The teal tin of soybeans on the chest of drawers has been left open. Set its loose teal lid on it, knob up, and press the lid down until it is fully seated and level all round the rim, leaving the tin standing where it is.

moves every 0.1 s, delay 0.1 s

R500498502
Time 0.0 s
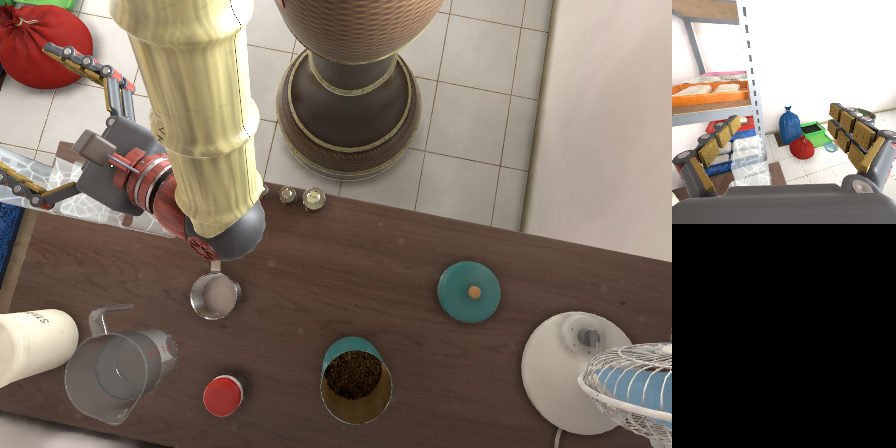C582 R411610303413507549549496587132e485518325

R505498500500498499500
R514497497501495498500
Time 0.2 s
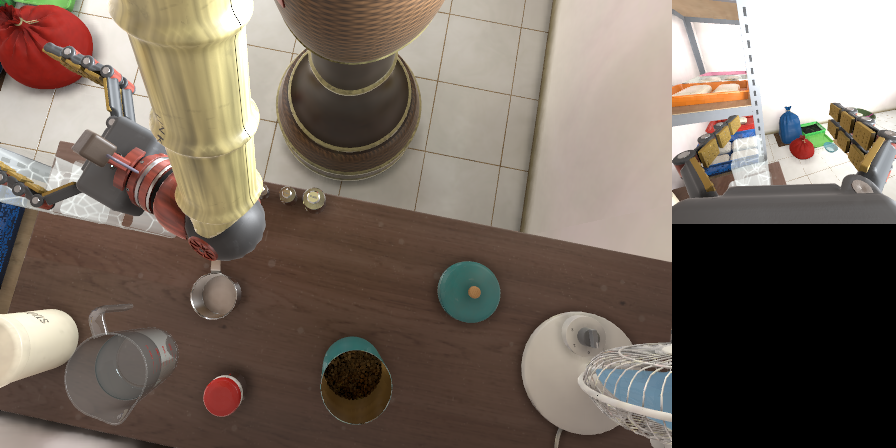C582 R411610303413507549548496587132e486518325

R526497493502491496500
R535498490503487495500
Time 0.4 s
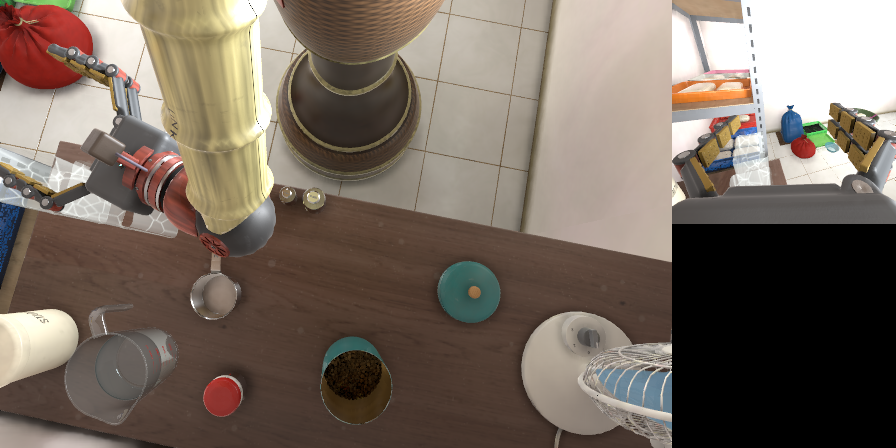C582 R416610301410508543543494590132e490515326

R542499487504484494500
R545501486504483493500
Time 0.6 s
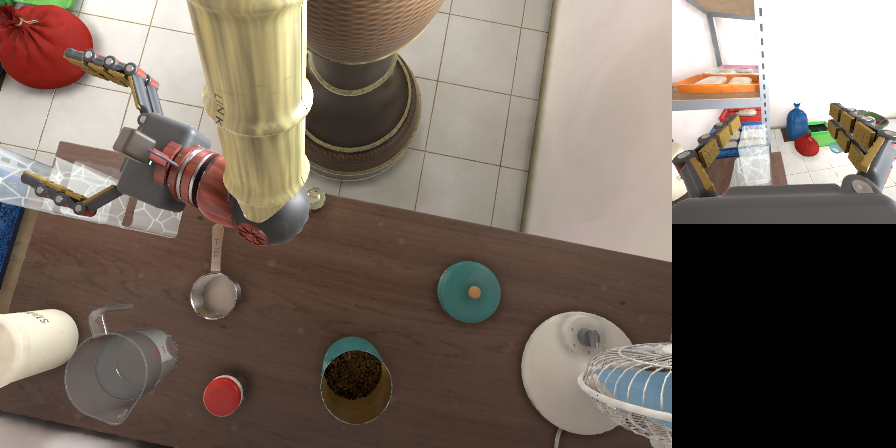C582 R424610298406511534532489594132e496512328

R547502485504482492500
R547504486505482492500
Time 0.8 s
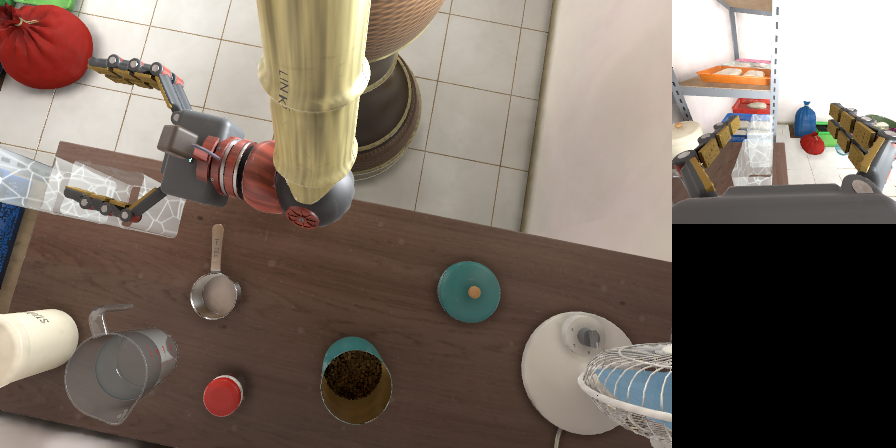C582 R433611295404515522520485597132e503509330

R547505486505482492500
R548506486505482492500
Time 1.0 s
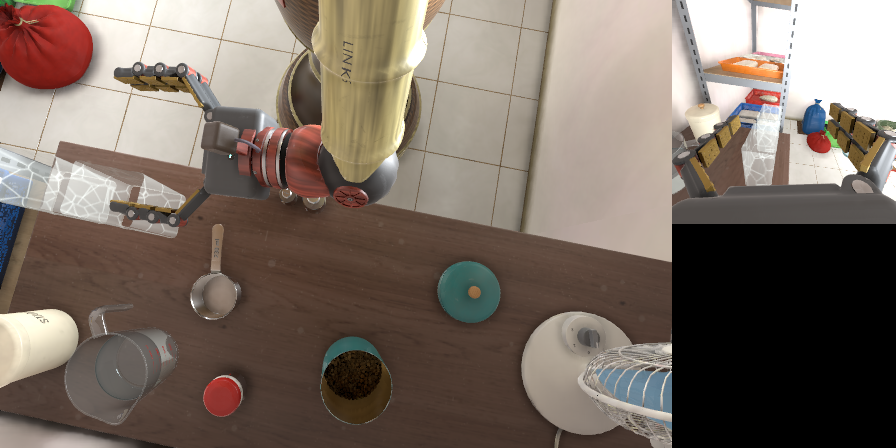C582 R443612292402520510506481598132e510506333

R548507485504482491500
R548508485504482491500
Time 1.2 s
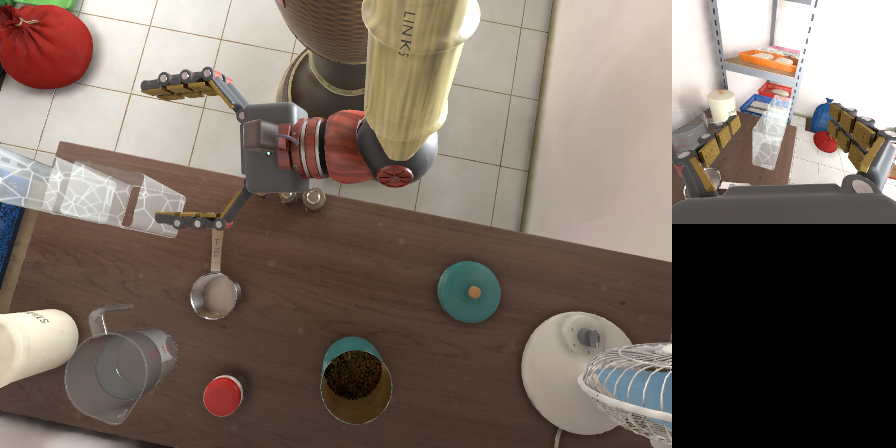C582 R453614288403525498492478597132e515503336

R547509486504482492500
R547510487505482492500
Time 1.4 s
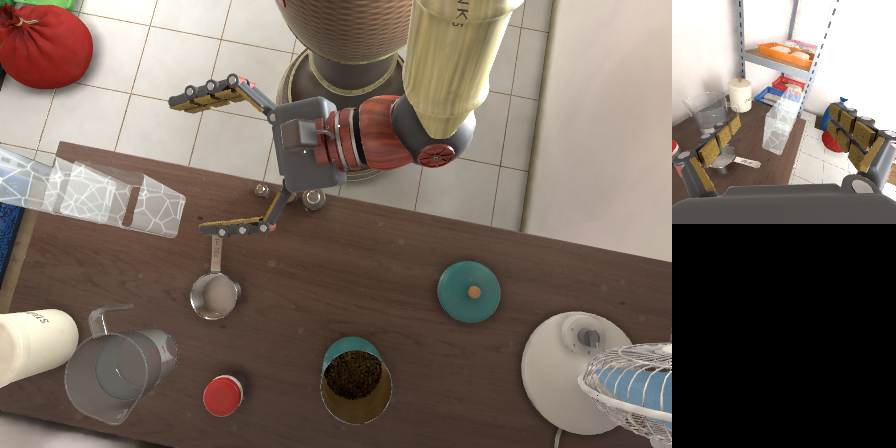C582 R462616285406530487479476595132e520501339

R547511486505482492500
R548511486505482492460
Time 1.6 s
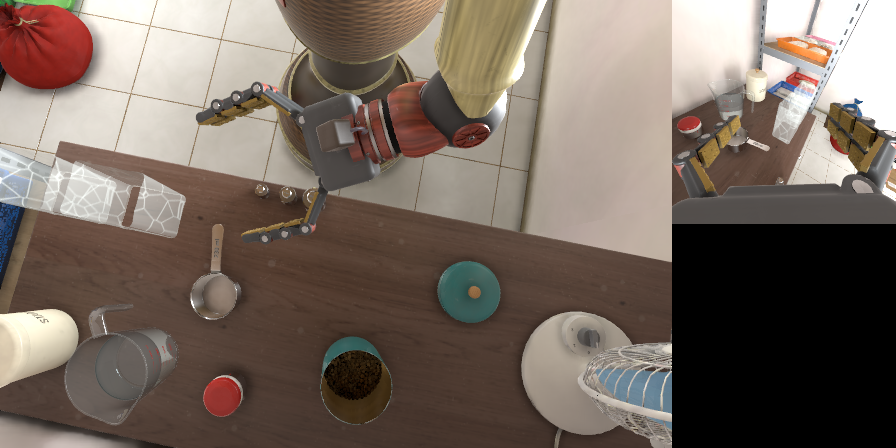C582 R472618282410536476466474590132e524499342

R548512486504482491460
R547513487505482491460
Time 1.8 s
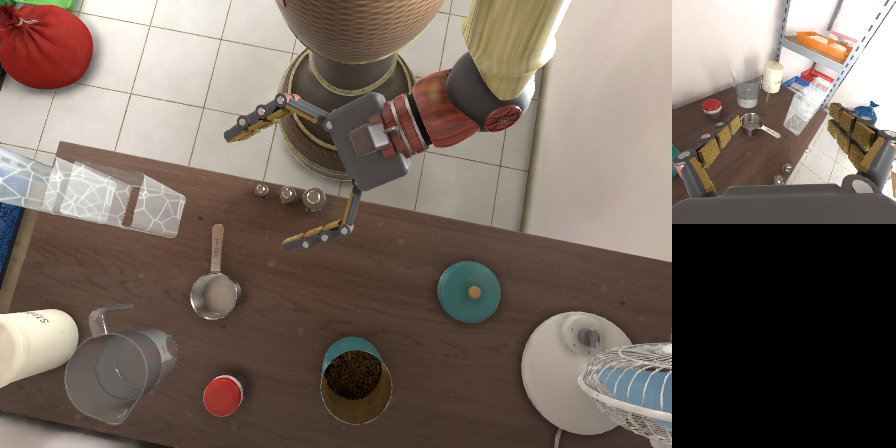C582 R481621279415541467454473584132e528498345

R546514487505481491500
R547514486504481492500
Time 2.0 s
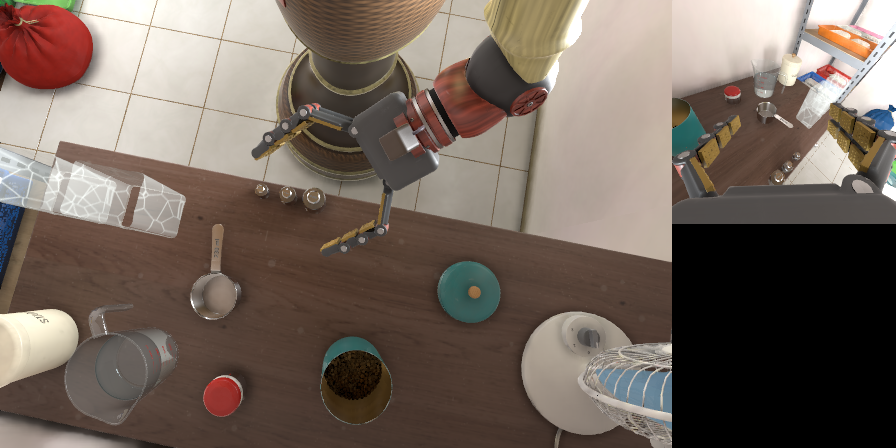C582 R491624276423547458442473577130e530497347

R547515486504481492460
R547516487505481491460
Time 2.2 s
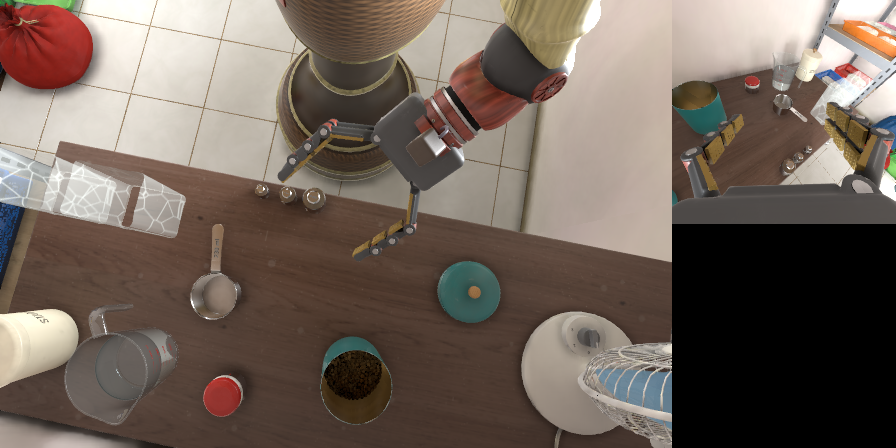C582 R500628273431552450431475568117e532497348

R546516487505481491460
R546517487505481491460
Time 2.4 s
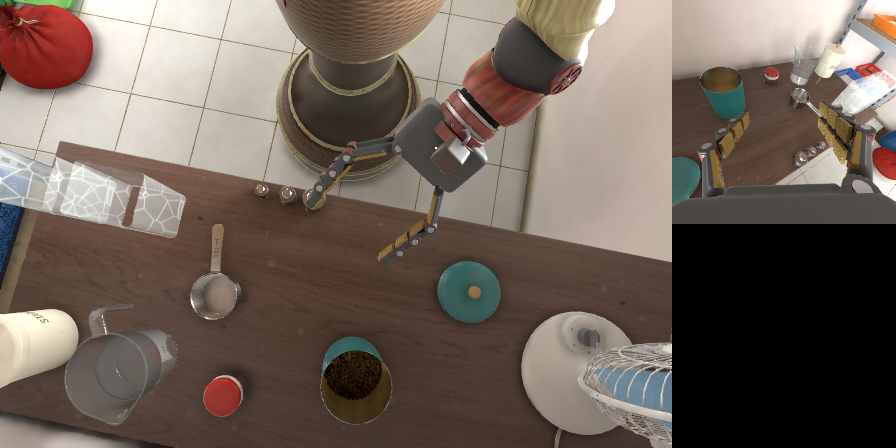C582 R510631270441558443421477557099e533496349

R545518486505481492460
R545519486505482491460
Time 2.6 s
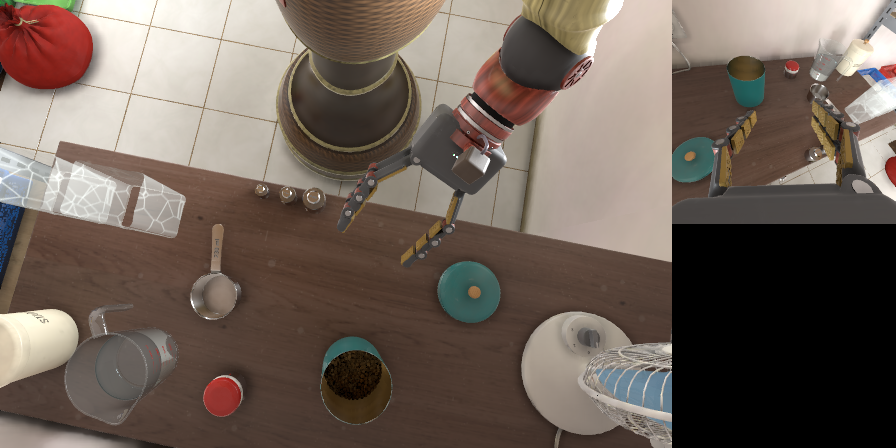C582 R519635267452563439414479546081e535497349

R544520487504482491460
R544521487504481491468
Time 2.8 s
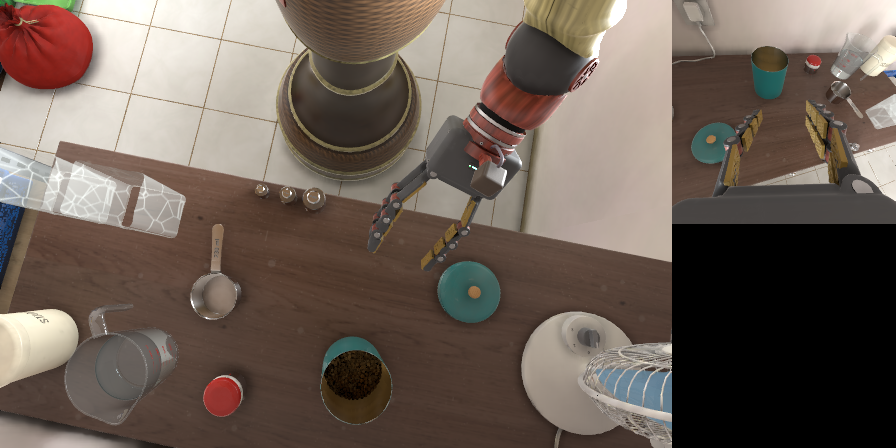C582 R528640263464567435408483535062e535499349

R543522487505481492500
R542523486505481492500
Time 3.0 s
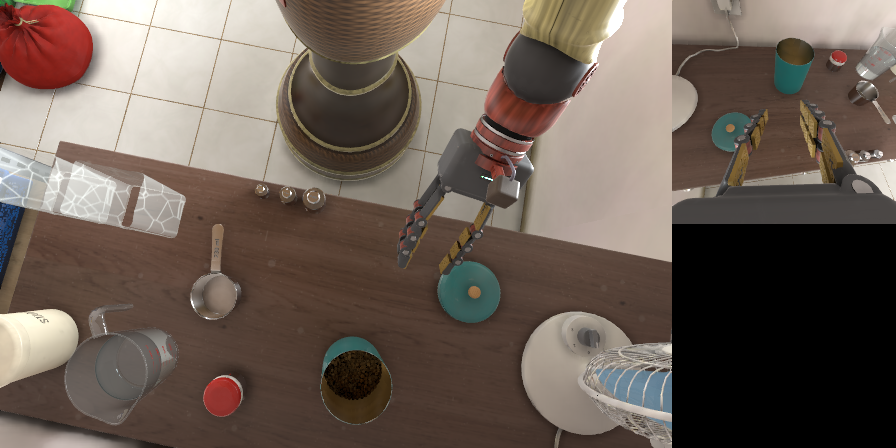C582 R537645261476571434403487522044e536501347

R541525486505481491500
R539528486504481491500
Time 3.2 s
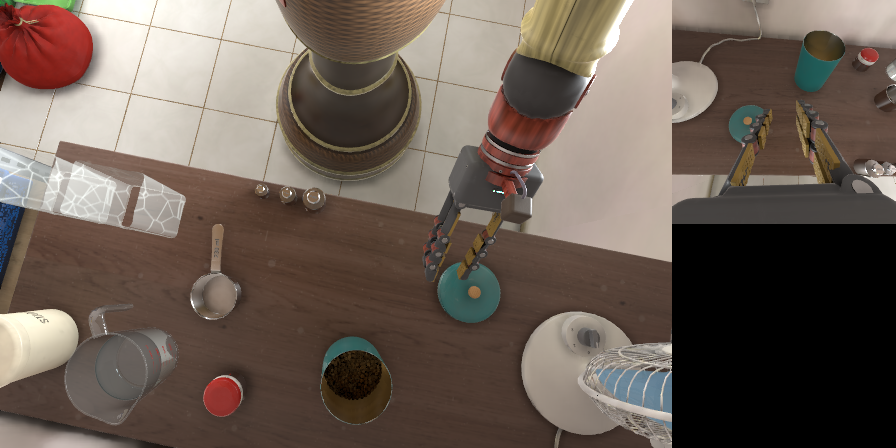C582 R545650257488574434401492509040e536504345

R535528486504484492500
R530528488503489495500e505529480
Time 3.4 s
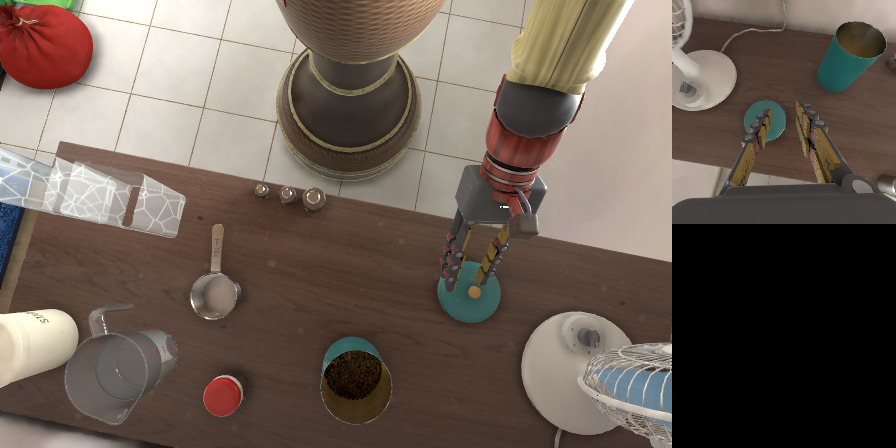C582 R553656254499576435400497497040e536510342

R523525489501494497500e509527479
R517524491500497498500
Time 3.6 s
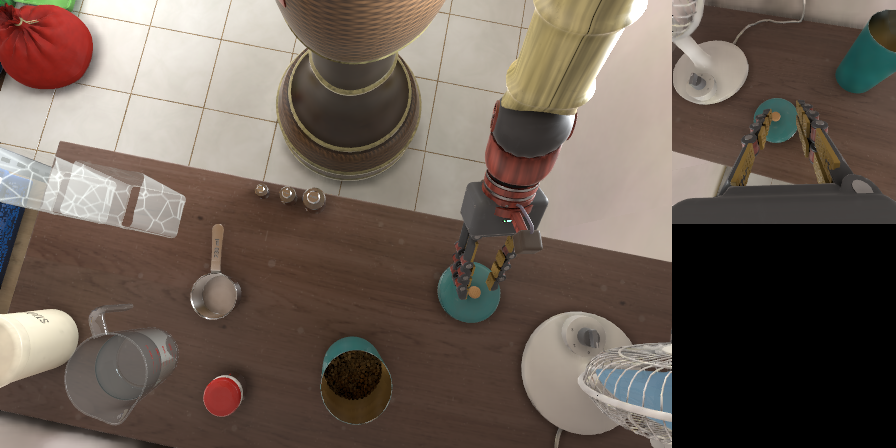C582 R558662252504577437400499492040e538514338

R510519492
R505513494
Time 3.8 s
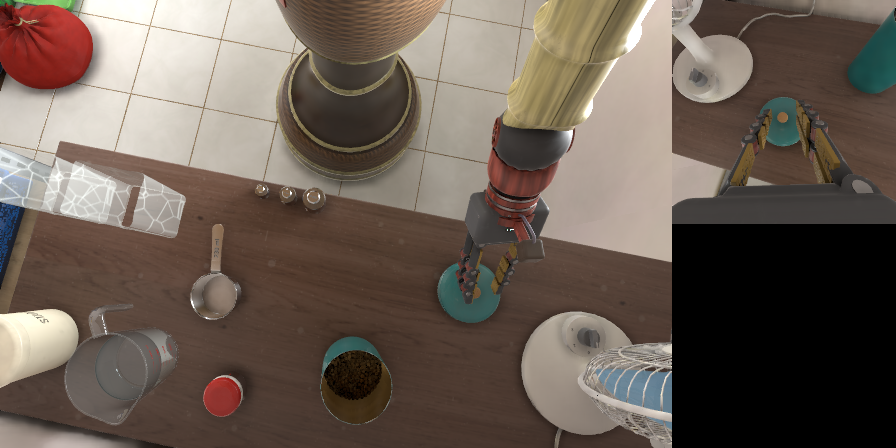C582 R560667250505577437400499491040e539519336

R501507497
R500504499
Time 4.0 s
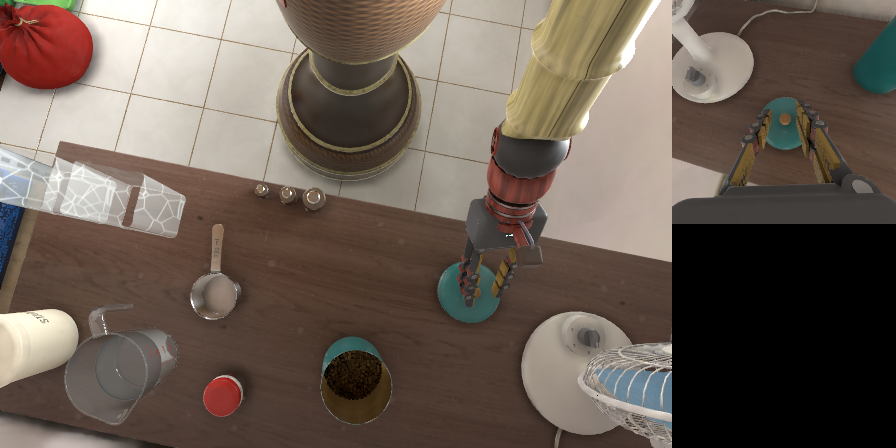C582 R561669249505577437400500491040e540521335

hold
hold
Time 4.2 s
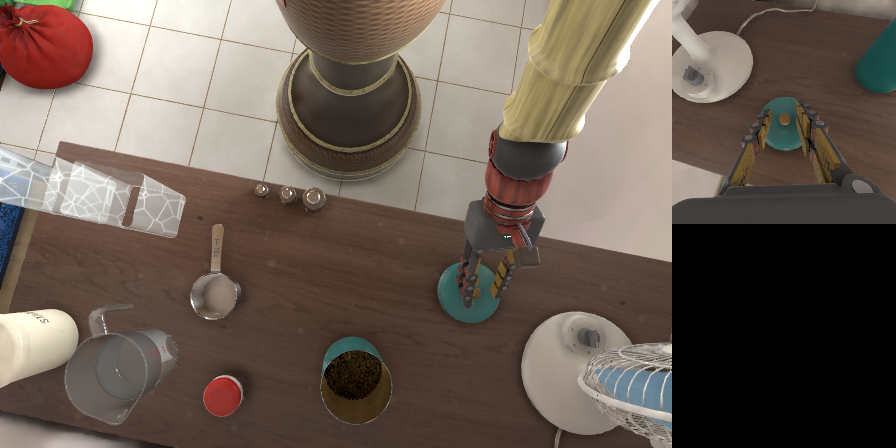C582 R561669249505577437400500491040e540521334

hold
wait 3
R500497502
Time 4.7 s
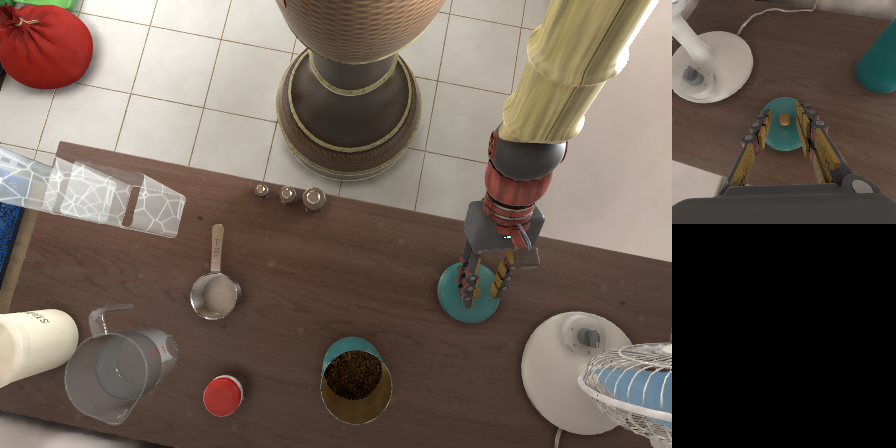C582 R561669249505577437400500491040e540521334

hold
R500497502
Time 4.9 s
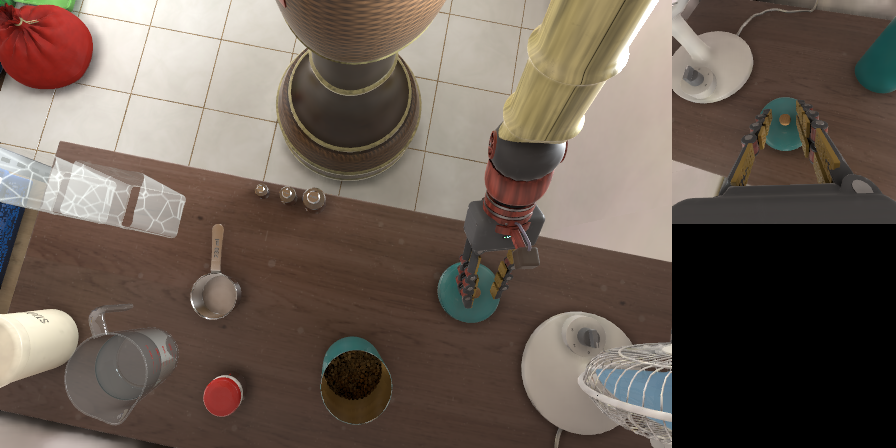C582 R561669249506577437400500491040e540521334

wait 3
R500499501
R499501500
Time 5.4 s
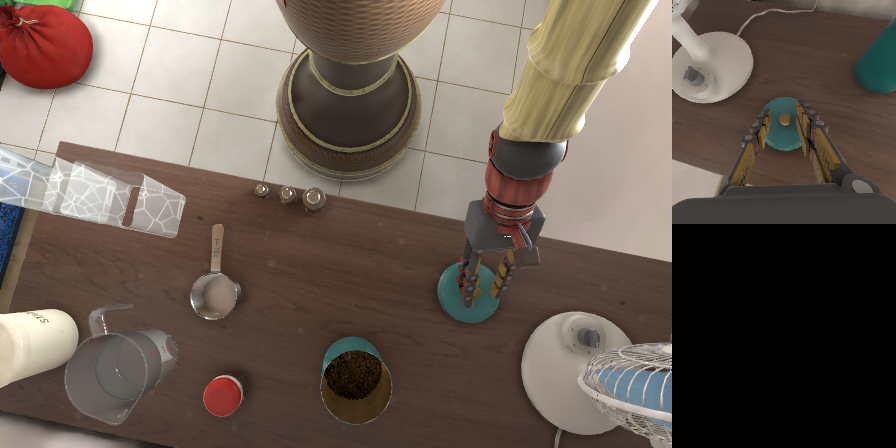C582 R561669249505577437400500491040e540521334

R499503499
R499503498
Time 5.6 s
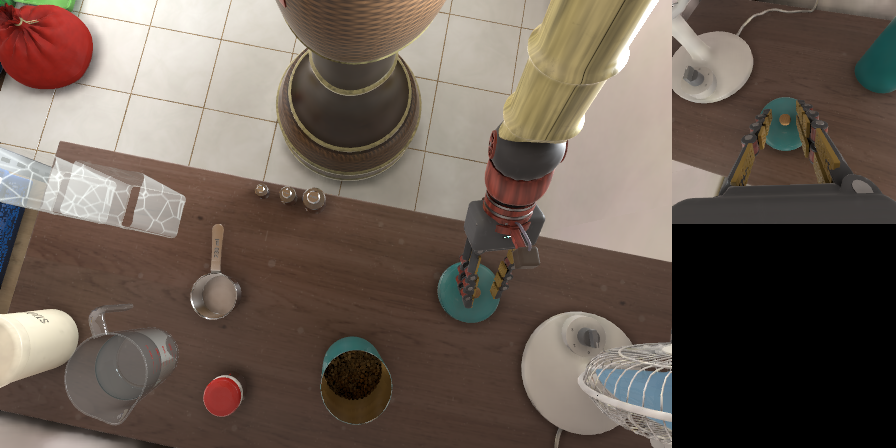C582 R560670249505577437400500491040e540522334

R500503499
R500504501
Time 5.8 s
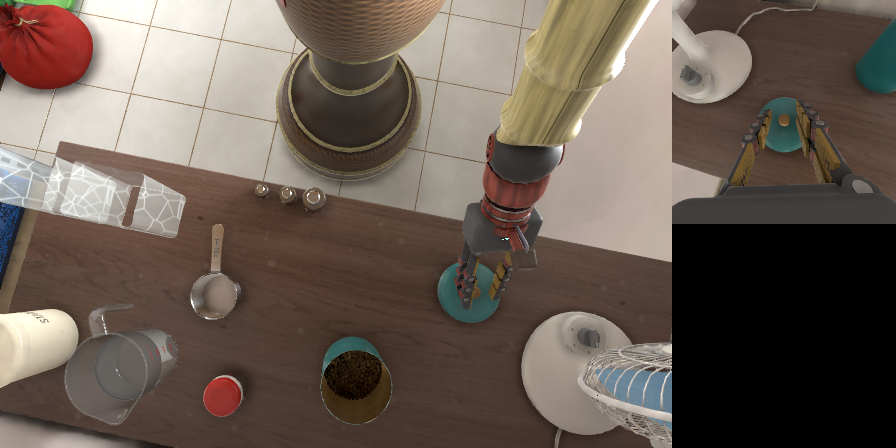C582 R560671248505577437400500491040e540523333

R500505502
R500505502
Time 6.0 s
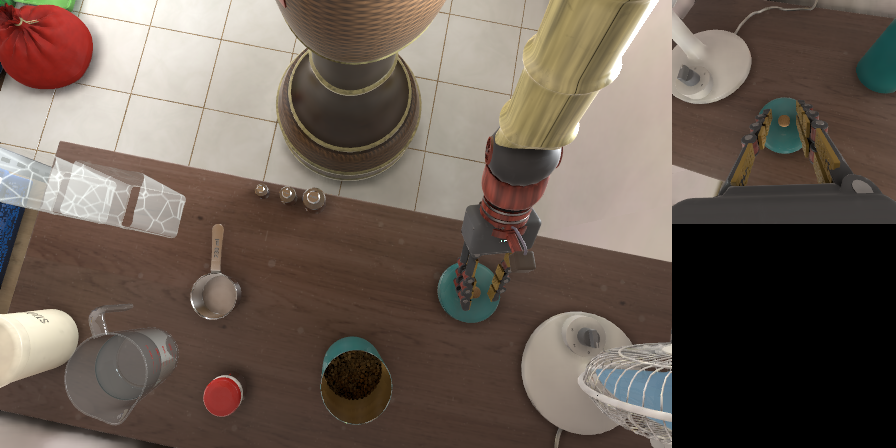C582 R560672248505577437400500491040e540524333

R500504502
R500504502
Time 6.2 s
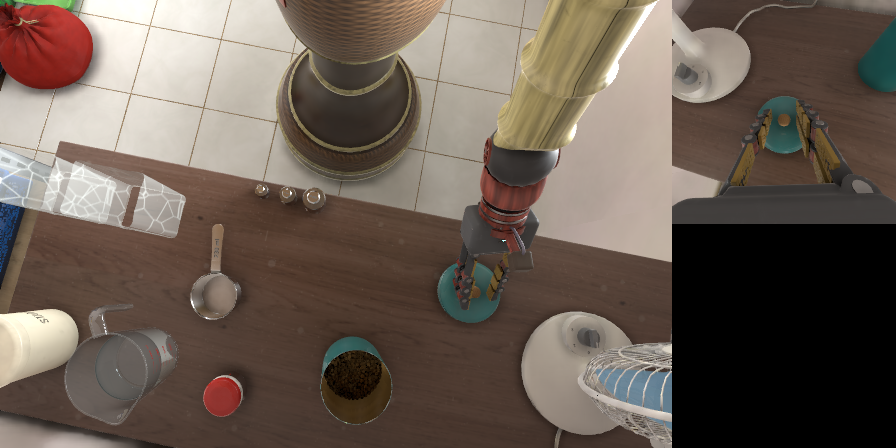C582 R560673248505577437400500491040e540525332

R500504501
R500498501
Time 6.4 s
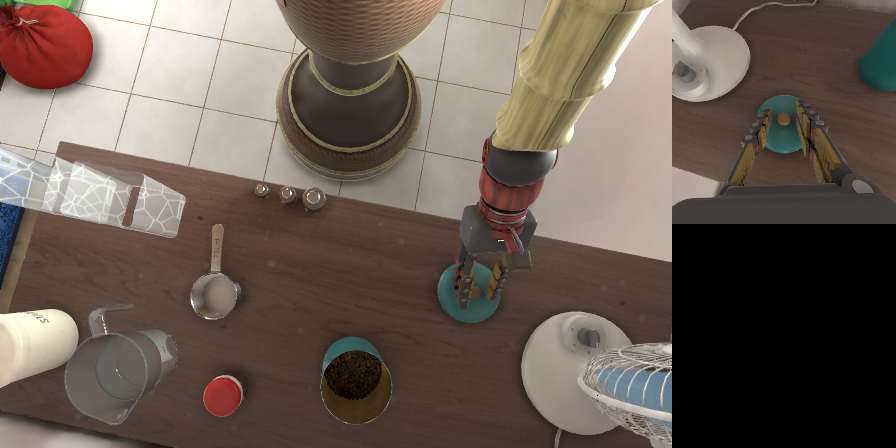C582 R560674248505577436400500491040e540525332

hold
hold
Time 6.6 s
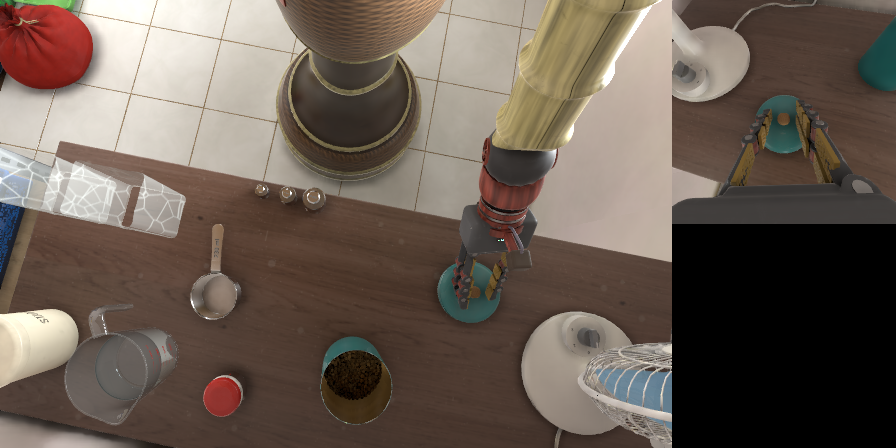C582 R560673248505577437400500491040e540525332

hold
hold
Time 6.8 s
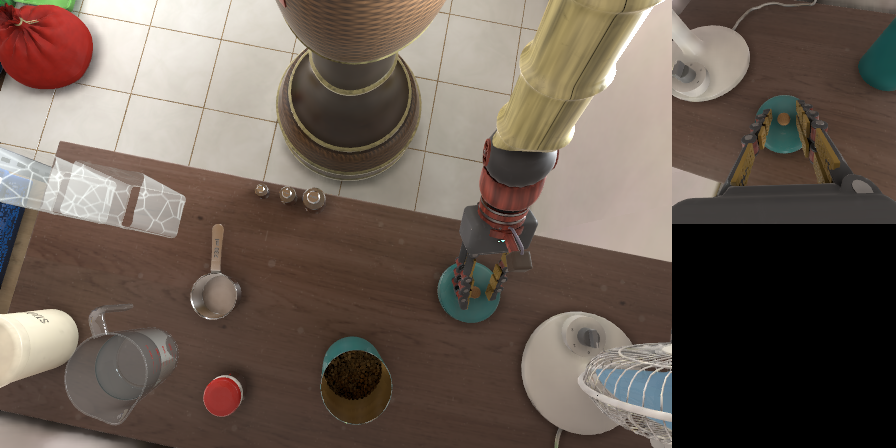C582 R560674248505577437400500491040e540525332

hold
R500498501500500500460
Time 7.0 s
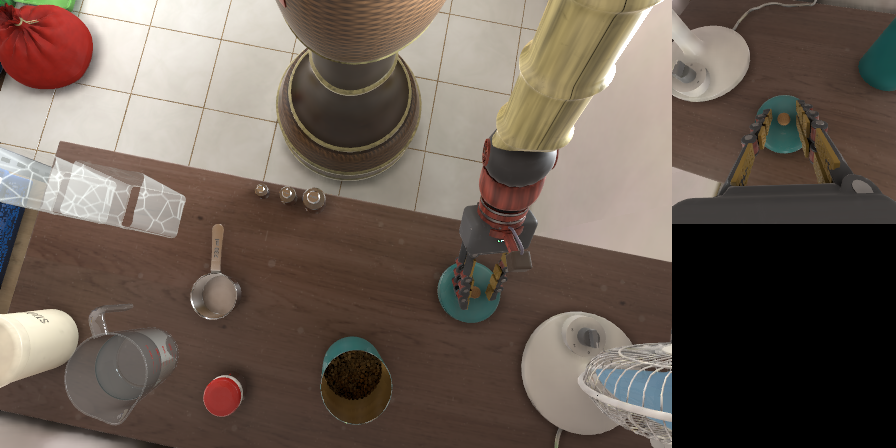C582 R560674248505577437400500491039e540525332

hold
hold
hold
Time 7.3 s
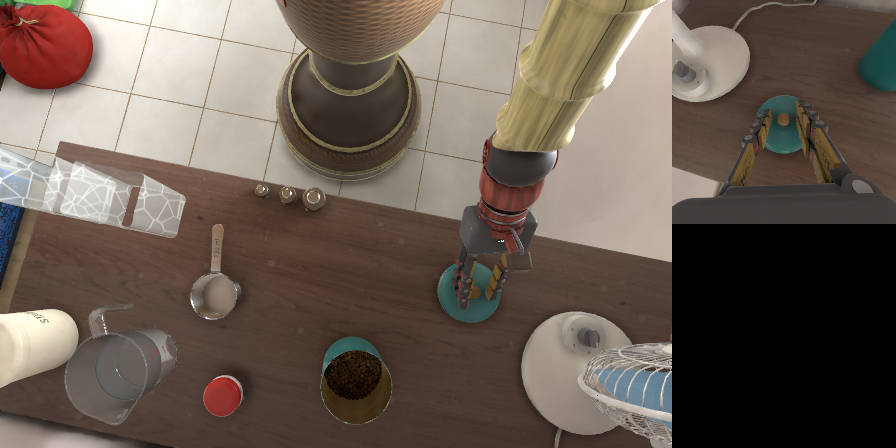C582 R560673248505577437400500491035e540525332

hold
hold
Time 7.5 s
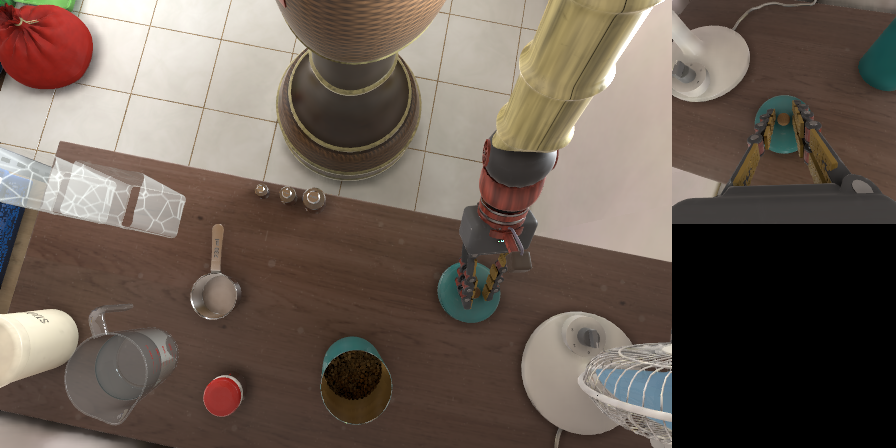C582 R560673248505577437400500491021e540525332

hold
hold
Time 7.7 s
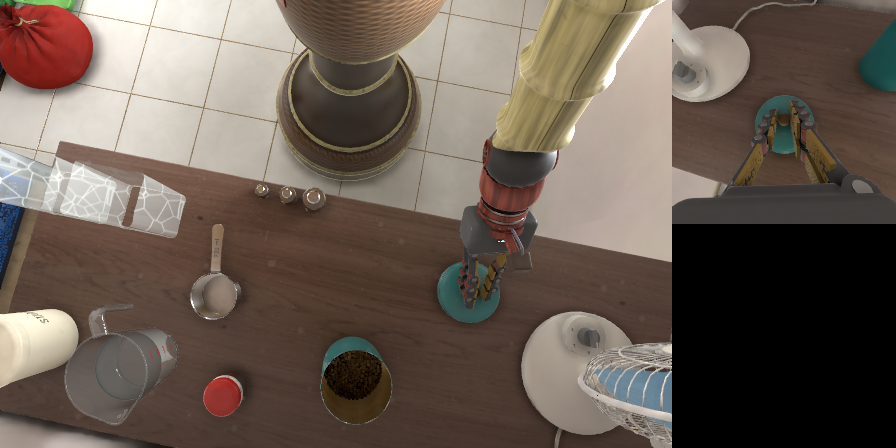C582 R560673248505577437400500491020e540525332

hold
hold
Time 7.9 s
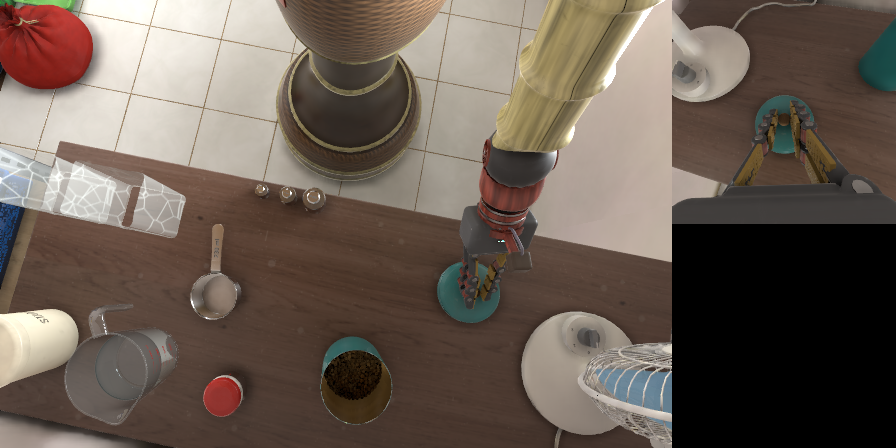C582 R560673248505577437400500491019e540525332

hold
hold
R500492502
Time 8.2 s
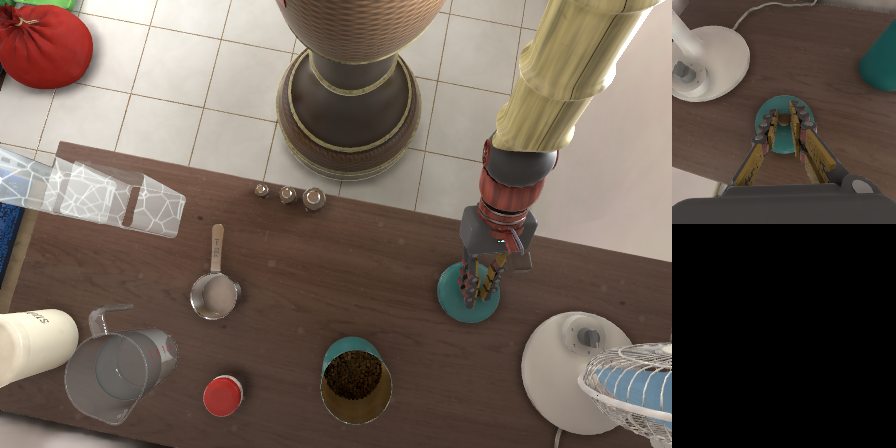C582 R560673248505577437400500491019e540525332

R499483501
R498471499499502500500
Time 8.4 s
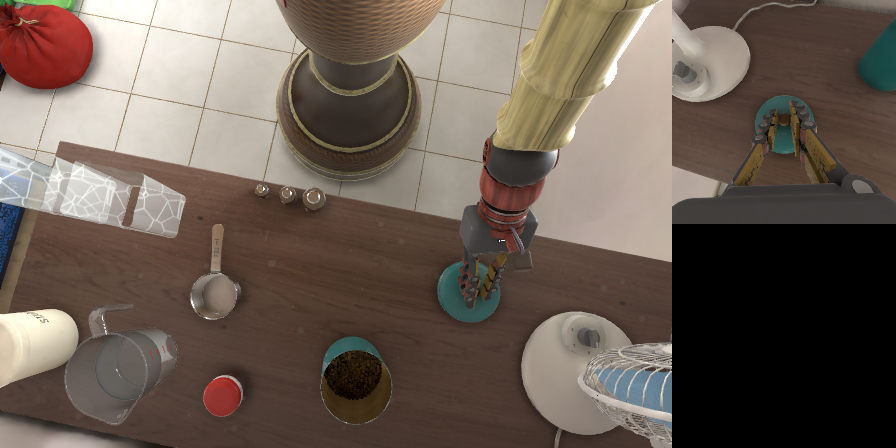C582 R560671248505577436400500491019e540523333

R495463498500505500500
R490454494500509500500
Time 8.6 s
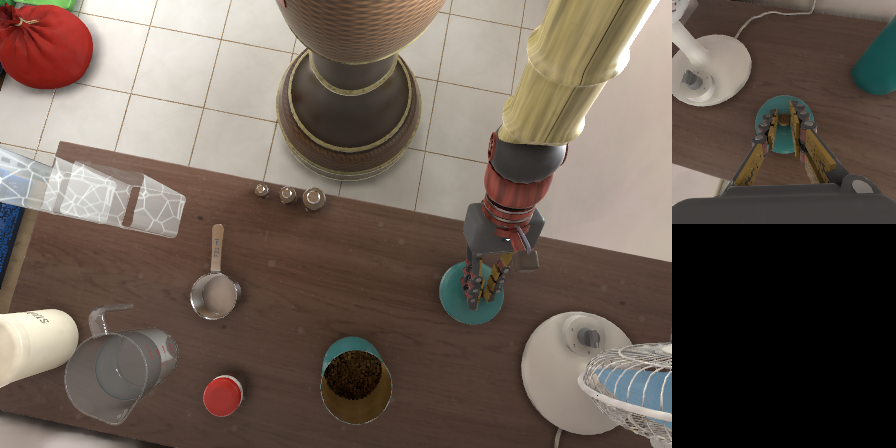C582 R559664247504577436400500494019e539518336

R484449490500513500500
R476451486500515500500
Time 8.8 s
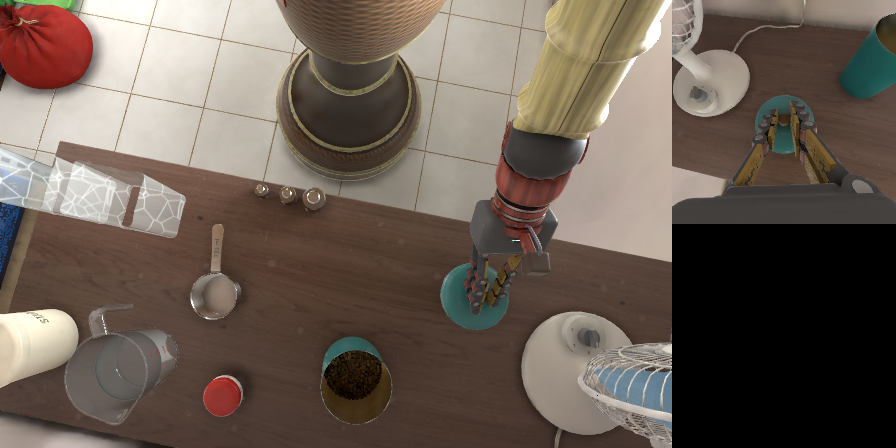C582 R556654245499577436400500502019e537510338

R470455482500515500500
R464462478500515501500
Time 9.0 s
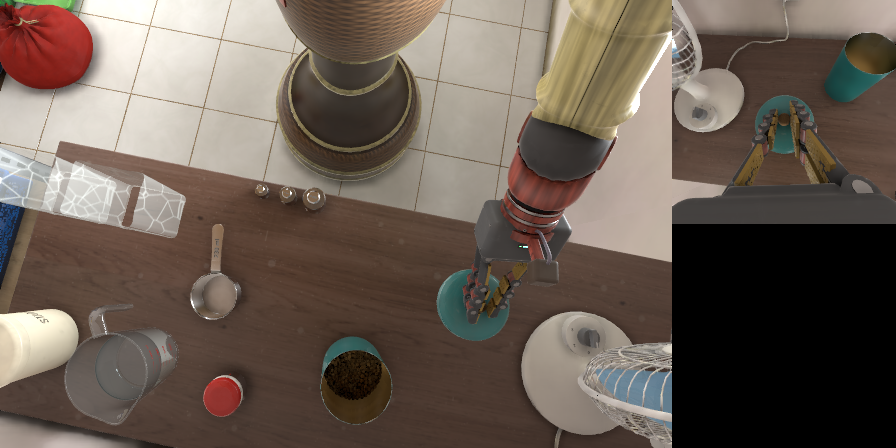C582 R551645242493577437401501512019e535504339

R460466475500516501500
R457473474500516501500
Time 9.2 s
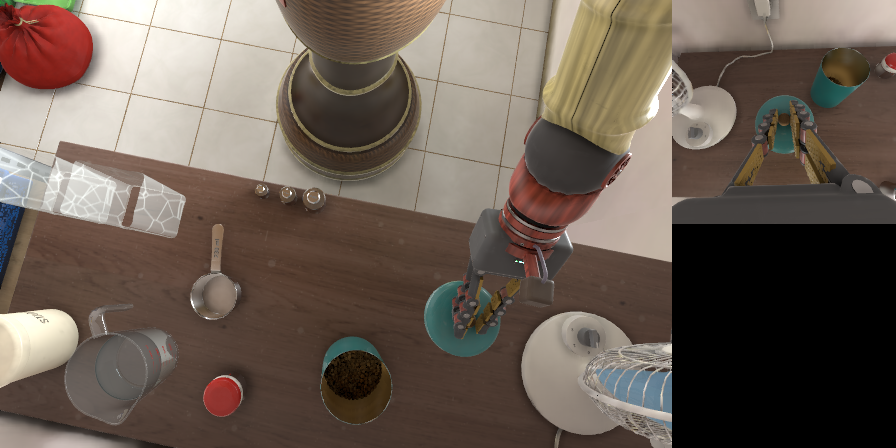C582 R543639237486577438403500523019e533501338

R455477473499516500500
R453483473499515500500
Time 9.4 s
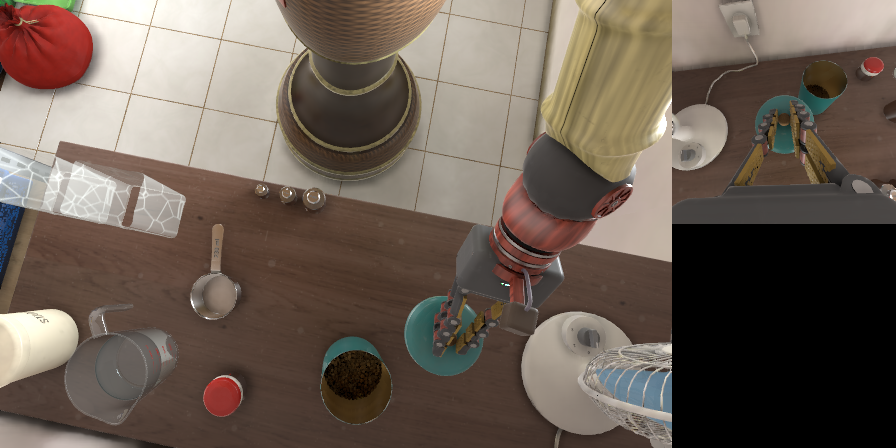C582 R534634231479577440406500533019e530500337

R453487473499514501500
R457492475500512501500
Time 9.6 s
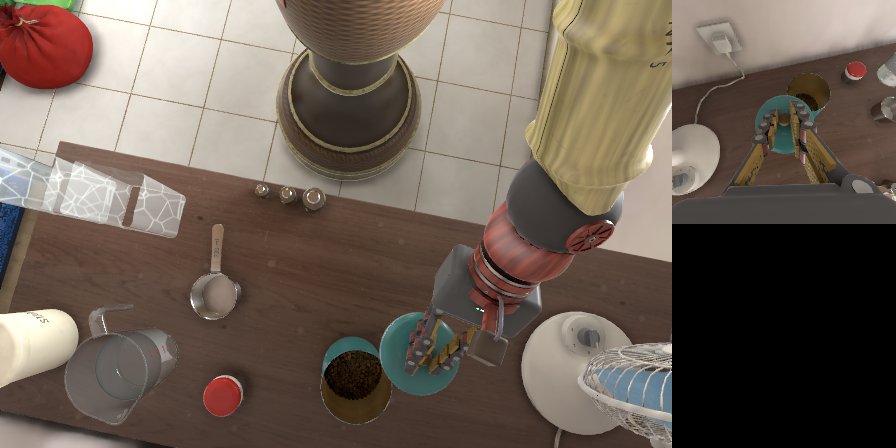C582 R524632226473577442409500542019e526500334

R462496478500510501500
R469500482
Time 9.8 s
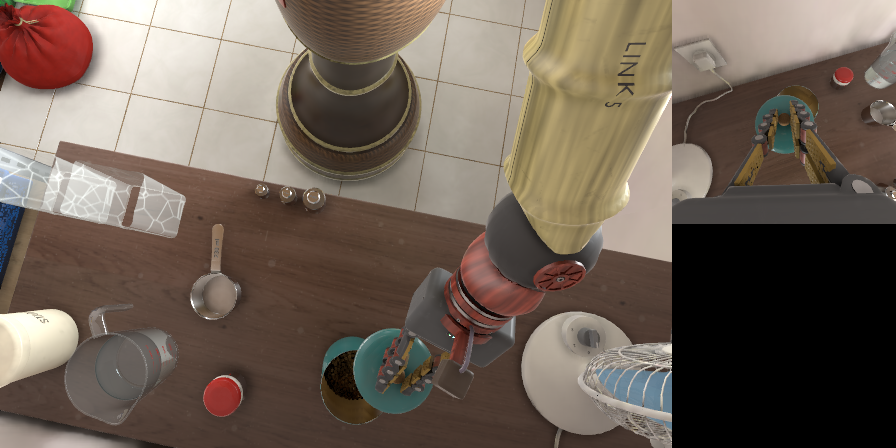C582 R516632221469578445413500549019e523502331

R475503486499502500500
R482506491
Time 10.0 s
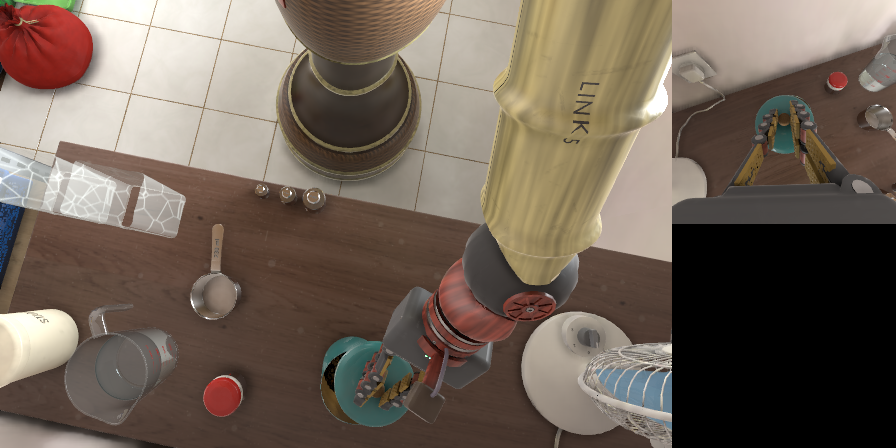C582 R510633218468578446414500550019e521504329

R488507494
R493506497
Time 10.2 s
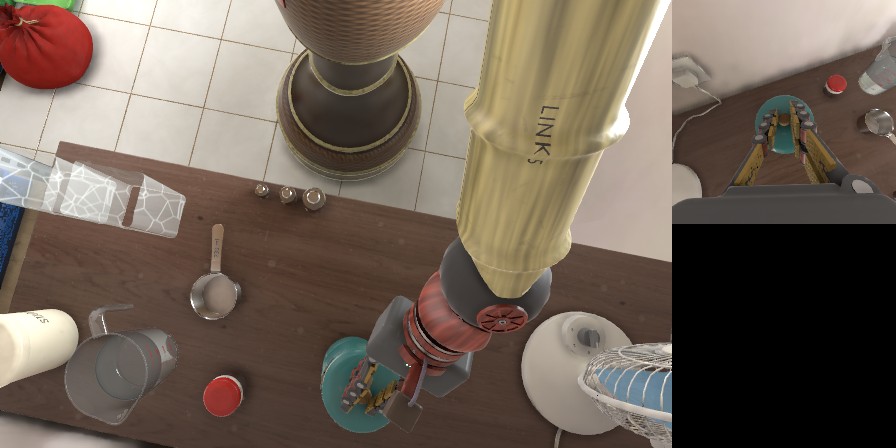C582 R508634216468577445414500550019e520506327

R497505499
R499503501
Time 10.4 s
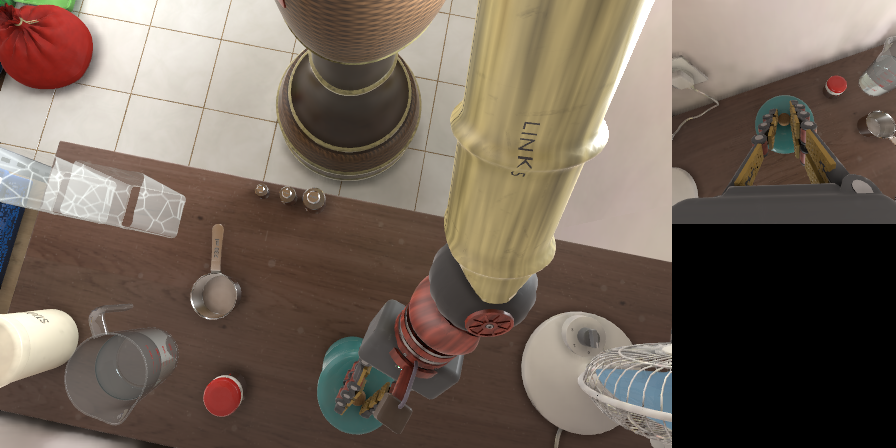C582 R507636215468577445414500550019e519507326

hold
R500499502
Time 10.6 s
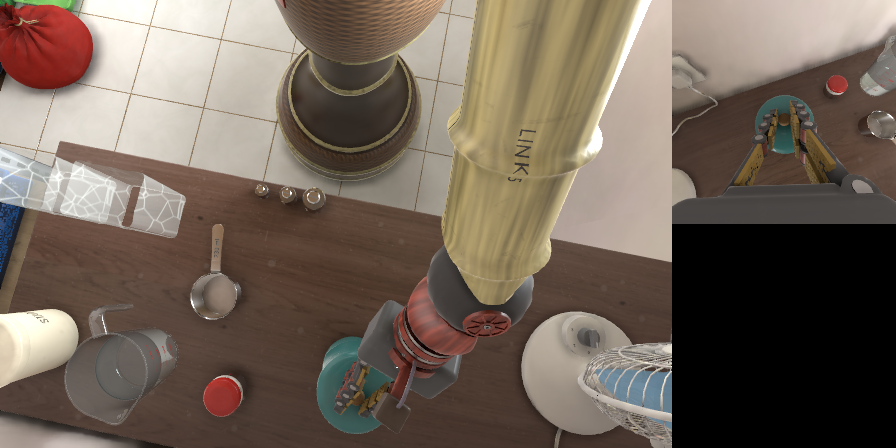C582 R507637215468577445414500550019e519508326

hold
hold
hold
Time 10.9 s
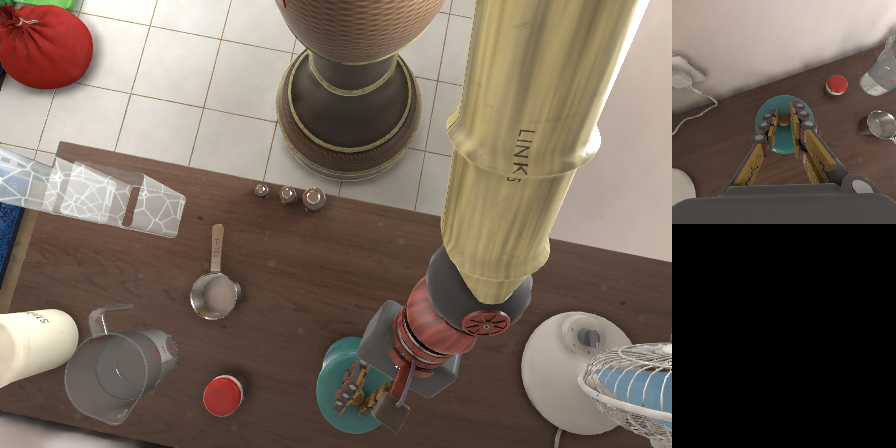C582 R507637215468577445414500550019e519508326

hold
R501498503
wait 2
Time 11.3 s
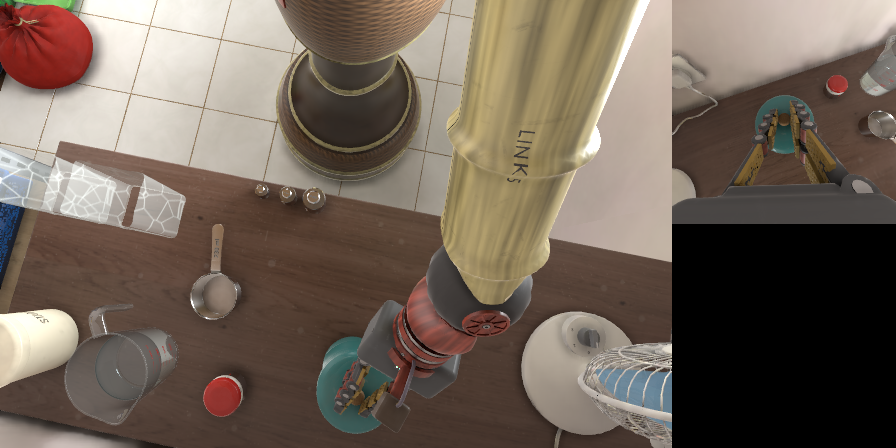C582 R507637215468577445414500550019e519507326

hold
hold
R500500501
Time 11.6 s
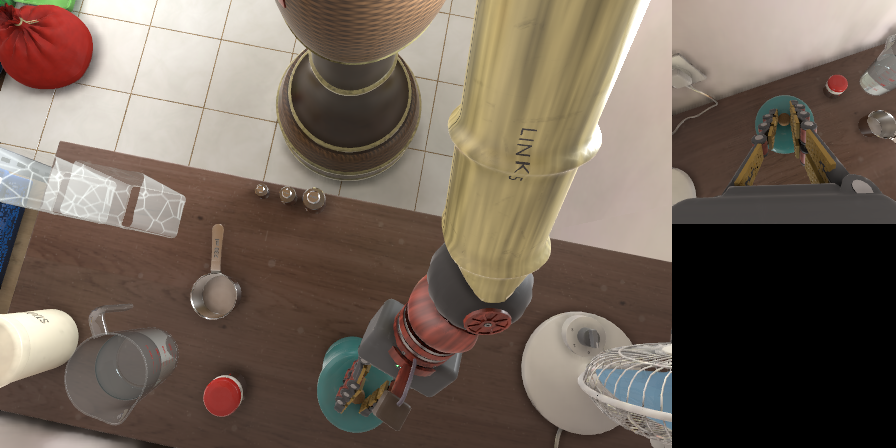C582 R507637215468577445414500550019e519508326

R501503501
R502504502
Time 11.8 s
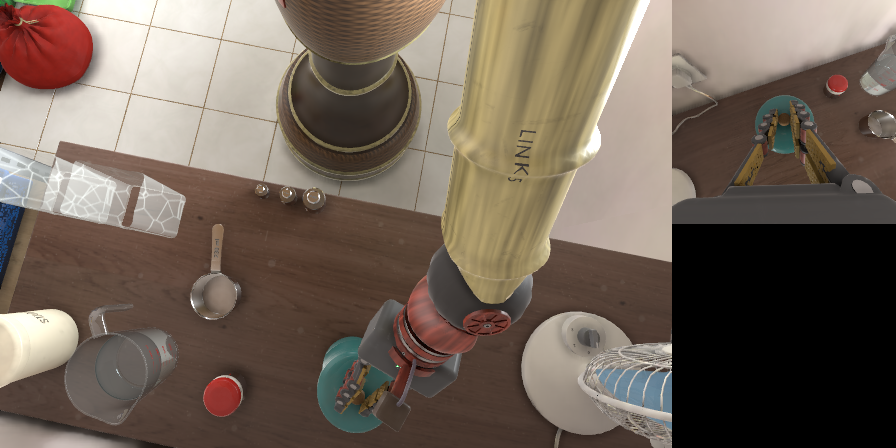C582 R507638215468577445414500550019e519508325

R502504502
R501503502
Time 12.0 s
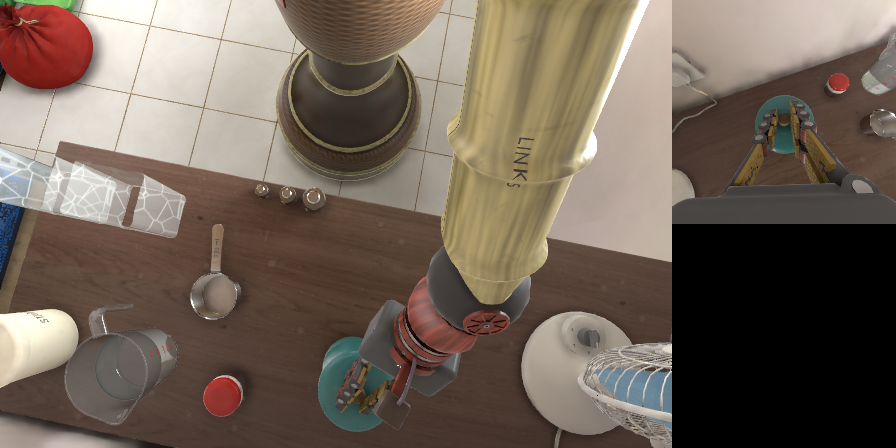C582 R507639215468577445414500550019e520509325

R500505502
R500504502
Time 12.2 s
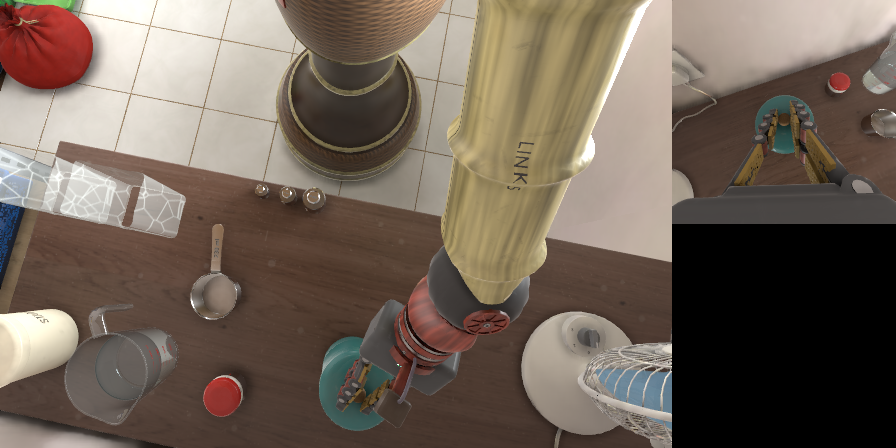C582 R507640215468577445414500550019e520510324

R500504502
R500504502
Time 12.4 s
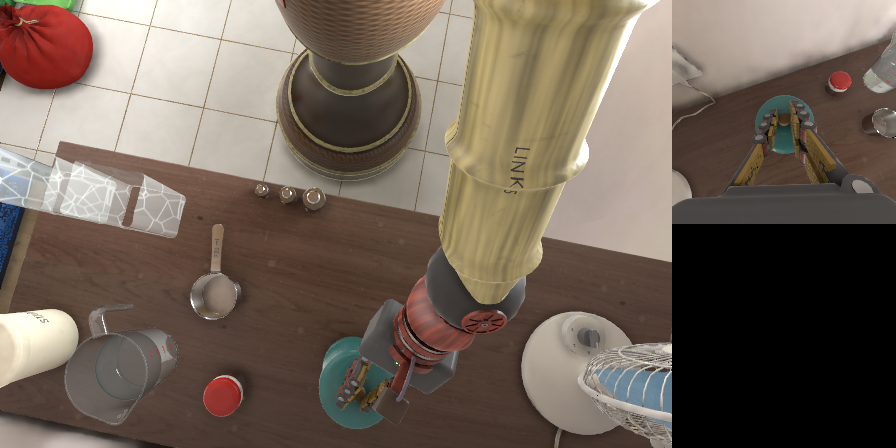C582 R507641215468577445414500550019e520510324

R500505502
R500504502
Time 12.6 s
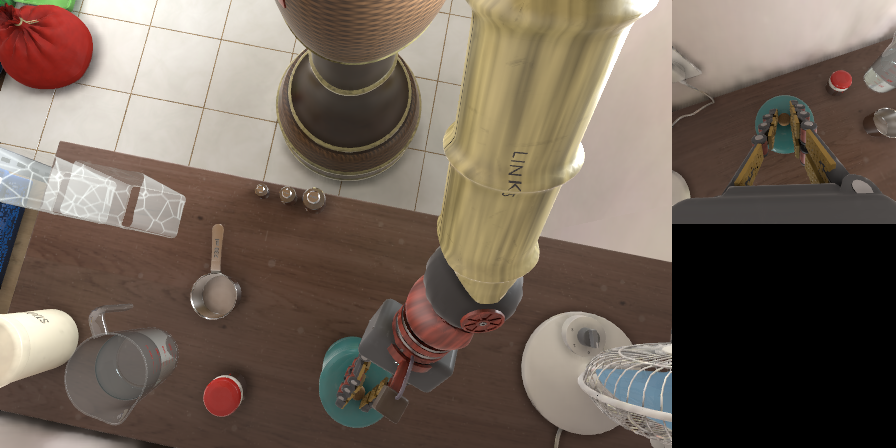C582 R507643215468577445414500550019e520511323

R500504502
R500498502
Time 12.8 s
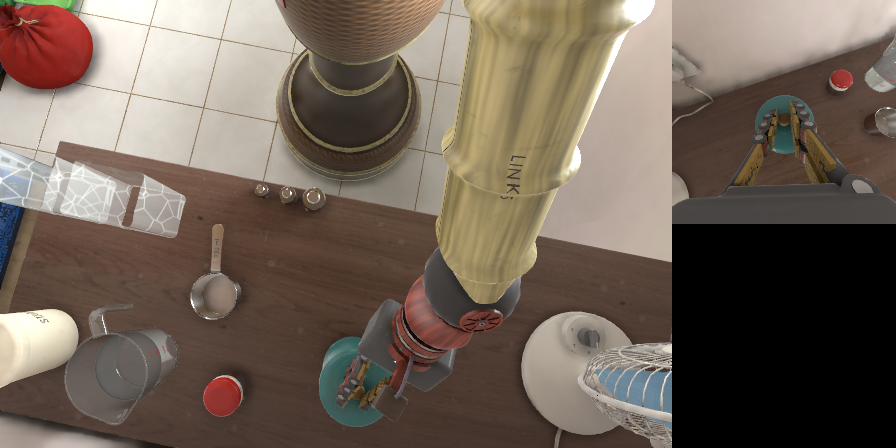C582 R507643215468577445414500550019e520512323

hold
hold
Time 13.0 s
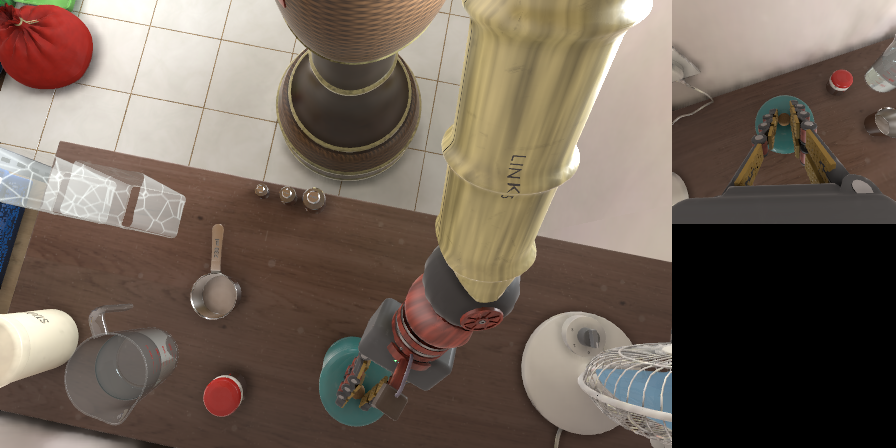C582 R507643215468577445414500550019e520512323

hold
hold
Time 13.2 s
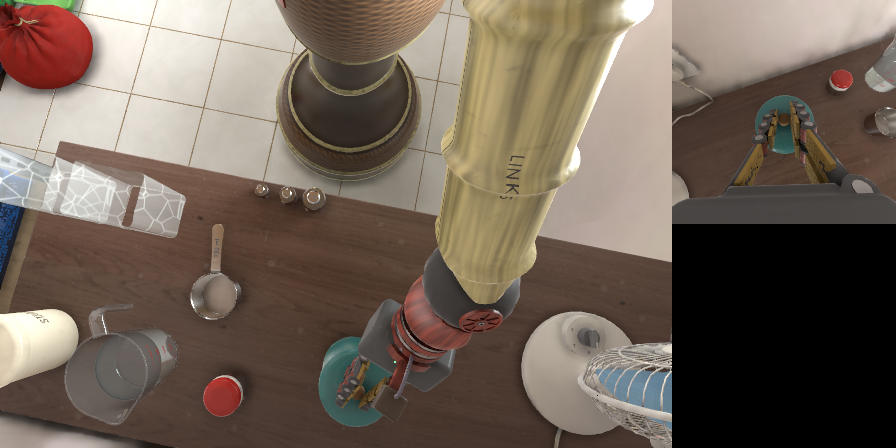C582 R507643215468577445414500550019e520512323

hold
R500500502
R500502502
R500504502
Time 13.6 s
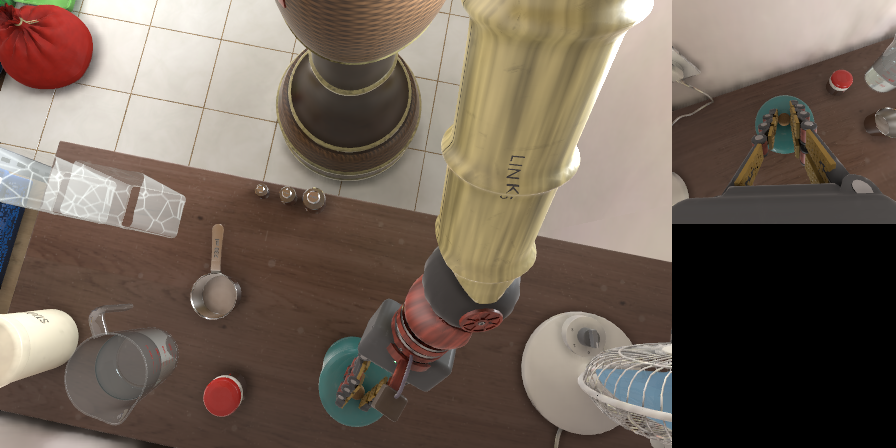C582 R507643215468577445414500550019e520512323

R500506502
hold
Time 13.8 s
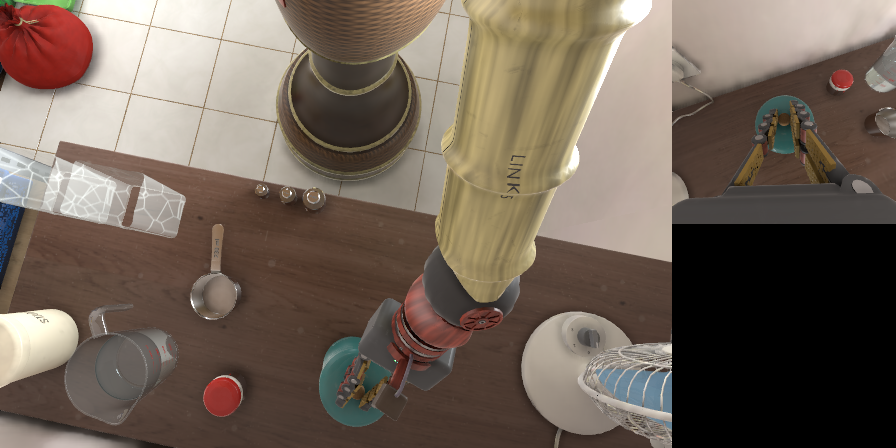C582 R507643215468577445414500550019e520512323

hold
R500503502
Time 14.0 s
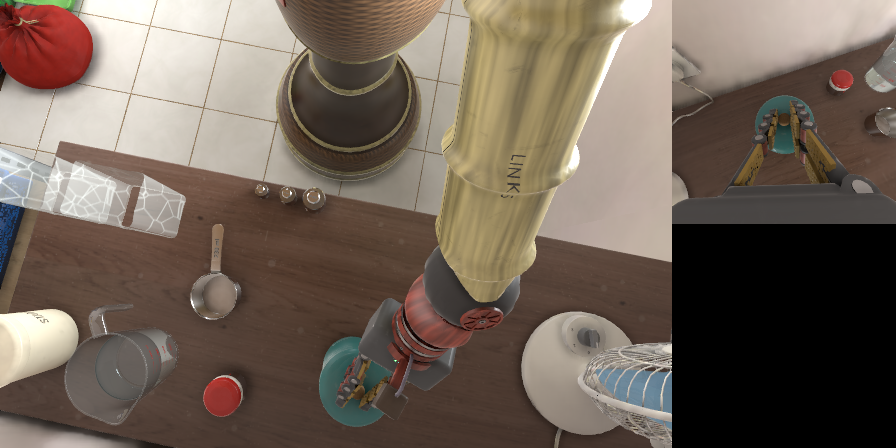C582 R507643215468577445414500550019e520512323

R500501502
R500500502
hold
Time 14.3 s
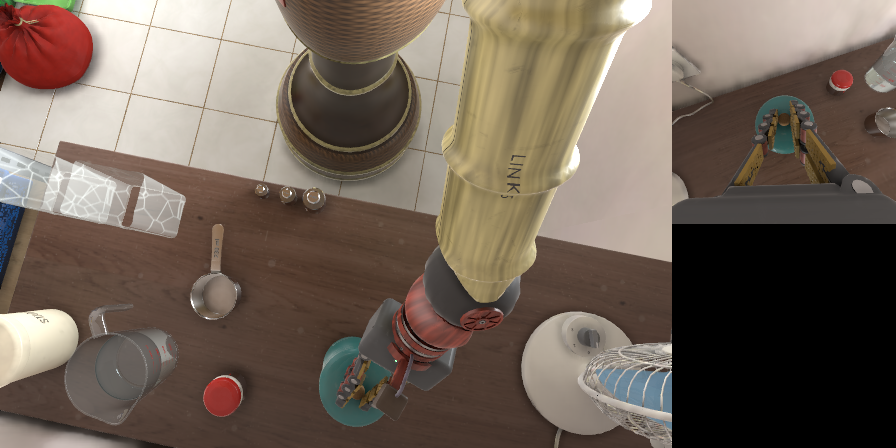C582 R507643215468577445414500550019e520512323

hold
R500498502
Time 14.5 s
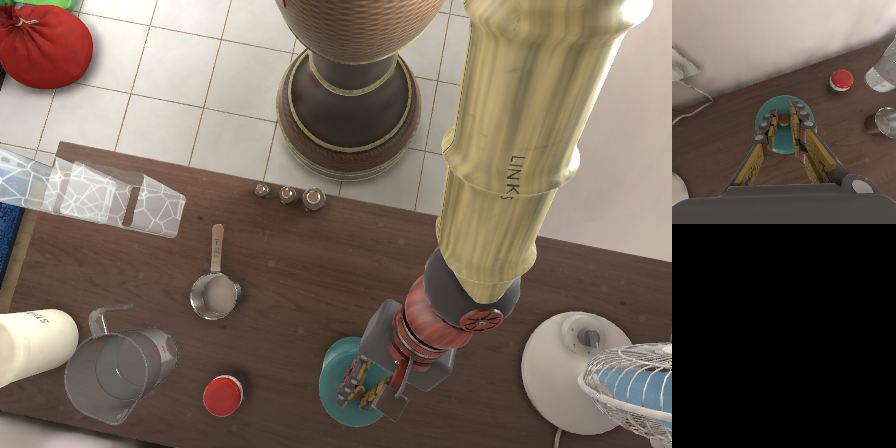C582 R507643215468577445414500550019e520512323

hold
hold
hold
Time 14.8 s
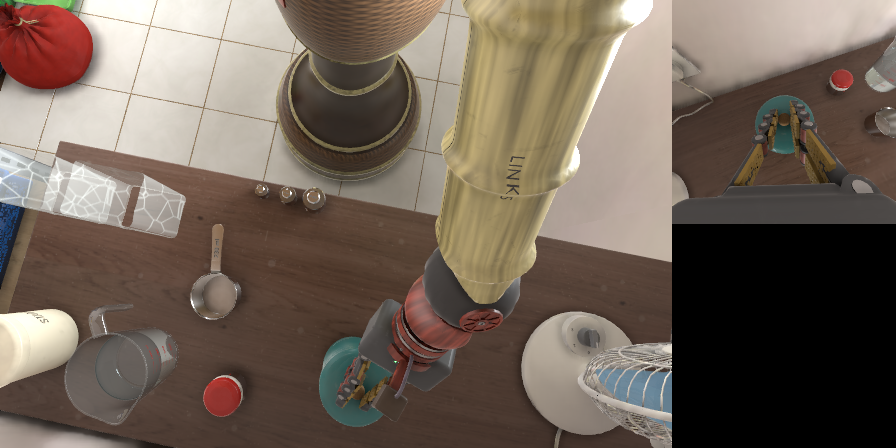C582 R507643215468577445414500550019e520512323

hold
hold
hold
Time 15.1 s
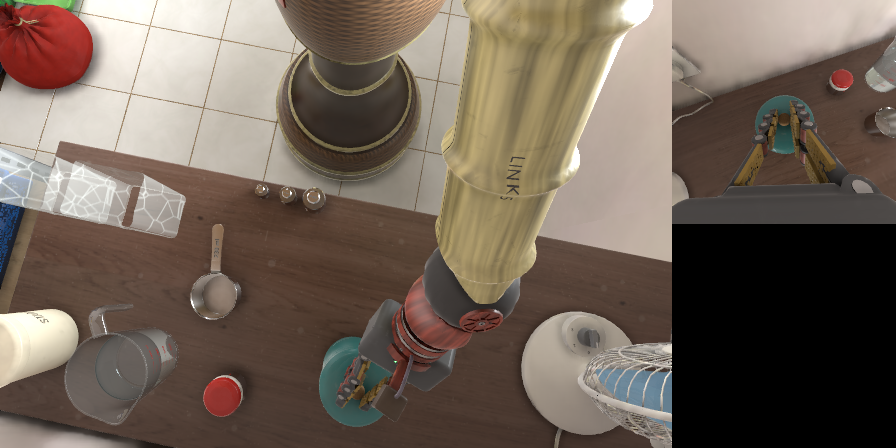C582 R507643215468577445414500550019e520512323

hold
R500498502500500500514
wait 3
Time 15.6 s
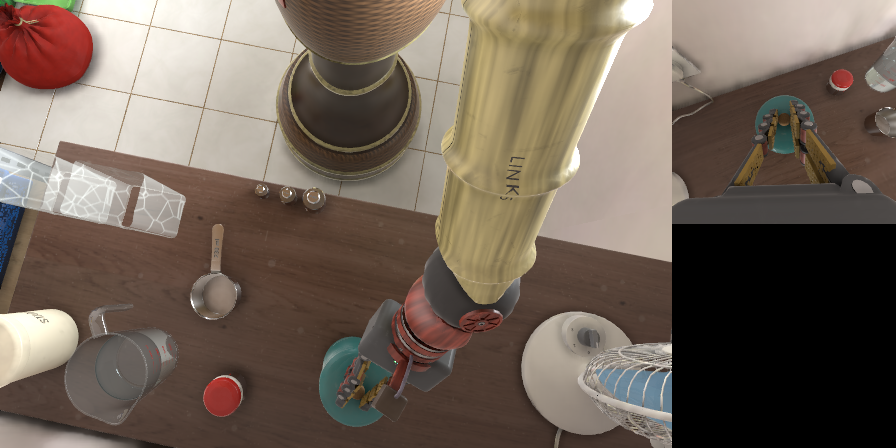C582 R507643215468577445414500550021e520512323

hold
hold
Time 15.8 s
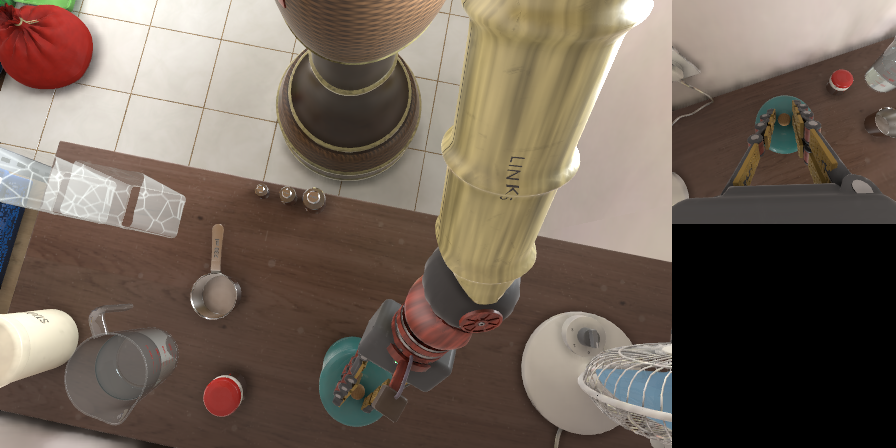C582 R507643215468577445414500550033e520512323

R500497502500500500540
R501493503500500500540
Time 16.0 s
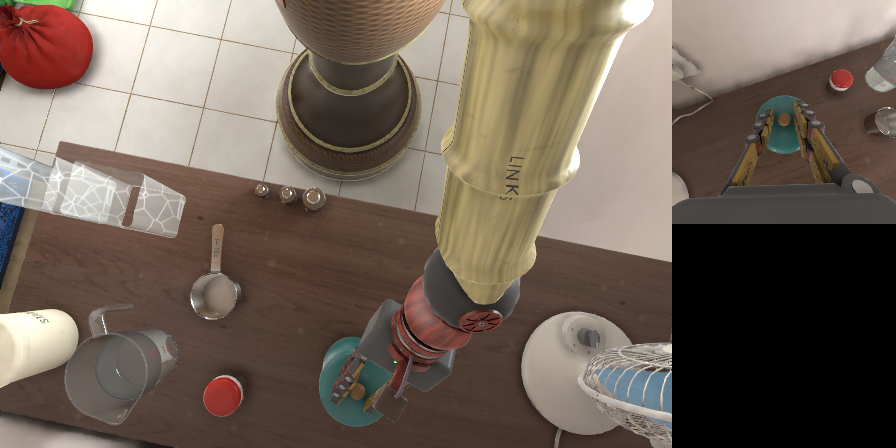C582 R507643215468577445414500550034e520512323

R502488505499500500540
R503478508499500500540
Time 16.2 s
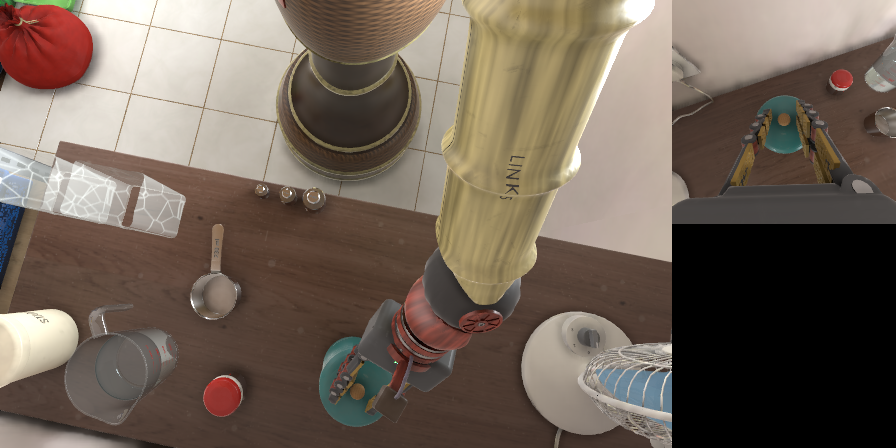C582 R507642215468577445414500550048e520510324

R505470511500500500540
R507461514500500500540
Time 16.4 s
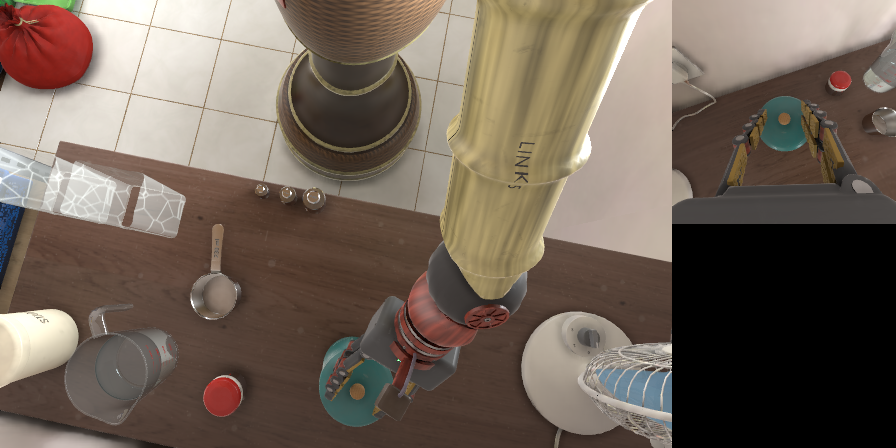C582 R508638217468577445414500550065e520506327

R509459516500500501540
R508462517500500501540
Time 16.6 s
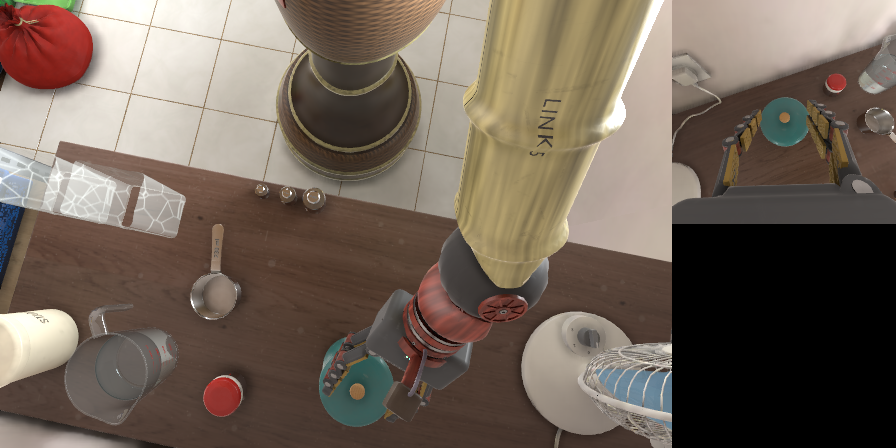C582 R510630219468577444413500550083e521501332

R508469515500500500540
R506477511500501500536
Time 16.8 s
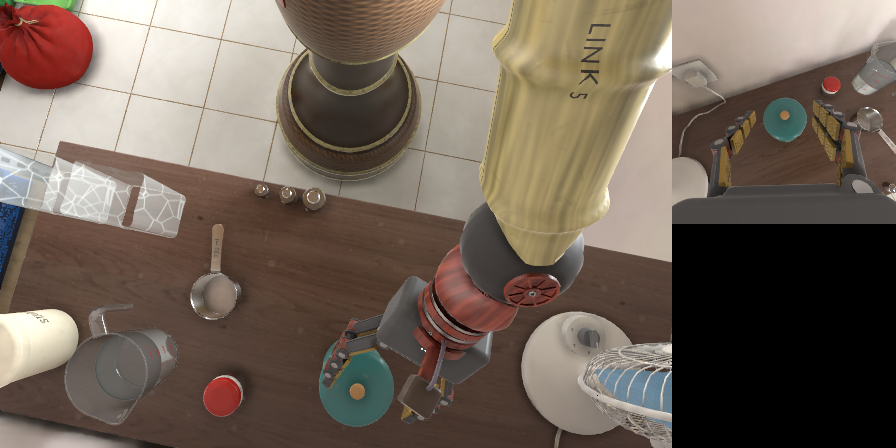C582 R511623223468577444413500550101e521496337

R504484508
R502492505501500500500
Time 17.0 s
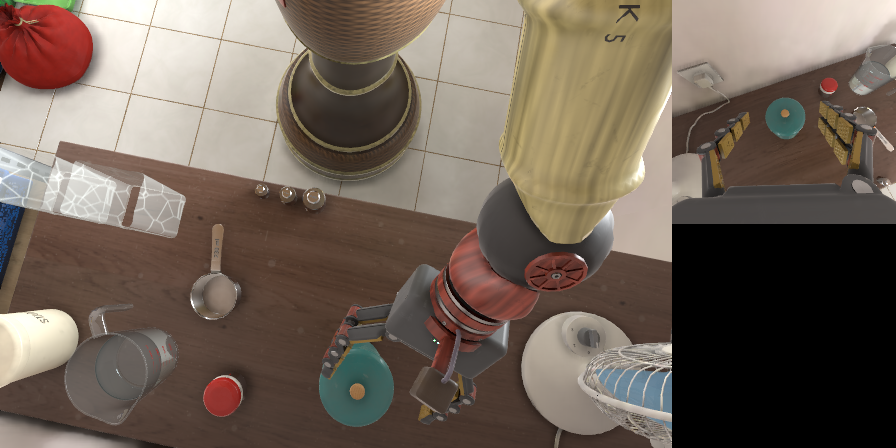C582 R513619224467577444414500551118e521494339

hold
hold
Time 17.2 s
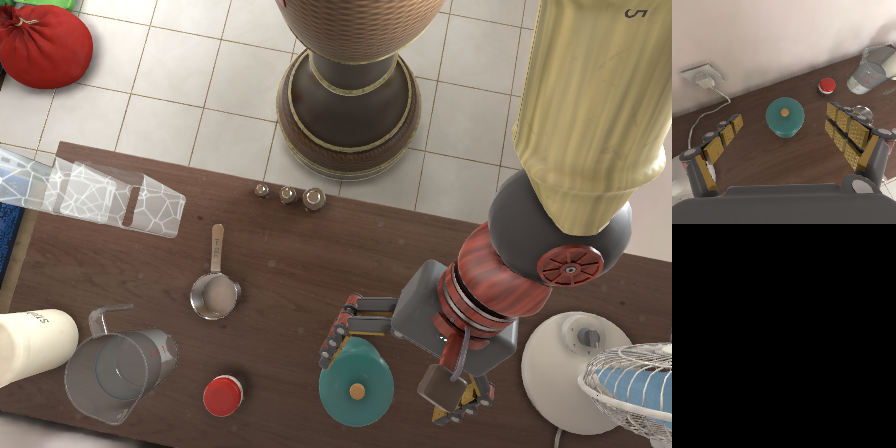C582 R513618225468577445414500550132e521494339

hold
hold
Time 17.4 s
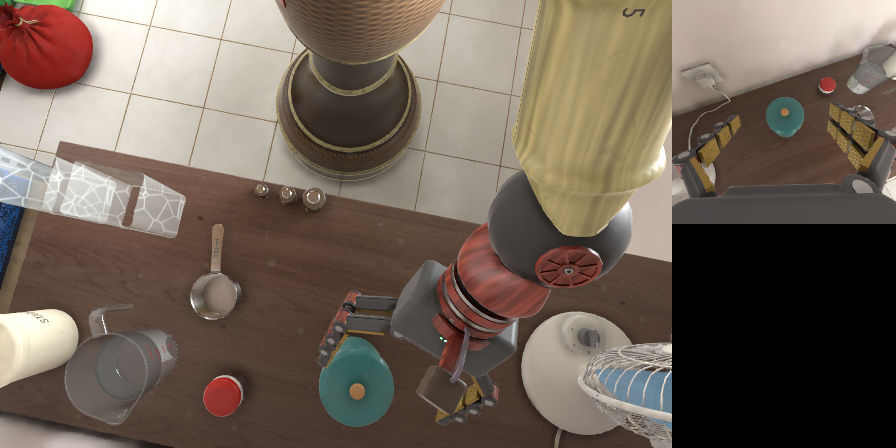C582 R513618225468577445414500550132e521494339

hold
hold
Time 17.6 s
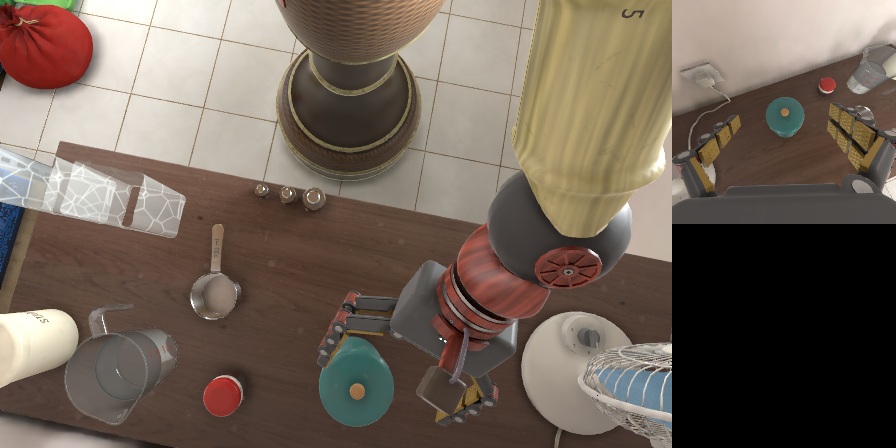C582 R513618225468577445414500550132e521494339

hold
hold
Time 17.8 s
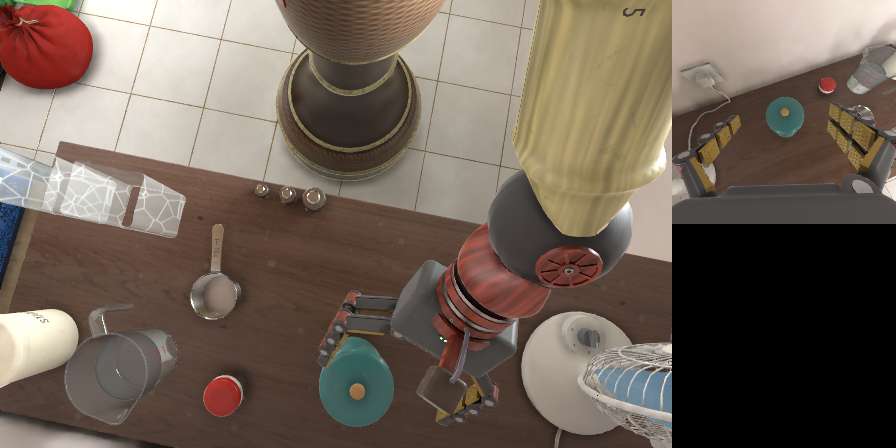C582 R513618225468577445414500550132e521494339

hold
hold
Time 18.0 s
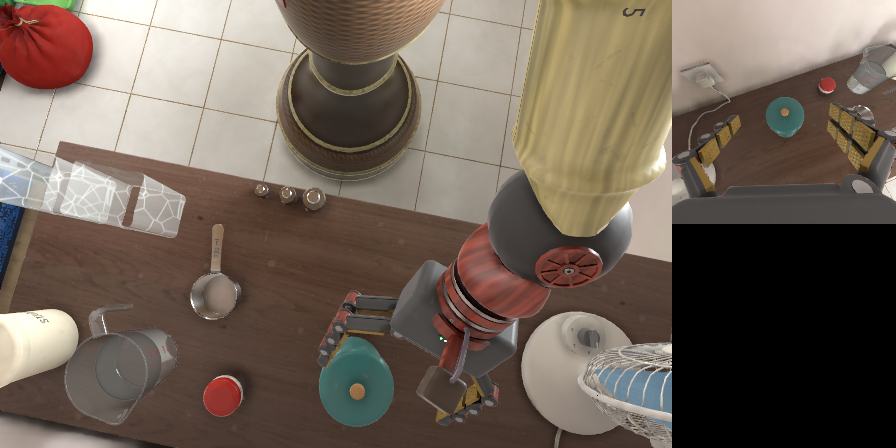C582 R513618225468577445414500550132e521494339

hold
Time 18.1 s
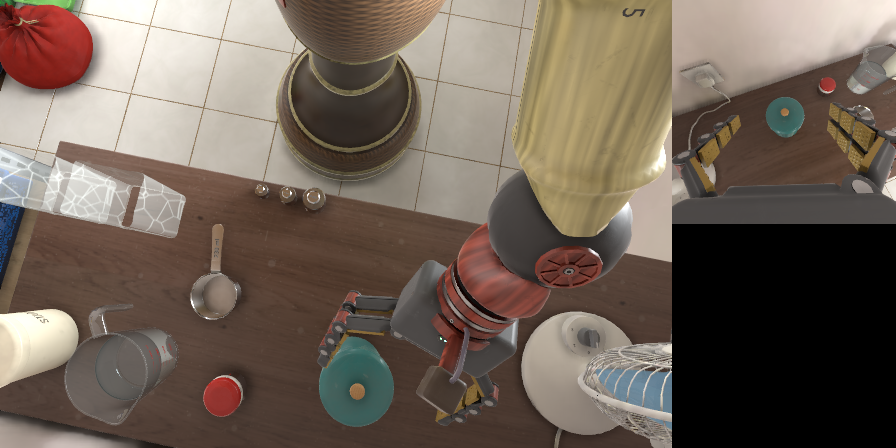C582 R513618225468577445414500550132e521494339

hold
hold
R500498502
done
